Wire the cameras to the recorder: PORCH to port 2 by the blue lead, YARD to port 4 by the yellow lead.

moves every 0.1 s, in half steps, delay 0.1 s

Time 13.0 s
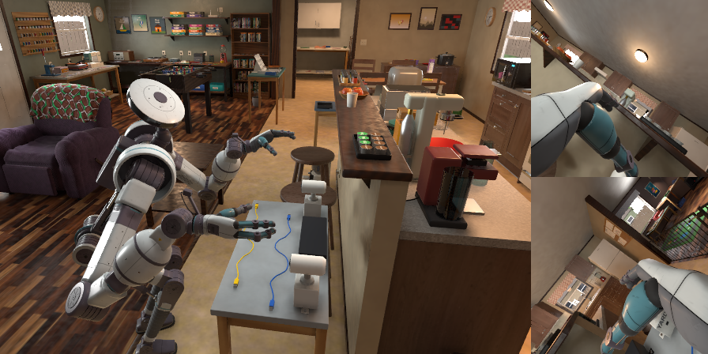C525 R495642487586503551551499414119t521486652i530630654m506630655e351720477 L520637647579508439441539429119t521513652i530370654m506370654e413732718

hold
R500496500 L500496500e499504489
R500490500e512504507 L500490500e499510465
R498480501e521506512 L499478498e496512444
R499472498e524498513 L499470498e494502436
R500460500e523486511 L497460499e493490439
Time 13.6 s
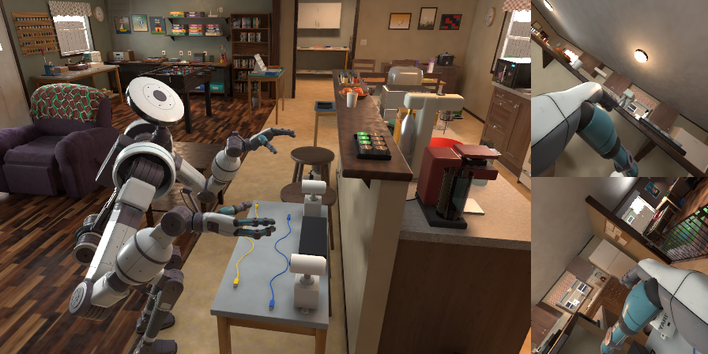C525 R495639487586503551551499414119t521486652i530630654m506630655e354721478 L519634647578508438441539430119t521513652i530370654m506370654e413734712

R500452500e524478509 L498452501e494480441
R498444501e528472507 L498444501e500472443
R500442500500500500500e528468502 L500440500e506466446
R500444500e525468502 L502444499e503464454
R500448500e521468503 L502448499499500498500e502462462
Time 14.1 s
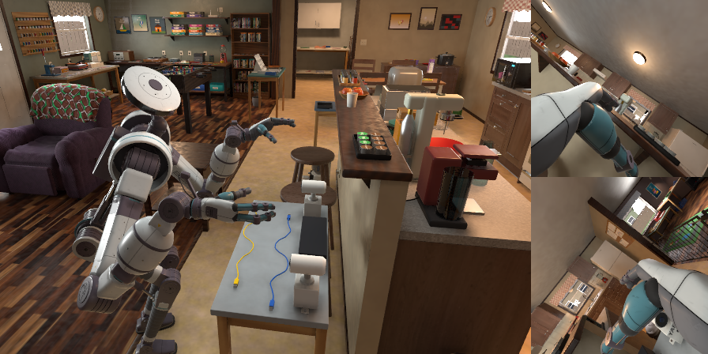C525 R495626487586503551551499414119t521486652i530630654m506630655e360715480 L519621647578508438441539430119t521513652i530370654m506370654e413728698

R500454500e516470506 L501454502e496464469
R500454500e516470506 L498454501e498464472
R500456500e512470507 L498456501e497462475
R500454500499500498500e514468507 L499452498e499460474
R500456500e512468507 L500456500e497460475
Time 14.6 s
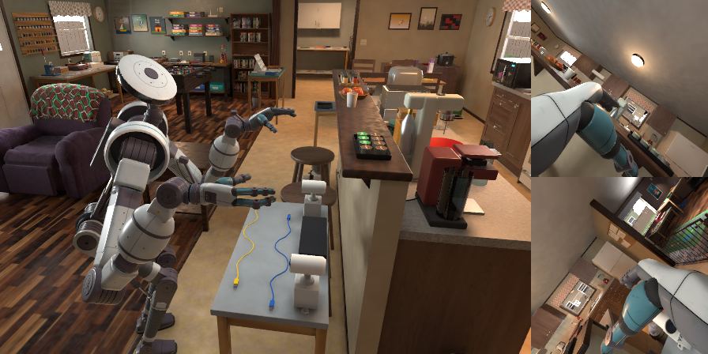C525 R495612487586502551551498414119t521486652i530630654m506630655e366705481 L519607647578507438441539429119t521513652i530370654m506370654e413716689

R500454500e516466506 L500452500e499458474
R499454498e515466508 L500454500502500499500e496458478
R499452498e517466508 L499452498e496456478
R500454500e515466508 L500456500e492458479
R498452501e515464508 L498450501e494454478
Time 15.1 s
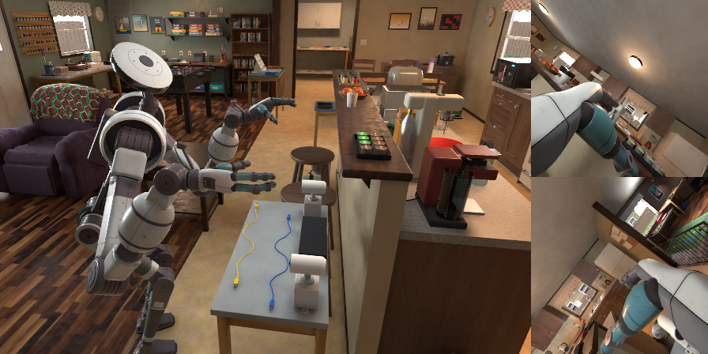C525 R495601486586502551551498414119t521486652i530630654m506630655e370697483 L519595647578507438441540430119t521513652i530370654m506370654e412705683

R498454501e514464511 L500452500e492454477
R497452499e515464513 L497450499e490452478
R500452500502500499500e517464512 L499452498e487452477
R500452500e516464515 L500452500e485450478
R500452500e517464517 L500454500e484450476
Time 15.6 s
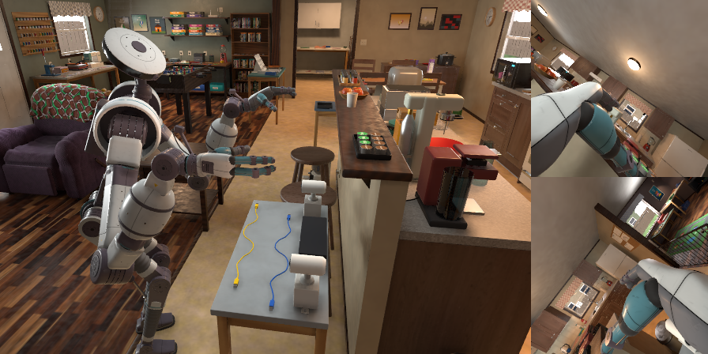C525 R495589486586501551551499414119t521486652i530630654m506630655e374688486 L519583647578507438441540430119t521513652i530370654m506370654e409693678

R500452500e517464517 L498454501e482450475
R500454500e517464518 L500454500e481450474
R500458500e517466523 L500458500e478450473
R500466500e515470528 L503468501e472452473
R503476501499500503500e510474531 L503480501e466458474
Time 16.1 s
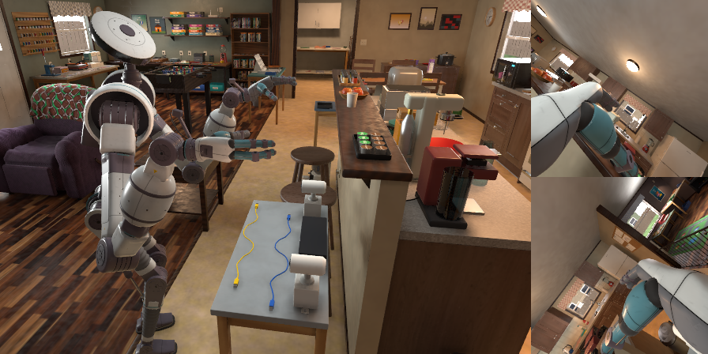C525 R495578486586501551551499414119t521486652i530630654m506630655e378680490 L519573647578507438441540430119t521513652i530370654m506370654e406682673

R503486501e512484525 L505492502499498503500e474472473
R503496501499500503500e513494518 L503502501e485490472
R504504500 L504514500e494504478
L502500499500500500500e504502489
hold
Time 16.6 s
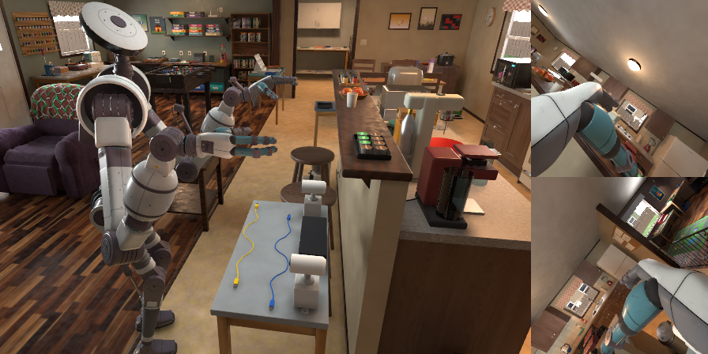C525 R496577487586503551551499414119t521486652i530630654m506630655e380677496 L520573647579508439441539429119t521514652i530370654m506370654e399677666

hold
hold
R498498501 B499499498
B496495490
B491488477
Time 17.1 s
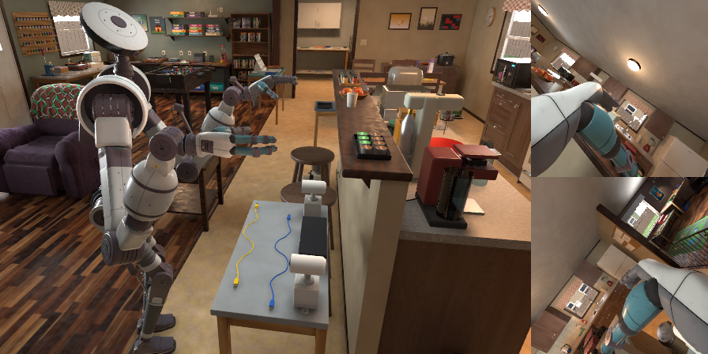C525 R495577486586503551551499414119t521486652i530630654m506630655e380677495 L520573646578508438441539429119t521514652i530370654m506370654e400677666

R497498493500500500500 B486481461
R494500487 B480474448
B475470438
B473467433
B472466430
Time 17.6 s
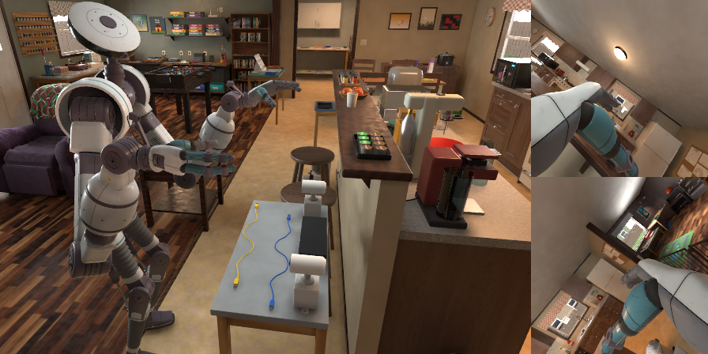C525 R463577445594503534534499406119t521486652i530630654m506630655e352677475 L517573597566508425429539442119t521514652i530370654m506370654e403677639

B473467432
B475470438
B480474447
B485480459
B490487474
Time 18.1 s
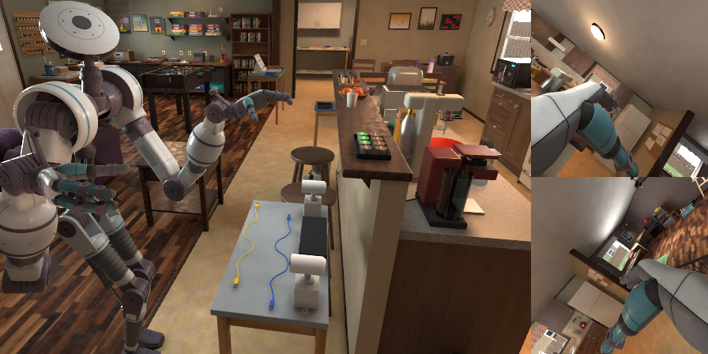C525 R421577409599503516516499401119t521486652i530630654m506630655e321677461 L504572548550508414419539456119t521514652i530370654m506370654e401677613

hold
hold
hold
hold
hold
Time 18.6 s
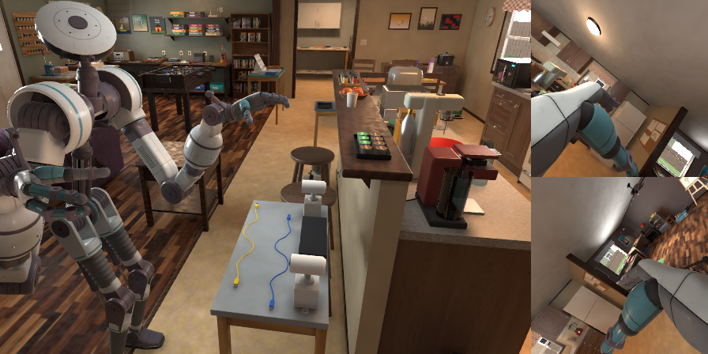C525 R416576406599503513513499401119t521486652i530630654m506630655e313677459 L502573543548508412418539458119t521514652i530370654m506370654e400677607

hold
hold
hold
hold
hold
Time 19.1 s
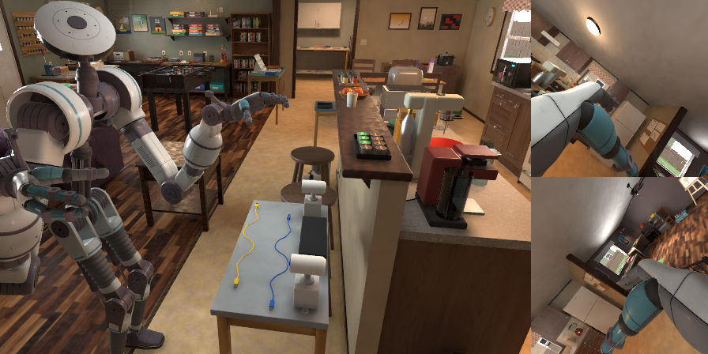C525 R415577405599503513513499401119t521486652i530630654m506630655e313677459 L501572542548508412418539459119t521514652i530370654m506370654e400677607

hold
E510501
E535505
E570510
E602514
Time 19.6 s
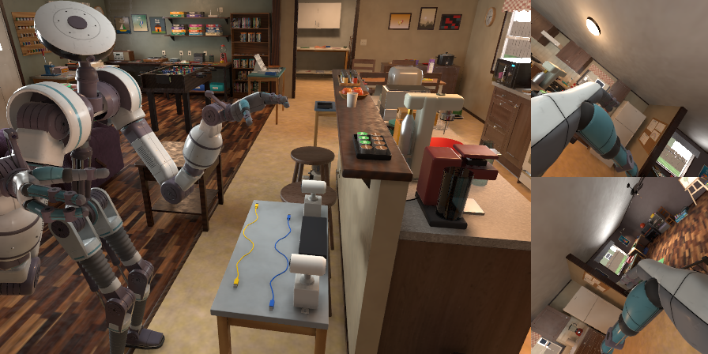C525 R415577405599503513513499401119t521486652i530630654m506630655e313677459 L501572542548508412418539459119t521514652i530370654m506370654e400677607

E622517
E624517
E606515
R500500500 L500500500 E572510
hold
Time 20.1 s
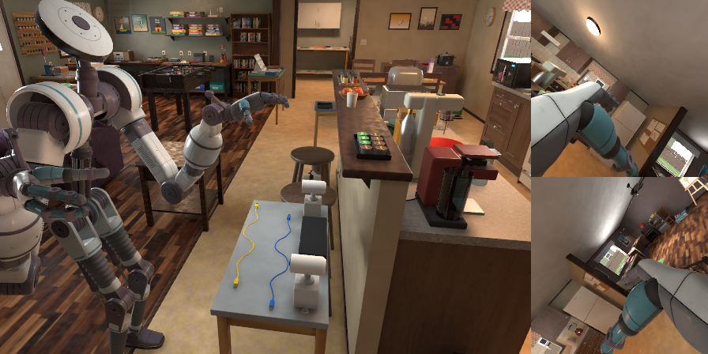C525 R415577405599503513513499401119t521486652i530630654m506630655e313677459 L501572542548508412418539459119t521514652i530370654m506370654e400677607

hold
hold
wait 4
Li499500500m500504500
Li497500500m500529496
Li494500500m501562475
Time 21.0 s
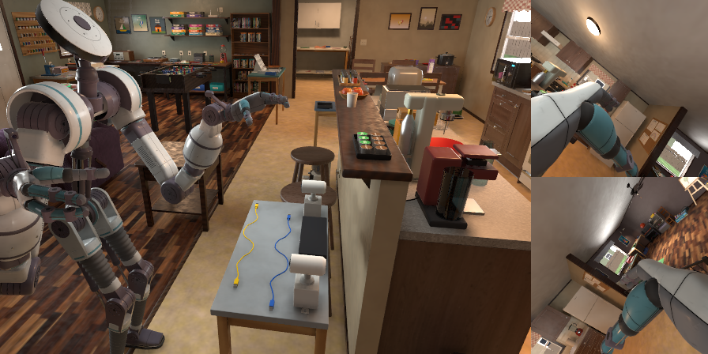C525 R415577405599503513513499401119t521486652i530630654m506630655e313677459 L501572542548508412418539459119t521514652i530370654m506371654e400677607

Li493500499m502564452
Lm502541448
Lm502516468
hold
Lm500502493
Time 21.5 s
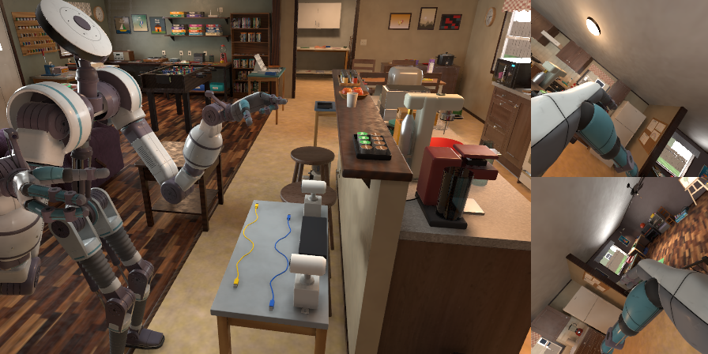C525 R415577405599503513513499401119t521486652i530630654m506630655e313677459 L501572542548508412418539459084t521514652i522374654m508444599e400677607

hold
Ri499500500m500495500 Lm500500496
Ri496500500m500471496
Ri494500499m501438475
Ri493500499m502437452
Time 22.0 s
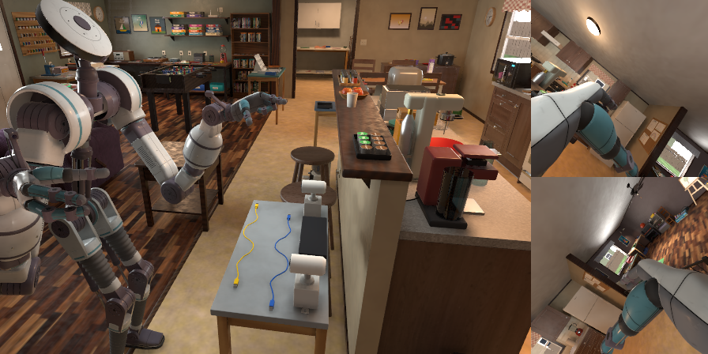C525 R415577405599503513513499401118t521486652i529629654m506621654e313677459 L501572542548508412418539459083t521514652i522374654m508445593e400677607

Rm502459448
Rm502484468
hold
Rm501498493
hold
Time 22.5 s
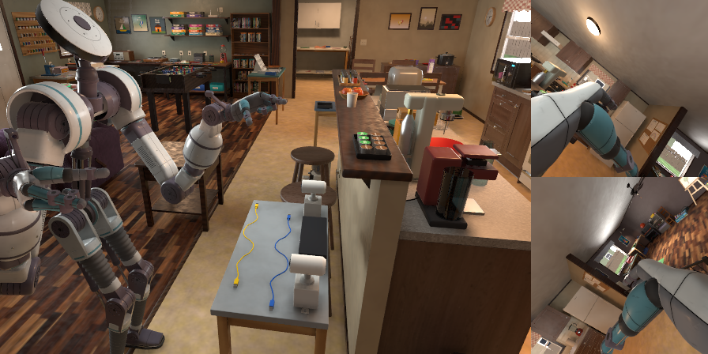C525 R415577405599503513513499401086t521486652i522630653m508555598e313677459 L501572542548508412418539459083t521514652i522374654m508445593e400677607

Rm500500496
hold
hold
R509512509499500504500t500501500i500492502 L501510506504500501500t500499500i499502500e505500522
R521524520497498510500t500505501i500488502 L502520512510498503500t500496501i499505500e512500549
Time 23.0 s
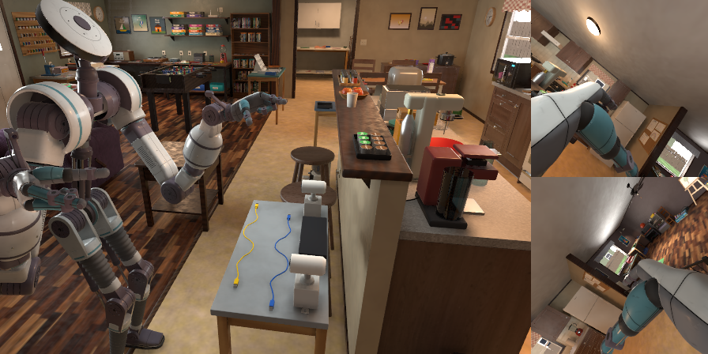C525 R416577405599504512513499401084t522486652i522628653m509555593e313677459 L501573542548509412418539459082t522513652i522376654m508445593e400677608

R535542536494496519500t500508501i500486501 L503534524517496504500t500492501i500507500e524498594
R546554547491494525500t500510501i500488500 L506544531523496505500t500490501i500506499e535490629
R555566553490492530500t500510500i500490500 L507558537529494506500t500489500i500506498e538478654
R559568555488490532500t500510500i500490500 L507560541531494508500t500490500i500506499e528474640
R562572557486490534500t500510500i500489500 L505564542533494508500t500490500i500508500e510484595
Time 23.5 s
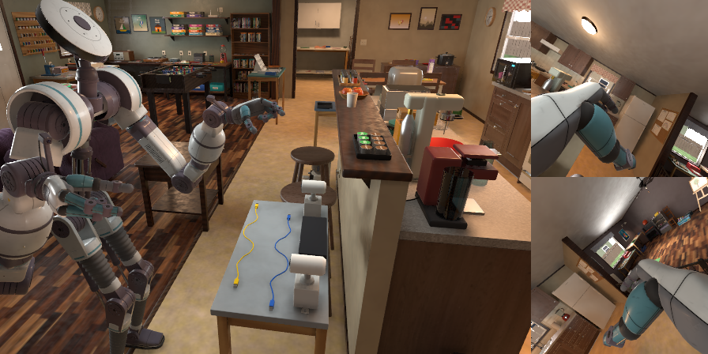C525 R426590415596523516518495402062t522499653i522609654m509555593e310676458 L503584549551525418418543463064t522501653i521388655m508445593e405675631

R559572555484488534500t500511500i500489500 L505564538533496508500t500489500i500510500e498494561
R559570553484488534500t500511500i500489500 L507566535533496508500t500489500i500511500
R559566553482486533500t499512500i500489500 L507562537533496508500t500488500i500511500
R559566555482486533500t500511500i501489500 L507564539533496508500t499489500i500511500
R557566553482484533500t500511500i501490500 L509566539533496508500t500490500i501511500
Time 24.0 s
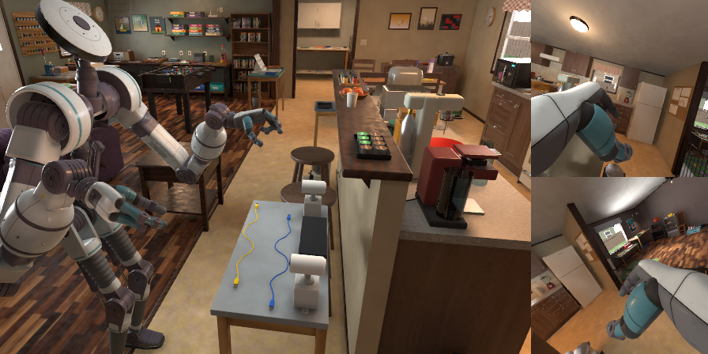C525 R441609429583552520530488405037t521516653i522592654m509555593e308670450 L504601559551550431416547472039t522484653i521403655m508445593e406672650

R555562551480484531500t500510500i500496500e517454445 L509564537533496508500t500491500i501511500
R553562550480484531500t500510500i500496500e523452445 L507564535534496510500t500491500i500505500
R552562548479484529500t500501500i500501500e532452448 L507564535534496510500t500491500i500505500
R552560548477484529500t501505499i501491499m500500498 L509564537533496508500t500499500i500504500
R553560550477482527500t501500500i500500501m499500500 L509566537533496508500t501490498i502515497m500500497
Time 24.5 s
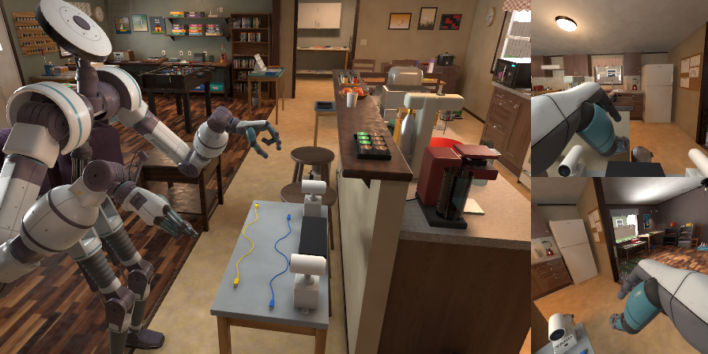C525 R454626442564575519546482413022t521527653i523585654m509555593e313659437 L506618569549571450414548482020t521470653i522415655m509446593e405669663

R552556548477482527500t500504500i500499500m500500501 L509564535534498510500t500499500i500501500m500500499e505478542
R550558546477482527500t500503500m500500501 L507564535534498510500t500498500i500501500e505476542
R550556546477484525500t500508499i501492498m500500499 L509564535534498510500t501491498i501506498m500500499
R548558548477484525500t499500500i500501500m500500499 L507566535534498510500t500500501i500497500m500500501
R550556548475482523500t500501500i500499500 L509566535534498510500i499495501
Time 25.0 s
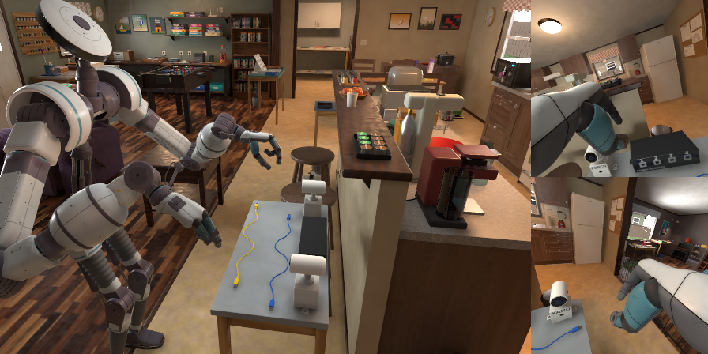C525 R467643455540591508564478426012t522534652i524579654m508554592e332650428 L508637581544587477410544495007t522462652i524424653m509446591e406663674

R548554546475482523500t499499501i499504501m500500501 L509566535534498510500t499505501
R548556546475482523500 L509568535532496510500
R548556544475482523500 L508566533532498510500e506486519
R548556544475482523500i500501500 L510568531532498510500e508484515
R547558540473482522500 L514568530534498510500e511486509
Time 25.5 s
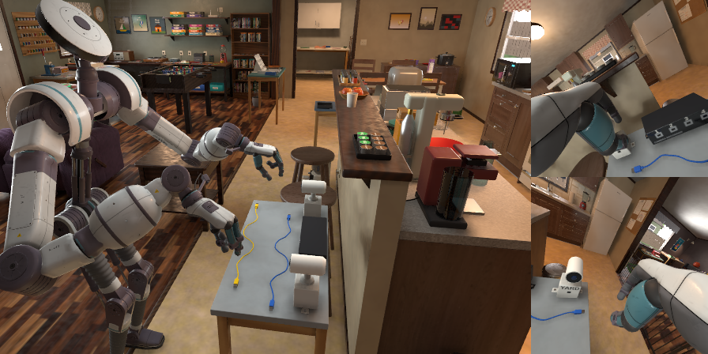C525 R478658465520598491579479443015t521533653i523583655m508554593e351650432 L509655590537593503407536505015t521467653i523417655m509446593e407660679

R547558536472482520500 L515570526534498510500e510492499
R544564533472482520500 L517574522532498510500e513494492
R544562531472484520500 L519572520532498510500
R544564527472484520500 L522570515532498512500
R543566523472484520500 L526574513532498512500
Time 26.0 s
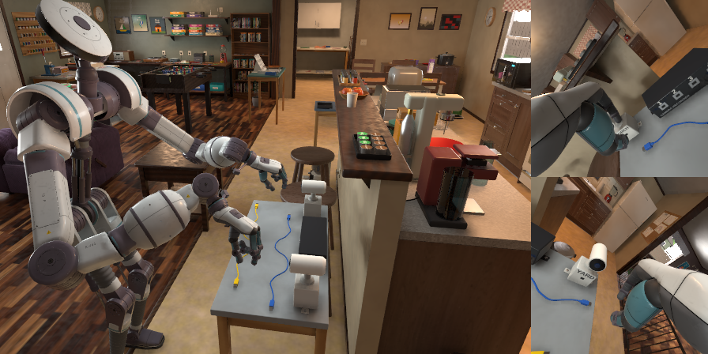C525 R489674473505595469590482460015t521533653i523583655m508554593e367652440 L514673597528591530404525512016t521467653i523417655m509446593e410659676

R545566519472482520500e550500528 L529576508532498512500
R542568517470482518500e550498528 L531576506532498512500
R540568511470484518500 L533574502532496512500
R537570509470484518500 L532572498530496510500
R535564506472486516500 L531564494528498511500e528494450
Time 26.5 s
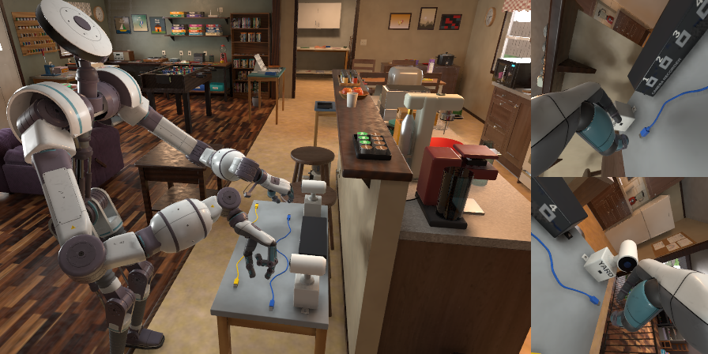C525 R499690475495584445597491477015t521533653i523583655m508554593e379652449 L521691600517582555402511514016t521467653i523417655m509446593e417659665

R529558504475486513500 L528556494523500509500e526492454
R523542503481490510500 L522540497517500506500e520492465
R516530500487492508500 L512530496511500505500
L506512499
R504504499
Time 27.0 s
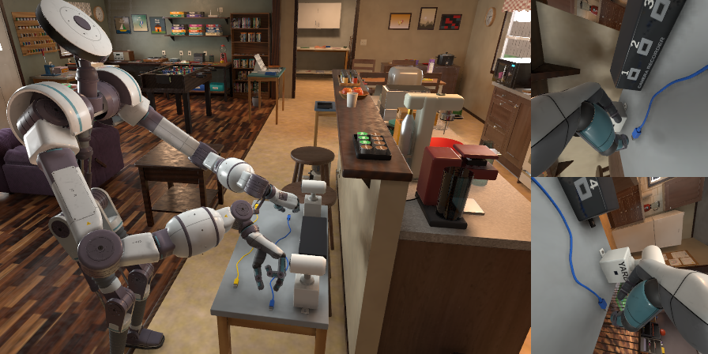C525 R504700475493574433599497486015t521533653i523583655m508554593e385653454 L526700599512574566401503515016t521467653i523417655m509446593e421657657

R500500500
hold
hold
R501516494t501501500i500499500 L499512506t500498500i500501500
R503530490500502500500 L498524514500498500500t500495499i500505499m500500498
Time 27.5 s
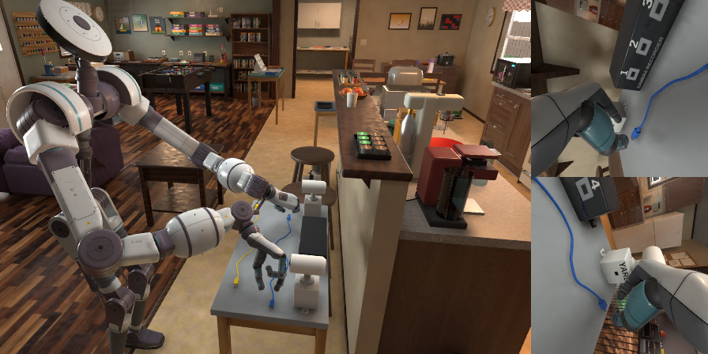C525 R504700475493574433599496486015t521533653i523583655m508554593e385653454 L525701599513574566401504515016t521467653i523417655m509446593e421657657

R502542488 L496536519t500499500i500501500m500500501
R505542491502502498500 L500538516t500496499i500504499m500500499
R505538491 L500536512t500501501i500498501m500500501
R505532493 L499532506
R506520497 L500522502t500502501
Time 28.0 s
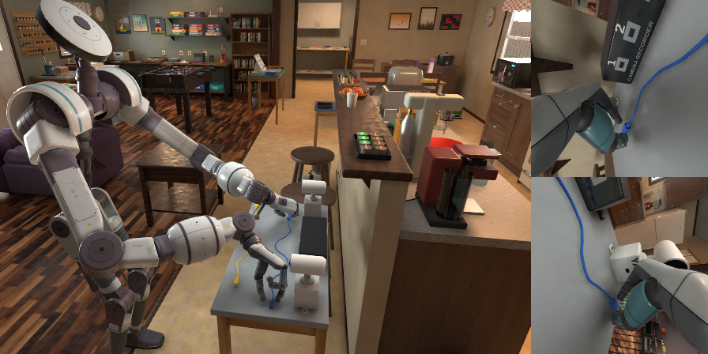C525 R505710473493574434599496485014t522534653i523582655m508554593e384655456 L525709603512574566401503514011t522464653i523419655m509446592e418659658

R506514499 L500516500
R504510501 L500510500
hold
Lt501501500
Rt503501500 Li500500499
R502504498500500500500 Lt502501500
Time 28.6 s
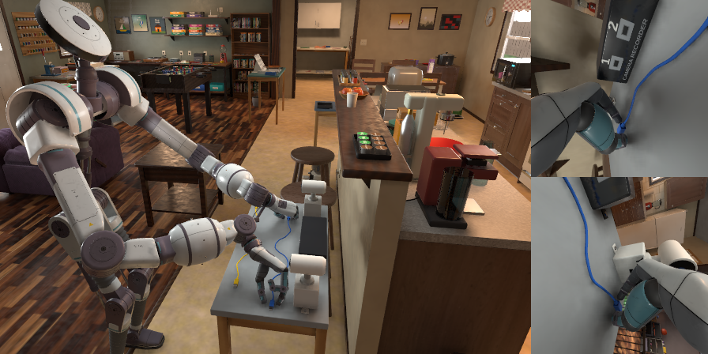C525 R506712473492574434599496485015t519533653i523582655m508554593e385656458 L525712603512574566401503514013t520465653i523418655m509446593e418660658

Rt502505500i500497500 L500504502t502496500i501505500
Rt502506500i500496500 Li500504500
Ri500496500 Li500504500
R500506498t502506500i501495500 L502506502t502495500i501506500
Rt502506500i501494500 Li501506500
Rt502506500i501494500 Lt501495500i501507500
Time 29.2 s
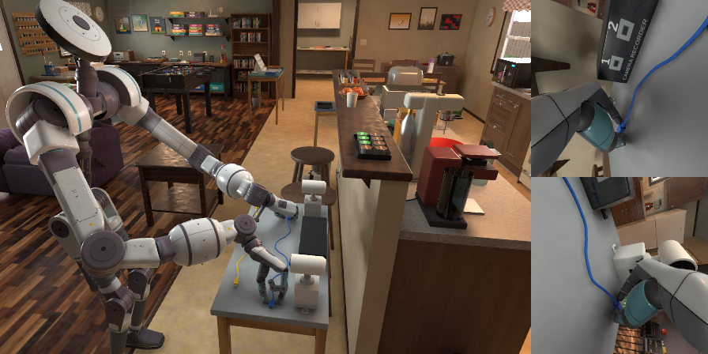C525 R506712473493574433599496485007t520540654i523580656m508554593e385656458 L525712603512574566401504514006t520460653i523421656m509446593e418660658

Rt502506500i501492500 L500506502t501495500i501508499
Rt501506499i501491499 Li501509499
Rt501506500i501490499 Lt501495500i502510499
Rt501502499i501492498 Lt501499499i501506498
Rt501504498i502489497m500500498 Lt501496498i502509497m500500499
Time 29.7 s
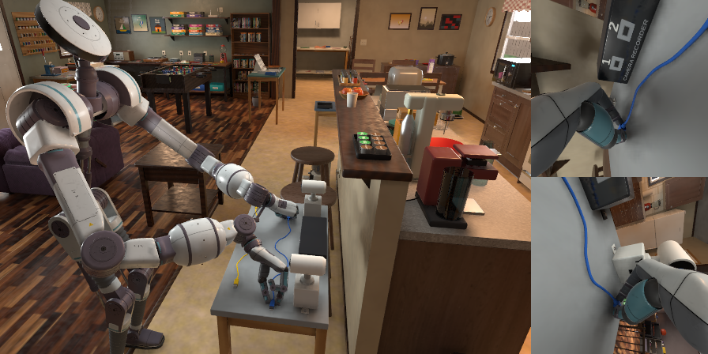C525 R506712473493574433599495485000t520545654i523577657m508554593e385656458 L525711603513574566401504514001t521457654i523424657m509446593e418660658

Rt502508497i503486496m500499496 Lt501492497i502512496m500501496
Rt502510497i503484495 Lt501491498i502514496
Rm500500496 Lm500500496
Rm500500496 Lt501493498m500500496
R498504498t502510497i503483495m500500496e503494494 L498504502t501491497i502515495m500500496
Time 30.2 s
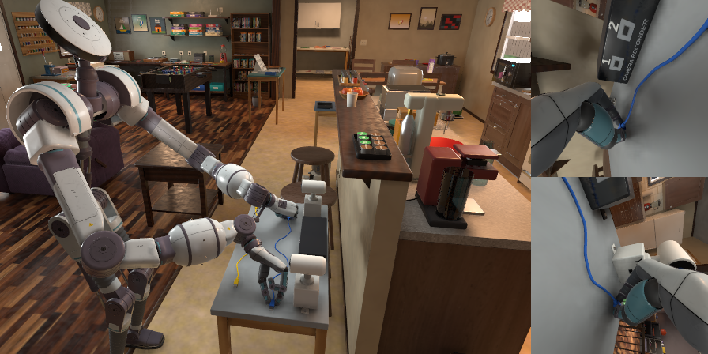C525 R506712473494574433599495485000t521546653i523576656m508554588e384656457 L525712603513574566401505514000t521455653i523424656m509446588e417660658

R490494499500498502500t502513496i503481494m500500496 L498492502500504502500t501489496i503518494m500500496
R482482502500494502500m500500496 L498476502500508502500m500500496
R485466512500490502500t502514495m500500496 L499462504500510502500t502487496m500500496e504482530
R495456521500488502500t501510497i502487496m500500496 L499456506500514500500t502490498i502511497m500500496
R498468531500482502500t501506498i502490497 L495472509500520500500t501494499i501507498m500499497
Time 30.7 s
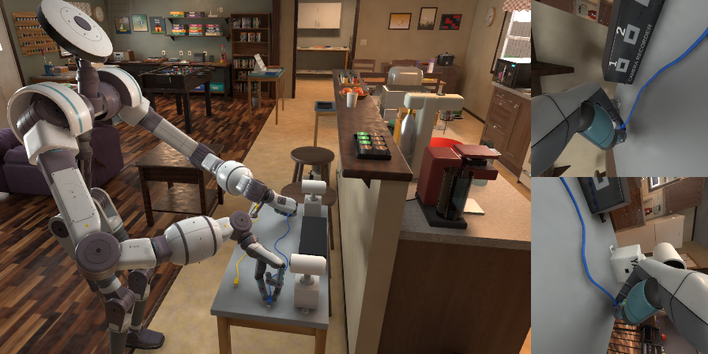C525 R504706474497574433599496491000t521545653i524574656m509554581e383654453 L525705604517574565402504521000t521456653i524427655m509446581e418658663

R496482535500474502500t501507498m500501498 L493488509500528502500
R496484547500466502500i501491497 L495490509500534502500t502492497i501509497m500499499
R494478561500462500500t502510498 L497486508500538500500t502490497i502511497
R493476573500460500500t502509498i501492498e493486479 L493486509500538500500t502488497i502512497
R491476574500460500500t502510497i502490497e495482480 L494486513500538502500t502487496i502513496
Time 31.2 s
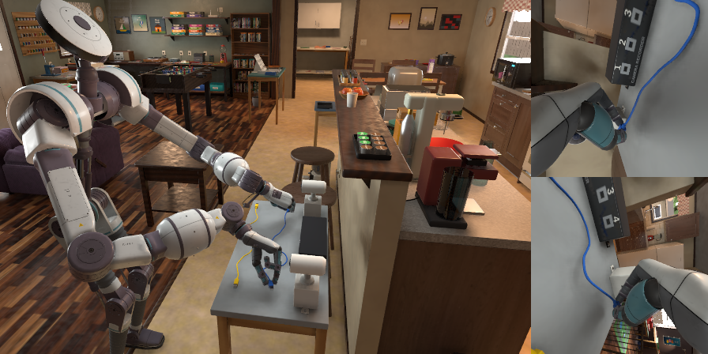C525 R504700486514574434599496516000t520544653i524574655m509555579e380652449 L525701605533573559411504545001t521457653i524427655m509445579e415655675

R495474573500460502500t502511497i502488497m500501499e500482482 L494486513500538502500t502486496i502515495
R495476571500460502500t502512496i502486496e500482484 L498484512498538500500
R497482571500460502500t502514496i502485496e502484486 L494490513498540500500
R499482571502460500500t502515495i502484495e504482487 L498486514498540500500
R501480570502460500500t502516495i502483494e509480491 L500488514500540502500
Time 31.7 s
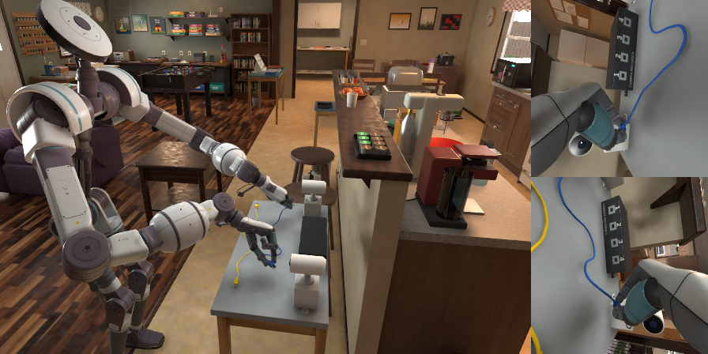C525 R505693506537573443586497552000t520544653i524574656m509556578e380647444 L524697608552573544433503574000t521457653i524427655m509445579e410645694

R503488570500460502500t503516495e513480492 L500494514500538502500
R507490574500460502500t503515495e522480497 L500496514500538502500
R512494579500460502500e527480503 L502494516498540502500
R517496585502460502500e536482512 L504496518498540502500
R522500592502460502500e543482519 L505494520498540500500
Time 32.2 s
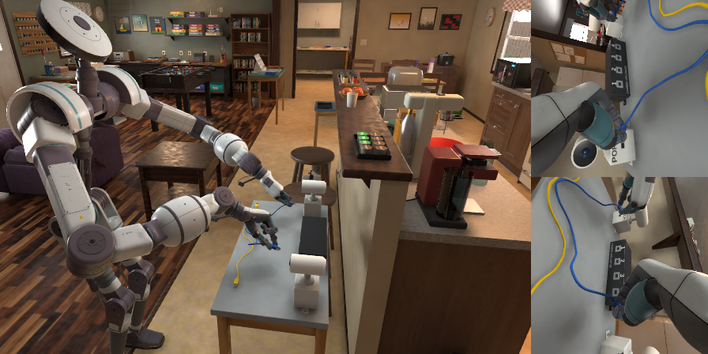C525 R507691524552573457566498575000t520544653i524573656m509556578e384643444 L525695610562573527458502591000t521457653i524427655m509445579e409635704

R526508595500460502500e550480526 L504500518498540502500
R532510593500460500500e554476531 L506498517498538502500
R530512579502466500500e550476528 L508498515498532502500
R524514563502472502500 L506504513500526502500e529426508
R521512556502476502500 L505502511500524502500e531432502
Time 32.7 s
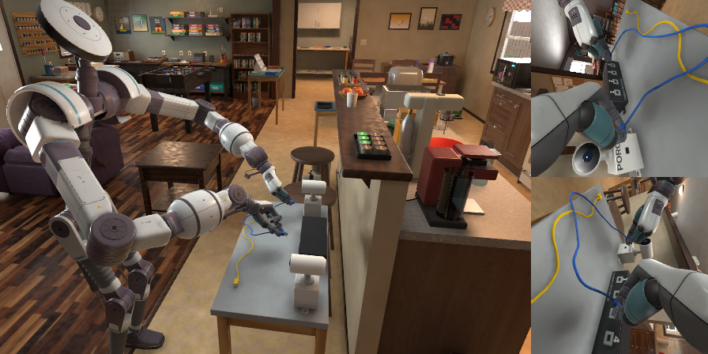C525 R514693547563574475539498592000t520544653i524573656m509556578e396638450 L526695613568573506488503599000t521457653i524427655m509445579e413616712

R520506550500478500500 L505498511500520502500e526438499
R516510544500480500500i502485495 L505500509500518502500e520454497
R515510540500482502500t503514496i502486496 L505504507500516500500t503488496i502512496e508484497
R515508538500482502500t503516495i502485495 L505502507500514500500t503489497i502511497e494516501
R515506536500484502500t502509498i501491498 L503500506500514502500t502493498i501507498m500499499e486532502
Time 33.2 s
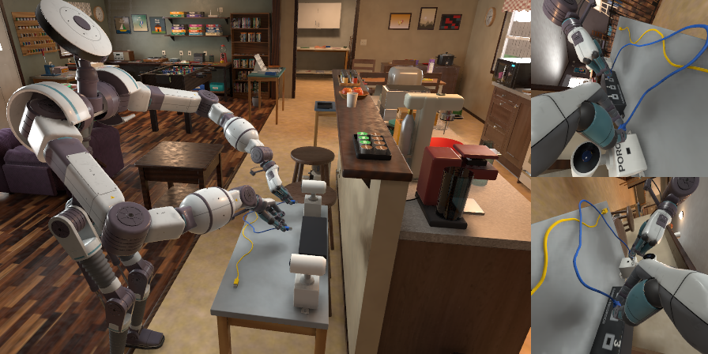C525 R518695559566574487522498598000t521544653i524574656m509556578e406633456 L527695615568573496504502600000t521457653i524427655m509445579e419604712

R512508533500486500500t503511497i502489497 L501502506500514502500
R509504525502490500500t502509498i501492498 L502500504498510500500t502492498i501509498
Lt502493498i501507498m500501501
Rm500500501 L500500500500502500500
R500500498
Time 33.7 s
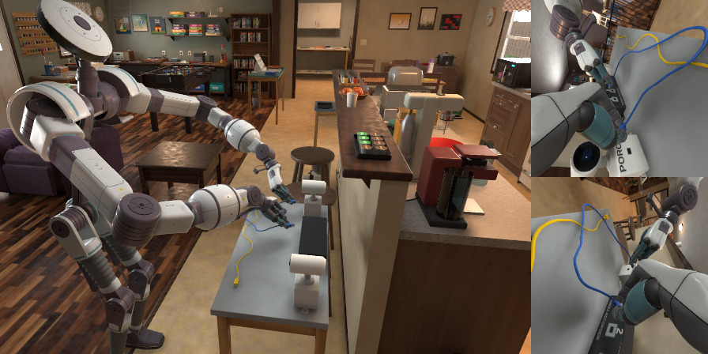C525 R521696566567574493513497599001t521544654i524574656m509556579e412628460 L528695616567574489513503599001t522457653i524426656m509445579e416611712

hold
R502502498 L500504502
R505510489 L507514509498500500500
R507520477504500501500 L515524520
R512530466506502501500 L520534528496500502500
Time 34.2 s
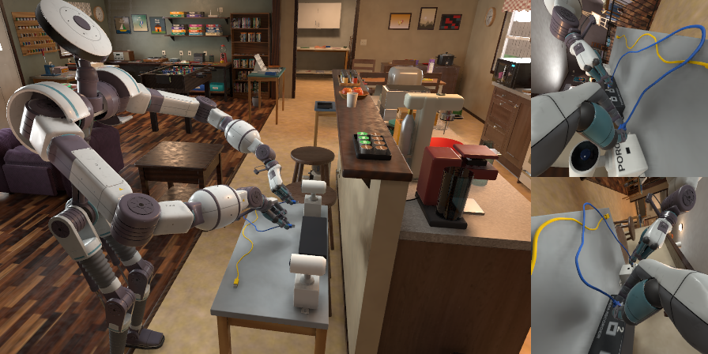C525 R521697564567574493513497599001t521544654i524574656m509556579e412628460 L528697617566574489513503599001t522457653i524426656m509445579e415612712

R517530462508504501500 L524534529496500502500e495536489
R519524473 L525526521e502528484
R520512483 L523514509t501493498e508514485
L516502502t501492498i501508498e507504489
R502504498 Lt501493498e503502496
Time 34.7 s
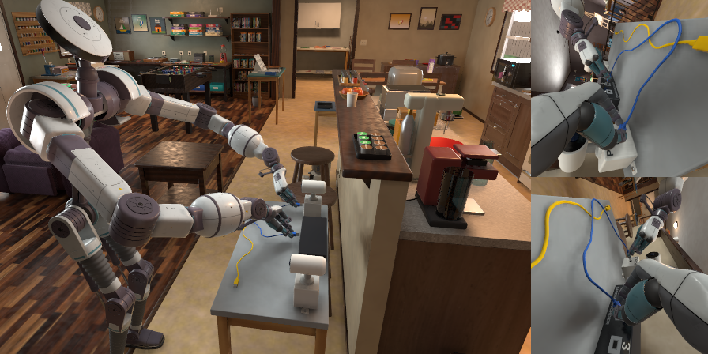C525 R526702558567574495515493599001t521544654i524574656m509556579e411627458 L534702621566574487513506599001t522457653i524426656m509445579e415620709

hold
hold
hold
R502500500 L504500499
R506500499 L506498499
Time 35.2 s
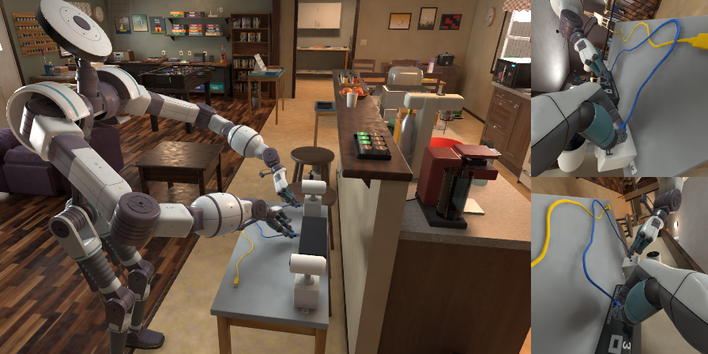C525 R526702558566575495515493599001t521544654i524574656m509556579e412626458 L534703621566574488513505599001t522457653i524426656m509445579e416620708

R508498499 L506498499
R506498499 L506500499
R506500497 L506500499
R506500497 L506500499
R508500497 L508498499
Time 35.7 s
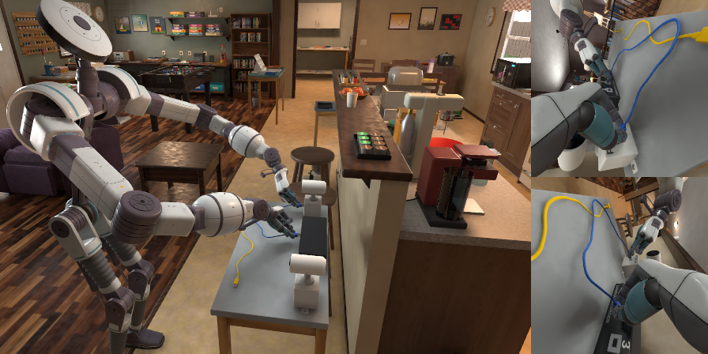C525 R527702557566575495515493599001t521544654i524574656m509556579e413625459 L536703621566574487513505599001t522457653i524426656m509445579e416621707

R508500499 L508500499
Ri501491497 Lt500492498
Rt502511497i502489497 Lt500491498i501510497
Rt502513496i502488496 Lt500489497i502511496
Rt502514496i502487496m500500499 Lt500488497i502513496
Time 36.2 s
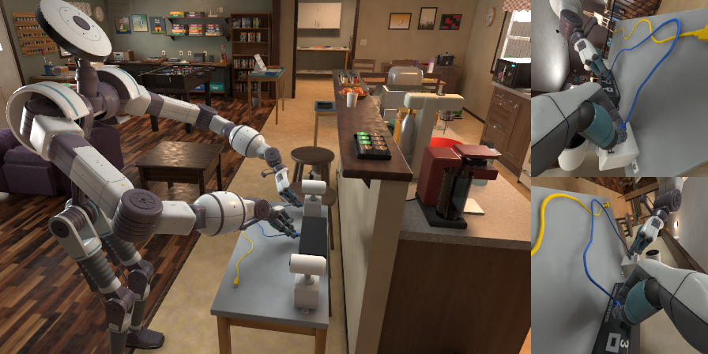C525 R528702557566575495515493599001t521544654i524574656m509556579e413624459 L536702621566575487513505599001t522457653i524426656m509445579e417621706

Rt502515495i502485495 Lt501486496i502514496m500499499
Rt503524491i504477491m500499500 Lt502478492i504522492m500500501
R506504499t504533486i506467486 L506502501t503469487i506532486
R508504499t504534485i506467485 L510504501t503468486i506533485m500500501
R510504499 L512504498m500500499
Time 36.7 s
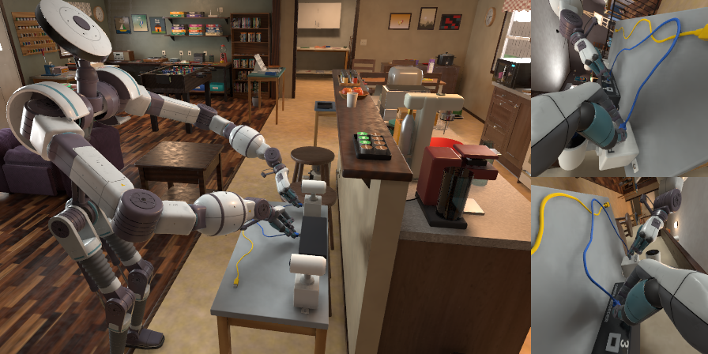C525 R528702557566575495515493599000t522545653i524574656m509555579e414624460 L537703621565575487513505599000t522455653i525427656m509445580e417621706

R514506498t504532486i506467485 L514504498
R518506496m500501499 L518504498t503469487i506534485
R520506495 L520504499
R520504495 L520504499
R524504495 L524504499
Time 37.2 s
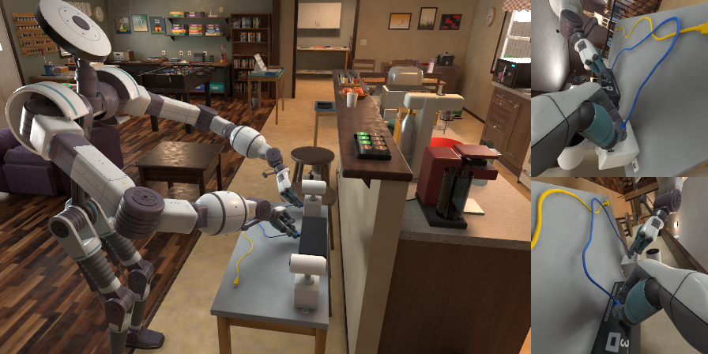C525 R530702557566575495515493599000t522546653i524574656m509556578e415623461 L538703621565575487513505599000t522455653i524427656m509445579e418622705

R526506495 L526506499
R529508492i507465484 L530508498
R531510492 L530508498
R527508493 L528506498e512500486
Le510500487
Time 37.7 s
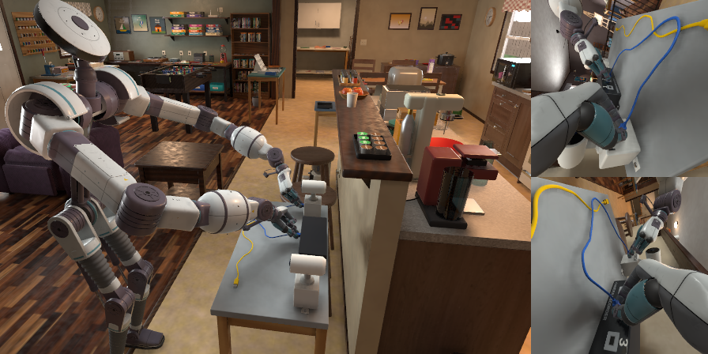C525 R531702557566575496515493599000t523545653i524573655m509556578e417621462 L539703621565575487514505599000t523455653i524427655m509445579e419622703

R521506493 L522506499
R510506497 L510506501
R506506497 L506504499
R506506497 L506504499
hold
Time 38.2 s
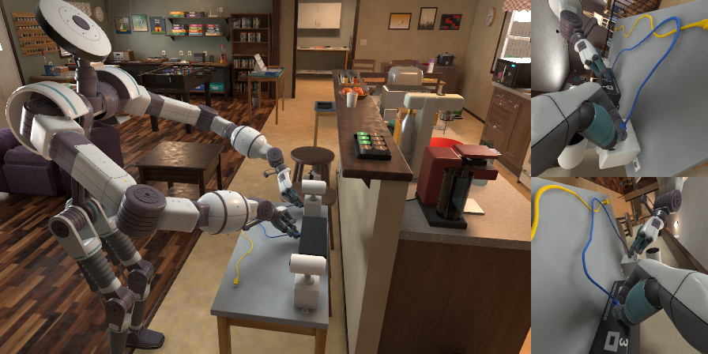C525 R531702557566575495515493599000t522545653i524573655m509556578e416622461 L539703621565575487513505599000t522455653i524427656m509445579e418622704

hold
L508504499
R506504497 L506504499
R502504498 L502504500
R498504498 L500504500
R496504499 L496502501
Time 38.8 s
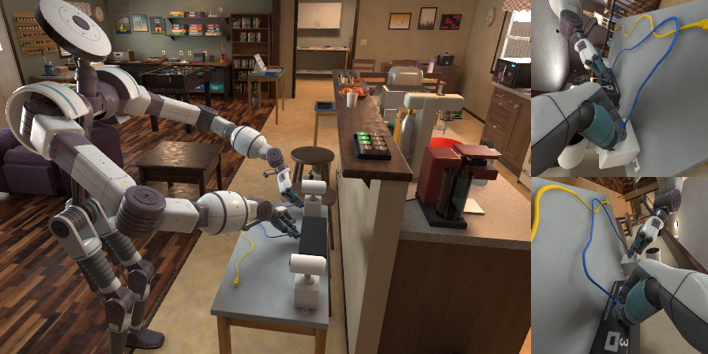C525 R531702557566575495515493599000t522545653i524573655m509556578e415623461 L539703621566574487513505599000t522455653i524427656m509445579e418622704

R494504499 L496502501
L496502501t504472489i506532486
Lt505471488i506533485
L496502501t505469487i506534484
Li506534484
Rt506532487 Lt505469487
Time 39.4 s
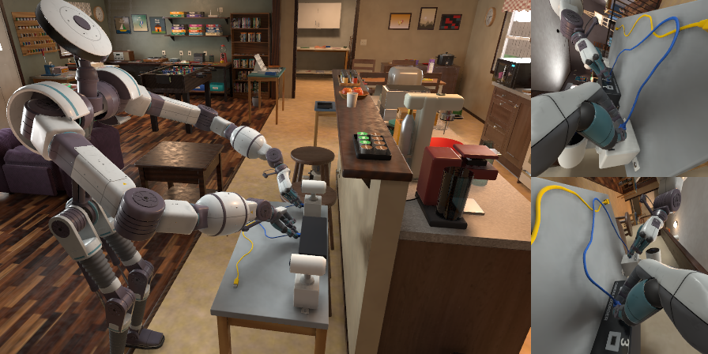C525 R530703557567574495515493599000t520546653i524574656m509556578e415624461 L539703621566574487513506599000t521455653i525427656m509445579e418622705

hold
Rt503517495i503482494 Lt502484495i502518494
R496500499t500500499i500499500 L494500501t501500500i501500500
R496498501t500499500i500501500 Lt500501500i500499500
R496498501 L496498501
R492490501500502500500t501500500i500500499 L494490501500498500500t501500500i500500499
R486478504500506500500t501500500 L488480500500494500500t501500500
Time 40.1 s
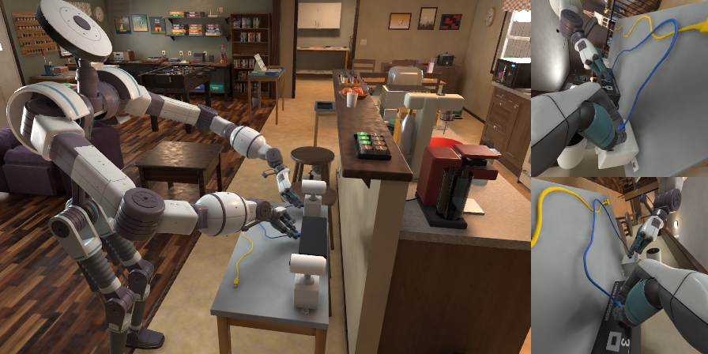C525 R530703557566575495515493599003t520543653i523576656m509556578e414624460 L538703621566574488513505599003t521458653i524424656m509445579e417621706

R472464504500510502500t500496499i499504499m500500501 L474464501500490500500t501504499i500496499m500500501
R458452499500514502500t500492500i499507500m500500502 L458452503500486500500t500509500i499492500m500501506
R457454493500516500500t501490500i499508500m500498508 L456456504500484500500t500510500i498491500m500500507
R469472492500516500500m500498510 L468474502500484502500m500500507e501432526
R483490490500516500500t501496500m500499505 L482490500498486502500t500503500i499498499m500500507e510442513
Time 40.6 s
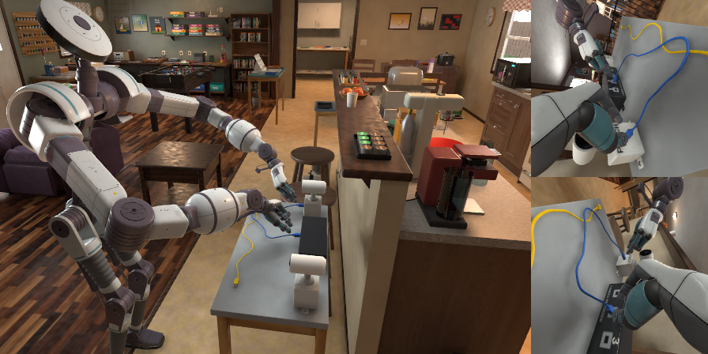C525 R521693556565575488525493596014t521535653i523583655m509555583e405632455 L530694622567574495502505600015t521466653i523417655m509445585e415607714

R489496491500514500500m500500503 L488496502500486502500m500501506e513450506
R489496489500514500500m500500503 L488494500500488502500i500501500e511454505
R486492486500516500500m500500503 L481492494498488502500m500500503e499478506
R480494482500516500500m500500503 L479494495498486502500e483514510
R479494480500516500500m500500503 L479498497498484502500e472540514
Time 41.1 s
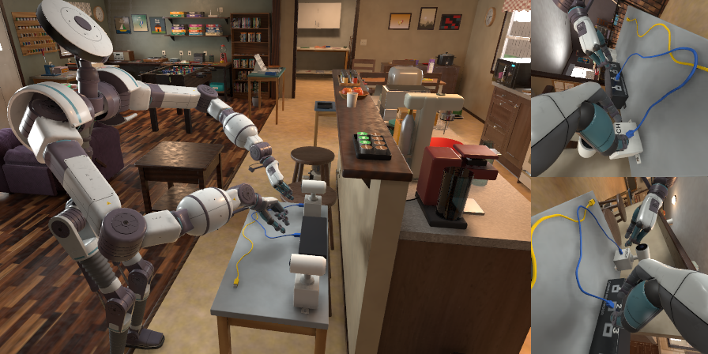C525 R518691553562576480538493592016t521533653i523585655m509554590e400639455 L526692622566575502491506599016t521468653i523416655m509446592e415600716

R479498480500516500500 L486498502500484500500e469548512
R483496478500518500500 L488496504500482500500e467548510
R474494469500526500500 L478494501500476500500e463556511
R462492458498534500500 L468492500500466500500e457564510
R454494451500540502500 L460494499500462500500e456572504
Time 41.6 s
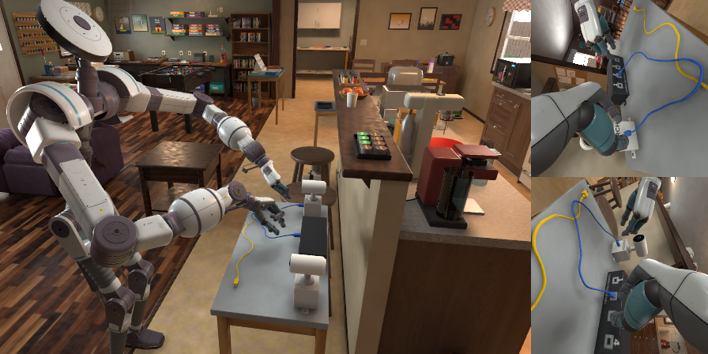C525 R513690547558576472551493586016t521533653i523585655m509554592e395643453 L523691623564576511476506597016t521468653i523416655m509446593e409609718

R455490449500542500500 L462488499500460500500e463566497
R457496449500542502500 L460494501500460500500e473556493
R455504451498540502500 L462502499500460500500e482548488
R459502449498540502500 L464500499500460500500
R455506447498542502500 L462502499500460502500
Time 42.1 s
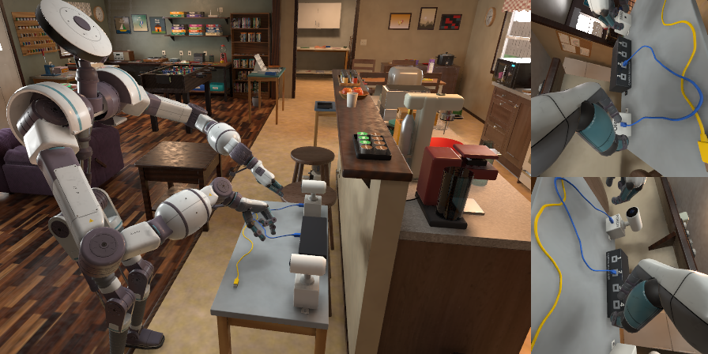C525 R501689534544577454577493563016t521533653i523585655m509554592e386651453 L512690624556577532445506583016t521468653i523416655m509446593e401624718

R454512443498542502500 L458508499500460502500
R452514444498542502500 L458512499502460502500
R454518443498542502500e478518503 L460512499502460502500
R455522445498542502500 L460516499500460502500
R456524443498540502500 L460518499500460502500
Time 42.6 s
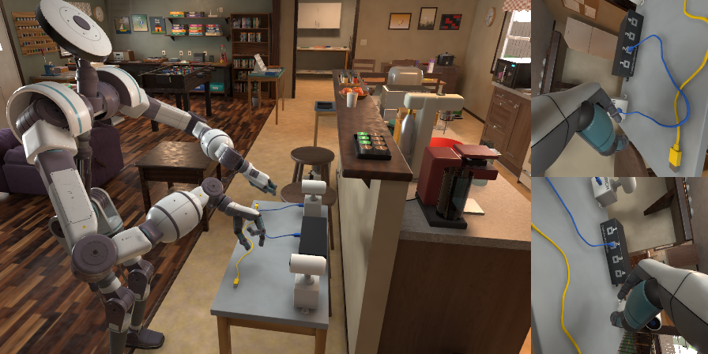C525 R488692518522578441595495529016t521533653i523585655m509554592e378657453 L501691625540578549418506557016t521468653i523416655m509446593e400636711

R454524443498540502500 L460520499502460502500e509540463
R457522445498538502500 L458522499502460504500
R459520451498536502500 L460524499502462504500
R471516461498528502500 L462524501501464504500
R481512474498520502500 L466522500501466504500
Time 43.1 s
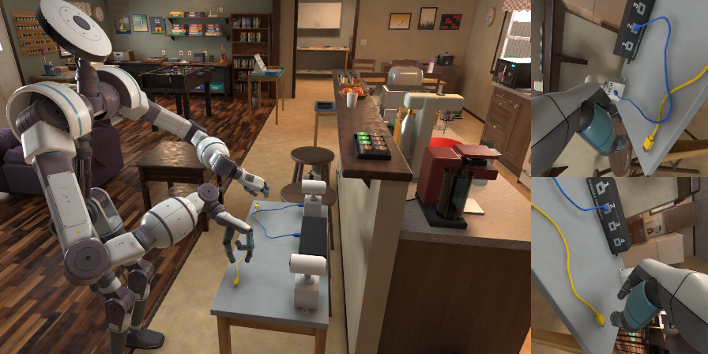C525 R476697504501578438600496497016t521533653i523585655m509554592e372662454 L490695626520578559404505526016t521468653i523416655m509446593e401646702

R491506489 L472516502502474504500
R496502497 L482510498502482502500
R500500500500500500500 L490506499
L496504499
hold
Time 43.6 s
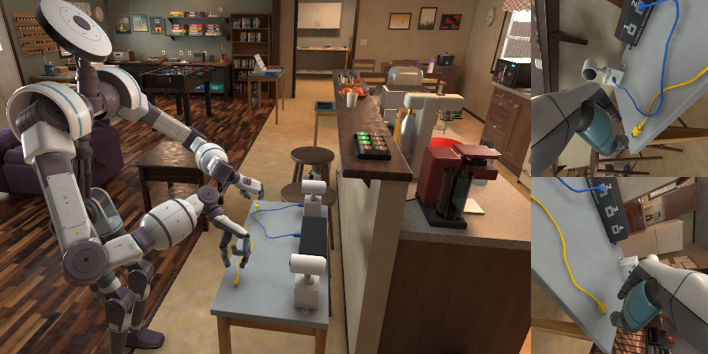C525 R474698502497578437600497491016t521533653i523585655m509554592e371662454 L485698627509578561401504509016t521468653i523416655m509446593e401650698

hold
R501516494i500498499 L505516505500498502500t500498500i500502500
R504530487500502500500t500503500i501494499e498500496 L507530509t500496499i500504499m500500499
R504544483498502500500t500501500i500498500 L508544513t500499500i500501500m499500500e494504503
R506544483t500502500i500498500 L508546513t500499500i500502500e495502505
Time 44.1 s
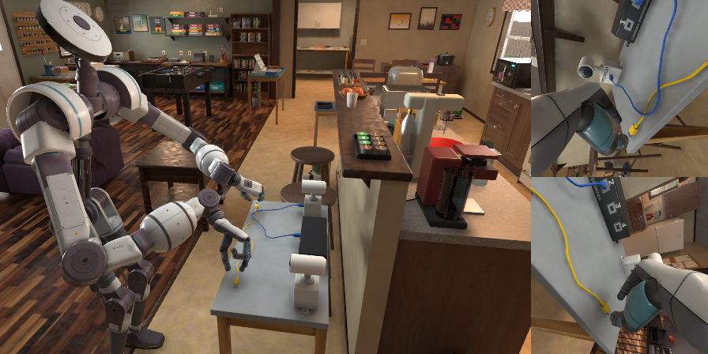C525 R474703500496578437599497490013t522534653i523581654m509554592e370663454 L485703628507578562400503508013t521466653i523419654m509446592e400651698

R502542488t501508498i501493498m500500497 L505540511t501495499i501506499m500500498
R499536492t500500501i500501500m500501500 L501536508t500501500i499500500m500500501
R498526498t500498501i500502501 L500524502t500501500i500498500m500500501
R500520500t499496501m500500502 L500518500
L500510500t500501501
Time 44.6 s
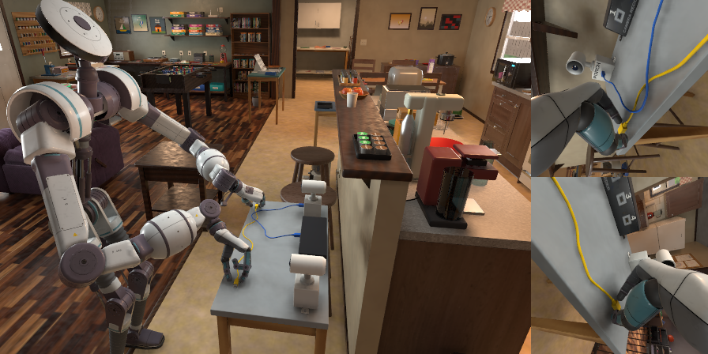C525 R475711498496577437599497490013t521535653i523582655m509555592e368664454 L486711630508578562400503509013t521466653i523419655m508446593e399652698

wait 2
Rt502499500
Li499499501
R500504498t501504500i500495500 L500504500t500496500i500501501
Ri500494500 Lt500494500i500504501
R500506498i501493499 Li501506500
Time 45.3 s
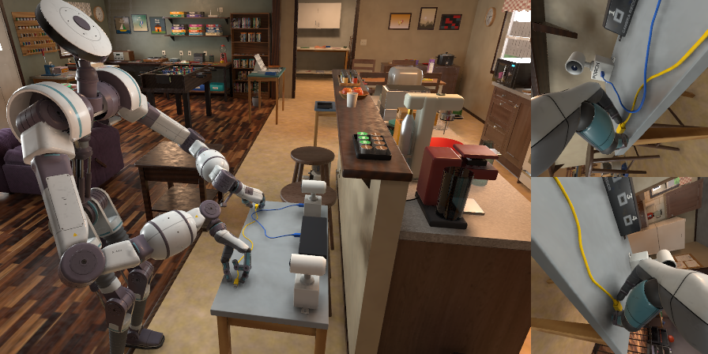C525 R475712498497577437599497491012t520535653i523581656m509554593e368664454 L486711630508578562400503509012t521465654i523419655m508446593e399652698

Rt501505500i501492499 L500506502t500499500i501507500
Ri501492499 Li501509499
Rt501504500 Li501510499
Rt501504500i501491499 Lt500499499i502511499
Rt501504500i501491499 Li502511499
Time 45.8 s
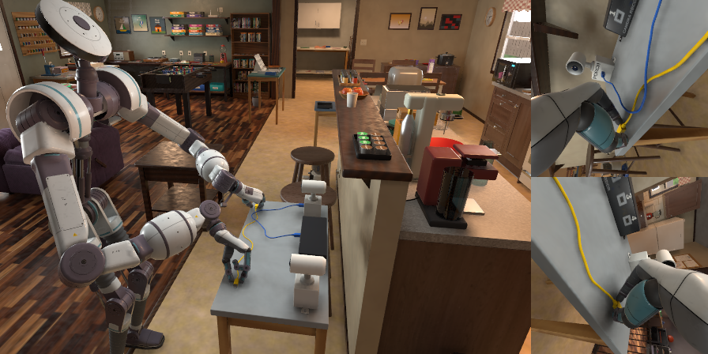C525 R475711498497577437599496490004t520541653i523577656m509554593e368664454 L486711630509578562400504509010t521465654i523423657m508446593e399652698

Rt501504500i502490499 Lt500496499i502511498
Rt501500500i501491499 Lt500492499m500500499
Rt501503499i502490497m500500499 Lt501489498i502512496m500500496
Rt501507498i502487496m500500496 Lt501487497i503514495
Rt501510497i502485495 Li502512496m500500496
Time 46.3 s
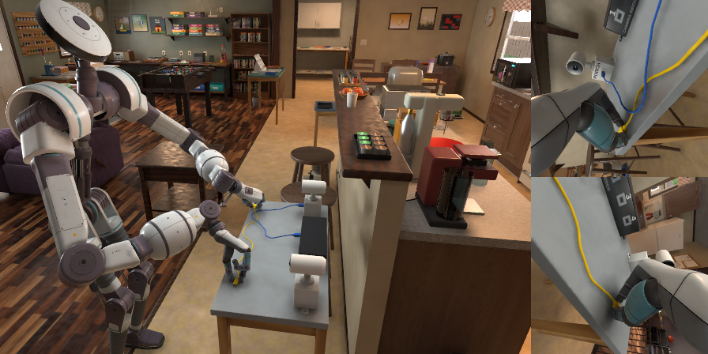C525 R475711498498577437599495491001t521543653i524574657m509554591e368664454 L486711630508578562400504509005t522464654i524431655m508446590e399653698

Rm500500496 Lm500500496
Rm500500496 Lm500500496
R500504500t502511497i503483495m500500496 L502506500t501487497i502511496m501500496
R500492498501498504500t502513496i503481493m500500496 L502492498500504502500t501484496i502513495m501500496
R500478498500494502500i503480493m500500496 L501476496500508502500m500500496
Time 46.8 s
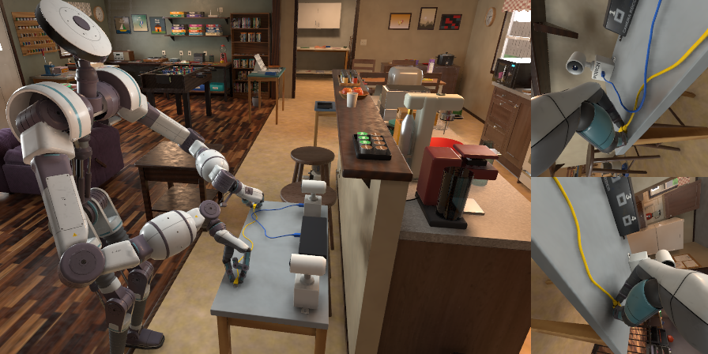C525 R475711498497577437600496491000t521544653i524573656m509554585e368664454 L486711630508578562400503509003t521463654i525432655m509446584e399652698

R508462497500490502500t502514496m500500496 L505462489500512500500t501483495i502514495m500500496
R512460496500488500500t502511497i502487496m500500496 L505460479500514500500t502488497i502510497m500500497
R510472497500480502500t502507498i502491497 L504472465500520502500t502493498i501506498m500499497
R508484497500472502500m500501498e489470461 L508478453500528502500i501507498e514484502
R511486495500466502500t502509498e486462451 L512480438500536500500m500499500e518482500
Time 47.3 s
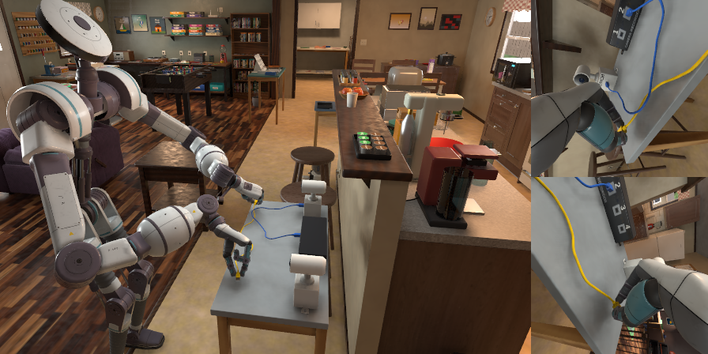C525 R477704497504577436600497503001t521542653i524572656m509554580e368661450 L488703624516578561403503522003t520462653i525431655m509445579e400650699

R515484494502464500500t502511497i501489497e485458449 L517476425500540500500t502492498i501508497e524484495
R519484492502464500500t502513497i501488497 L516476419498540502500t502490498i501510497e525488489
R521482489502462500500t502514496i502486496 L518474417498540502500t502488497i502511496e527488487
R523480489500460502500t502515496i502485495 L520474419498540500500t502487497i502512496m500500499e527486487
R523482489500460502500t503516495i503483494 L520476419498542500500t502486496i502514495e527486487
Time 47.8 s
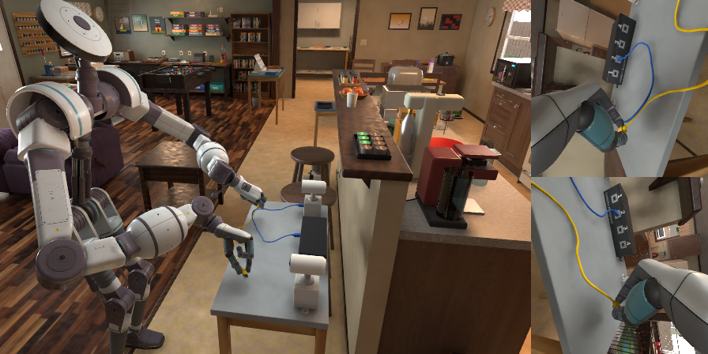C525 R483699496524577441594497534001t521543653i524573656m509555579e365651438 L493697605535578552415502553003t521462653i525432655m509444580e406646697

R525486491502462502500 L520480421498542500500t502484496i502515495e528484486
R525488489502462502500t503515495 L520482421498540500500
R525490489502462500500 L520484421498540500500
R525490487502460500500 L520488419498542502500
R527492489502460502500 L523490414500542500500
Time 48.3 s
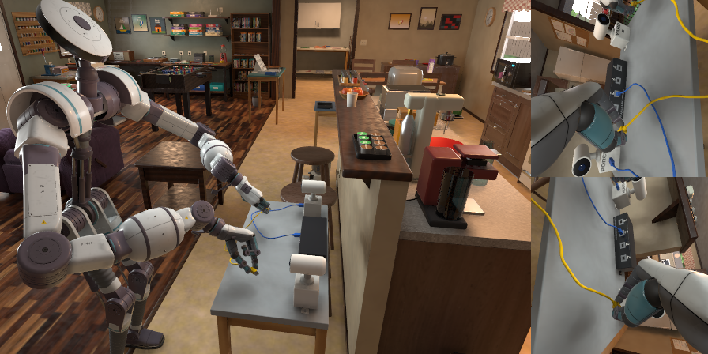C525 R490695494543577453576498565001t521542653i525572656m509555579e363637427 L499691582552578535442502581002t520461653i524432655m509444579e415642691

R530494486500460502500 L527492408498540500500e544480464
R534498486500462502500 L528498400498540500500e549478453
R536500483502462502500 L531502395498540502500
R538502483502460502500 L531508391498540502500
R536508483502460502500 L531512393498538502500
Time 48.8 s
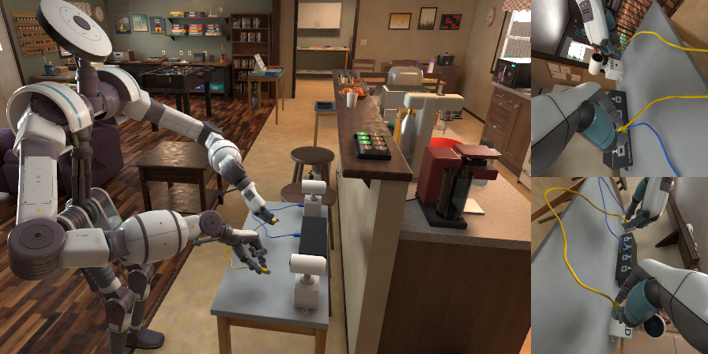C525 R498693491554577467553499585001t521542653i525572656m509555579e366626422 L506690559560578517470502595002t520461653i524432655m509444579e425638682

R532508486502466502500 L526512406498534500500
R528506486502472502500 L524510420498530500500
R525506489500476502500 L521512431500526500500
R527504489500476500500e531474506 L522512433500526500500e542464448
R527506489500476502500t503514496i502487495m500501499e520506512 L521514429498526502500
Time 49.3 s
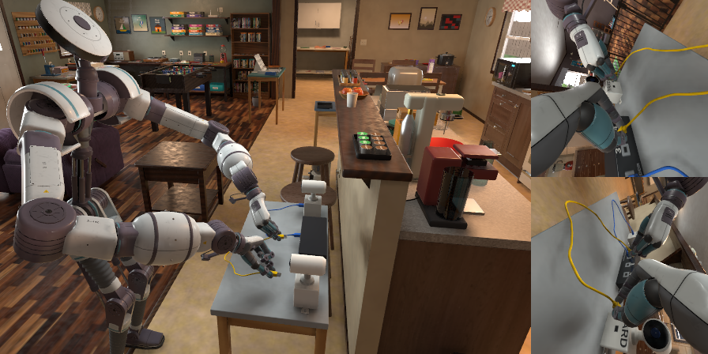C525 R506695489561577483529499596001t521542653i525572656m509555579e376611420 L512693536563578501496502600002t520461653i524432655m509444579e436633667

R523508491502476502500t503512497i501488496e510530515 L520512435498524502500
R520504495502480500500t503514496i502486496e504534516 L515506448498520502500
R512502496500488500500t503516495i502485495e502528512 L510504468500512500500
Rt503514496i502486496e501514506 L504500485500506500500
Rt502510497i501490497 Lt502487496i502513495
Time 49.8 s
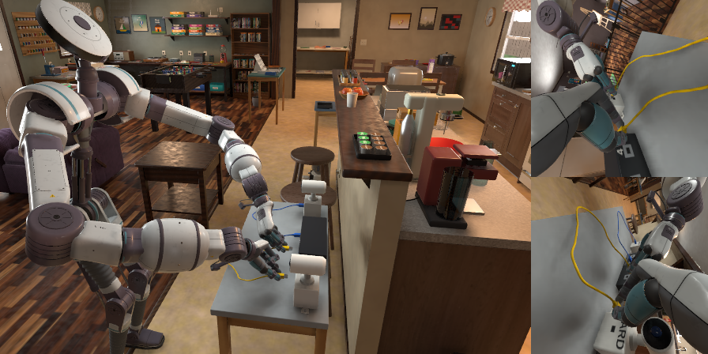C525 R511696487562578493514498599001t521543653i524572656m509556578e378615424 L516695522562578490513502599002t520461653i524432655m509444579e444624655

R498502502t502508498i501492498 Lt502491498i501509497
Rm500499501 Lt502493499i501507498
hold
Lt502492498m500500501
L500502500
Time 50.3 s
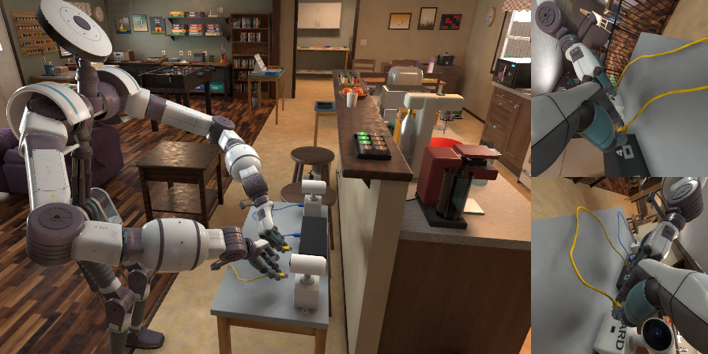C525 R511696487562578493514498599001t522542653i524573656m509555579e378616424 L516695522561578490513502599003t520461654i524431656m509444579e445624654

hold
hold
hold
R503510490502500498500 L505512507496500502500
R507518477 L510522519491498505500
R510530466504500498500 L518532528487498508500t502492498i502509497
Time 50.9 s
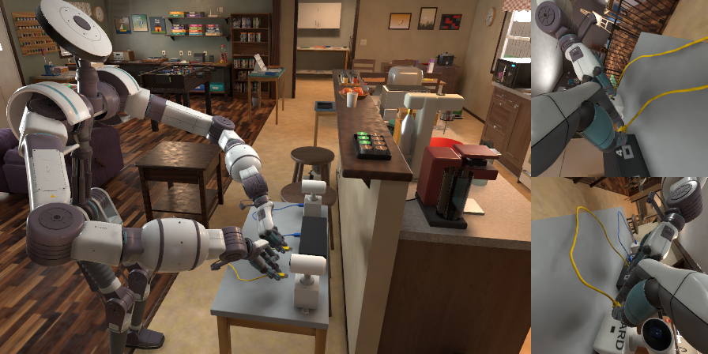C525 R511696487563578493514498599001t522542653i524573656m509555579e378617424 L516696523561579489513503599003t520461653i524431656m509444579e445624655

R514526466504500498500 L520530528487498508500i502508497
R517522474 L523522521491500505500i501508497
R518510486 L519514510494500503500
R513502494
L504502499
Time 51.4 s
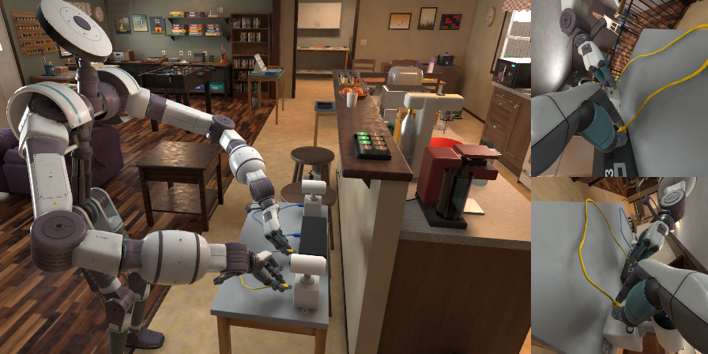C525 R515702480564577495514495599001t522542653i524573656m509555579e378623426 L521702528557580483512513599003t520461653i524431655m509444579e444622657

hold
hold
hold
hold
R504500499 L504502501
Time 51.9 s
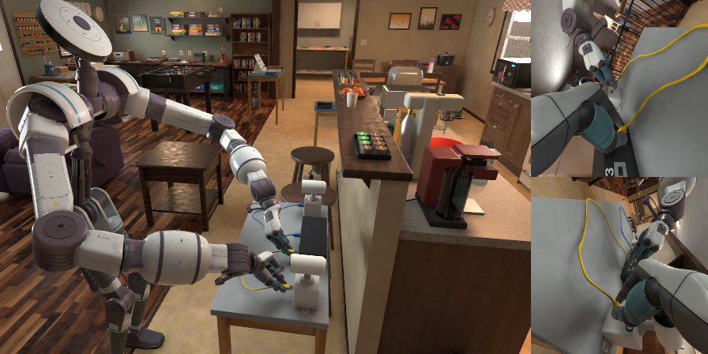C525 R515702480564577494514496599001t522542653i524573656m509555579e378623427 L521702528557580483511513599003t520461653i524431655m509444579e445622657

R508500499 L508502501
R508500499 L508500501
R508500499 L506500499
R508500497 L506500499
R510500499 L508500499
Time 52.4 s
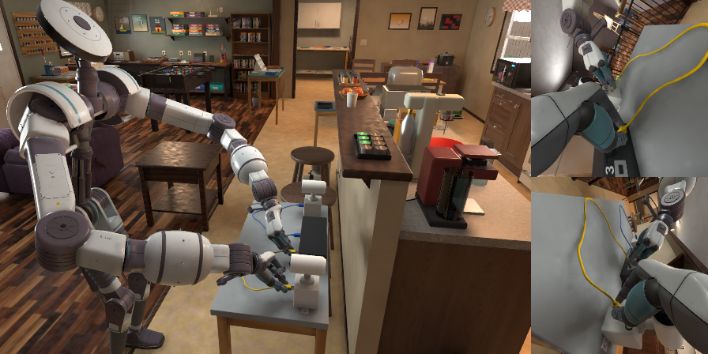C525 R517702480564577494514496599001t522542653i524573656m509555579e379624428 L522703528557580483511513599003t520461653i524431655m509444579e445621656

Rt501510497i502490497 L508500499
Rt501511497i502489497 L508500499
Rt501512497i502487496 L506502499t501491498
Rt501514496i502486495 Lt501490498i502510497
Rt501515496i502485495 Lt501488497i502511496
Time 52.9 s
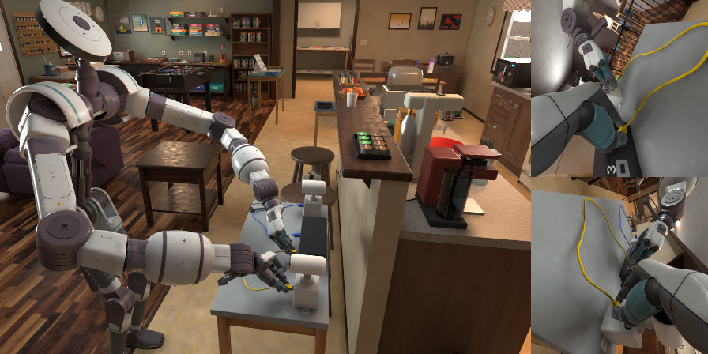C525 R517702480564577494514496599001t522543653i524573656m509555579e380624428 L524702528557580483511513599003t521461653i524431655m509444579e446620655

Rt501517495i502484495m500500499 Lt501487497i502512496m500500499
Rt501516495 Lt501486496i502514495
Lt501484496i502515495
Rt501516495i503482494 Lt502483495i503516494
Rt502526490i505473489m500500501 L504502499t503474491i504525489m500500501
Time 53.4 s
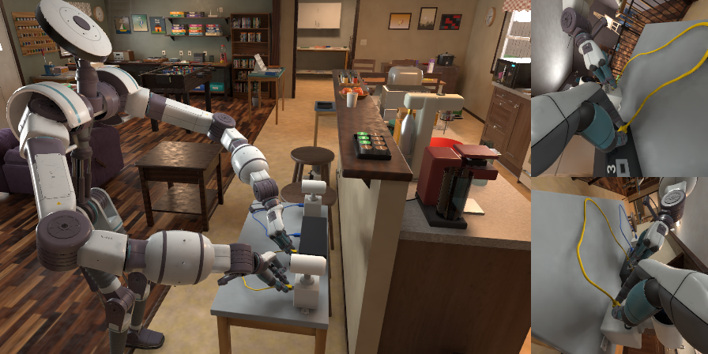C525 R517702480564577494514496599000t522543653i524573656m509555578e380624428 L524702528557580483511513599003t520461653i525432655m509444579e446620655

R506502499t503533486i506466484 Lt504467487i506532484
R510502499i506466484 L506504497
R512502498e509498505 L507506495t504467487i503532484
R514504498m500500499e511498507 L514504496m500500499
R518504498e511500507 L516504496
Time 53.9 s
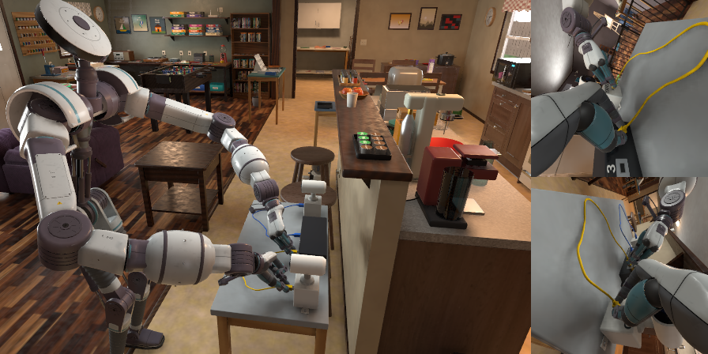C525 R518702479564577494514496599000t522544653i525572656m509555579e381624429 L525703528557580483511513599001t520460653i525432655m509444579e446620654

R518504498 L518504496
R520504497 L520504497
R524504495 L522502497
R526506495 L522506497
R526506495 L524506497
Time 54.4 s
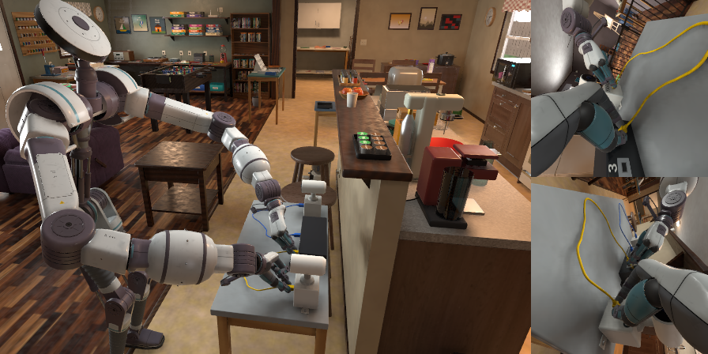C525 R520702479563577495514495599000t523544653i525572656m509555578e383624430 L526703527557581483511513599001t521460653i525432655m509444579e447619652

R526506495t503532487i506465484 L528506498
R528506494
L528508498
R518506496 L520506499
R508504499 L508506501e501494504
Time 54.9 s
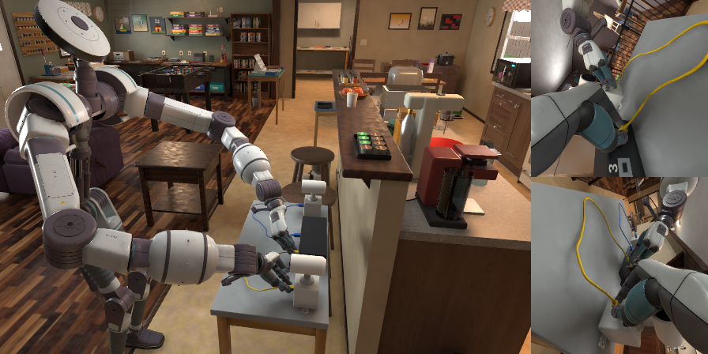C525 R520702479563577495514496599000t523544653i525572656m509555578e383625431 L526702527556581483511513599002t523460653i525432655m509444579e448618651

R504504499 L504506499e499494504
hold
hold
L508504501
hold
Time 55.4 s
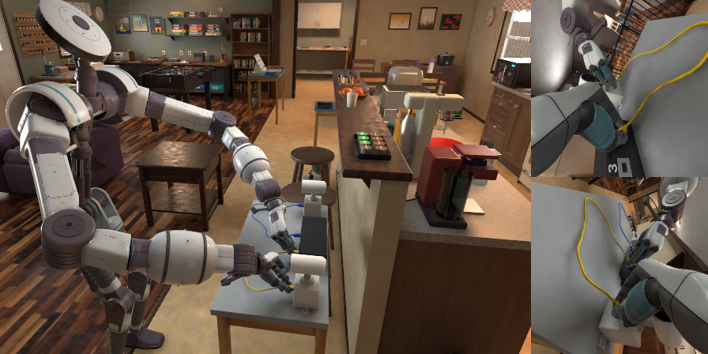C525 R520702479564577494514496599000t522544653i524572656m509555578e382624430 L526703527557580483511513599001t521460653i525432655m509444579e448618652

hold
R504504499 L504504501
R502504500 L500504502
R498502500 L496504502
R496502501 L494504501
R496502501
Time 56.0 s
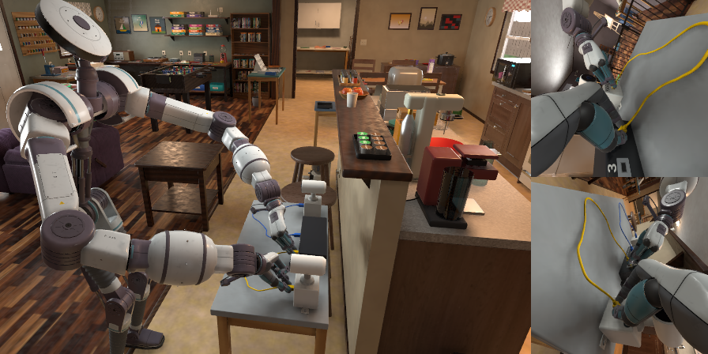C525 R519702479564577494514496599000t521544653i524572656m509555578e381624429 L526703527557580483511513599001t520460653i525432655m509444579e447619653

R496502501 L494502501t506468488
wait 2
R496500501t505529489i506468486 L496500501t506471490i506530486
Rt502513496i502485495 L496498501t503486496i503514495
R496498501t500499500i500501500 Lt500501500i500499500
R494494501 L494494499
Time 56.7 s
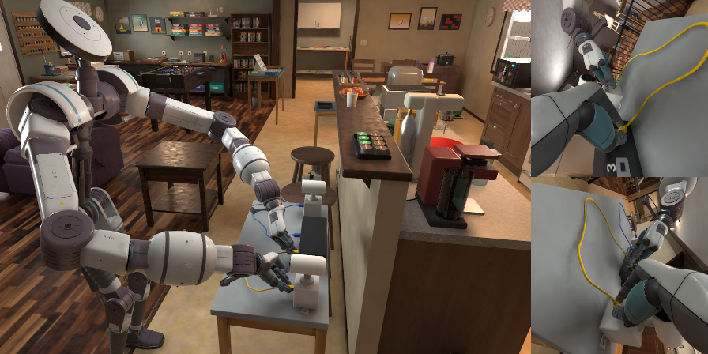C525 R519702479564577494514495599000t521544653i524573656m509555578e381624429 L525703528557580483511513599002t520460653i525431655m509444579e447619653

R486484502 L486484500t500501500
R478470503t501500500i500500499 L478470501t501500500i500500499
R462454505t501499500i500501500 L463454507t501501500i500499500
R444450505t500495500i499506500m500500502 L447450511t501505500i499493500m500500502
R424458502t500492500i499508500e442456453 L428458519t501507500i498489500m500501506
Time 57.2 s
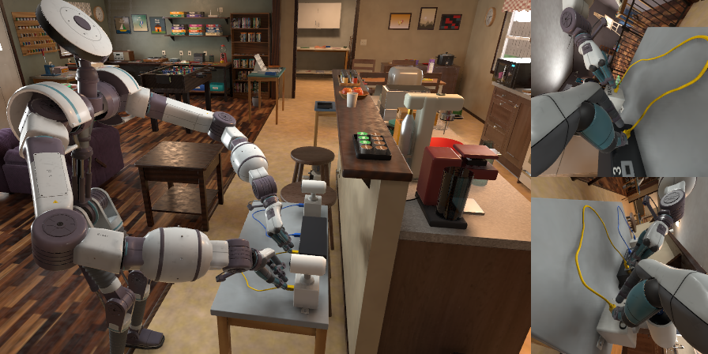C525 R515697480564577494514496599002t521542653i524574656m509555578e377620425 L521698528557580483511513599004t520462653i525430655m509444579e445619658

R409472499t500489500i499509499m500500507e431458452 L412472525t501509500i498487500m500503507
R397482497t501489500i499509499m500497508e421460452 L401482531t501510500i498487500m500501508
R387486496t501488500i499510499m500499509e414460455 L393486534t501511500i499488500
R382486495t500489500i499510500m500500506e410458459 L390488536t501511500i499489499m499499505
R383486497502500500500t500491500i499508500m499502504e411454465 L388486536
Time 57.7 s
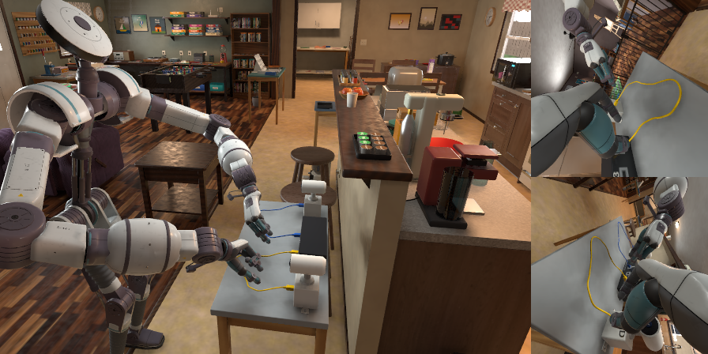C525 R492690480564577494514496599022t522528653i522587655m509553588e360610413 L499690535557580483511513599025t521475653i522412655m509446588e436627674

R383488497t500496500m499501503 L385488535t500503500m500500504
R385488497 L389490534
R391490496 L395490533t500498500
R403490496 L405492530
R427492497 L428494523
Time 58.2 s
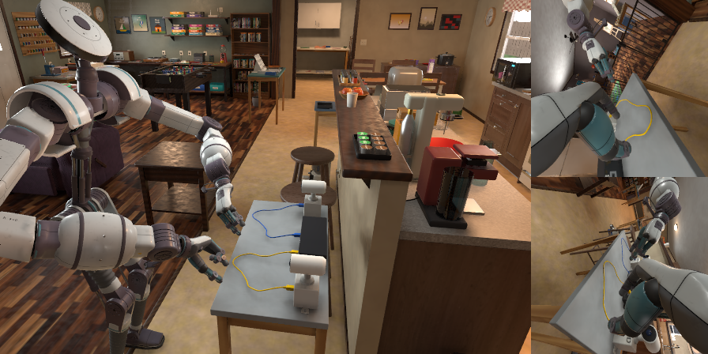C525 R463686479564576494514496599034t521520653i521595655m508555592e337598406 L472687544557580483511513599035t521481653i522405654m509446593e423634689

R451496498 L453496514
R478500499 L481500506
hold
hold
L500500500
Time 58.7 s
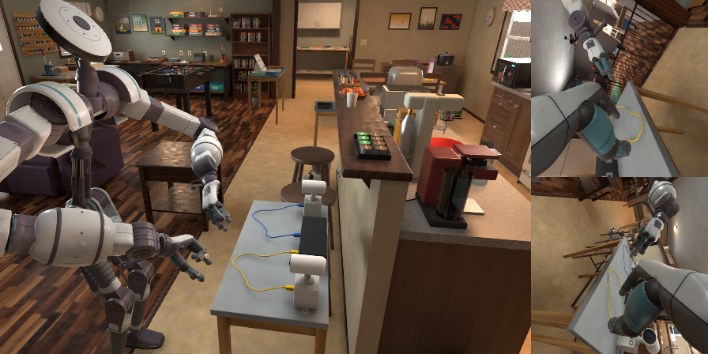C525 R452685478564576494514496599034t521520653i521595655m508555592e328592404 L461685547557580483511513599034t521480653i522405654m509446593e417636694

L498500500
hold
hold
hold
hold
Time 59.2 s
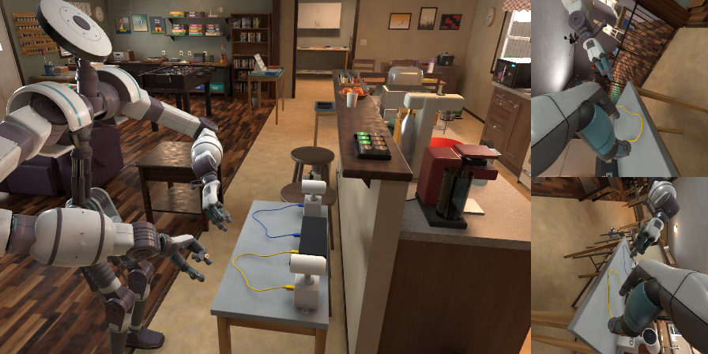C525 R452685478564577494514496599034t521520653i521595655m508555592e328592404 L461686547557580483511513599034t521480653i522405654m509446593e418636694

hold
hold
hold
hold
hold
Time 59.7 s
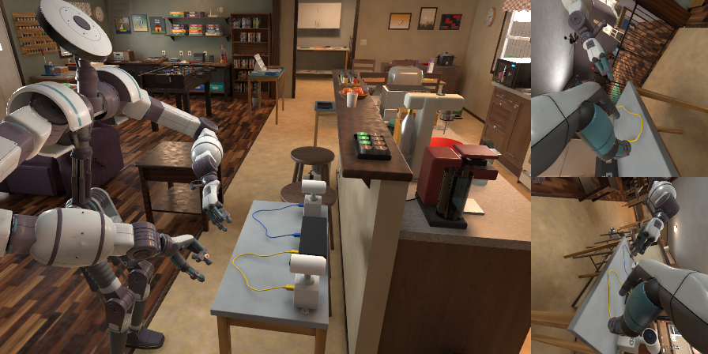C525 R452685478564577494514496599034t521520653i521595655m508555592e328592404 L461686547557580483511513599034t521480653i522405654m509446593e418636694

hold
hold
hold
hold
hold
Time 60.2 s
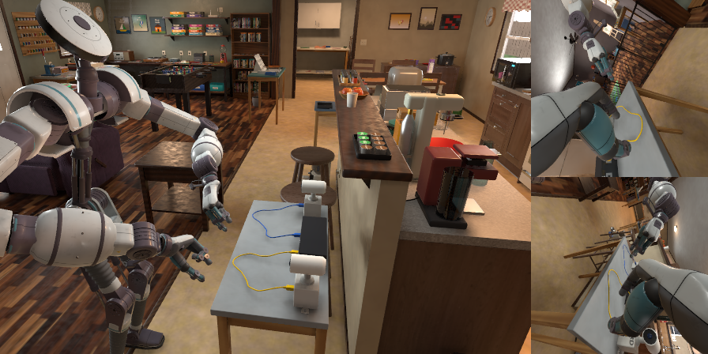C525 R452685478564577494514496599034t521520653i521595655m508555592e328592404 L461686547557580483511513599034t521480653i522405654m509446593e418636694

done
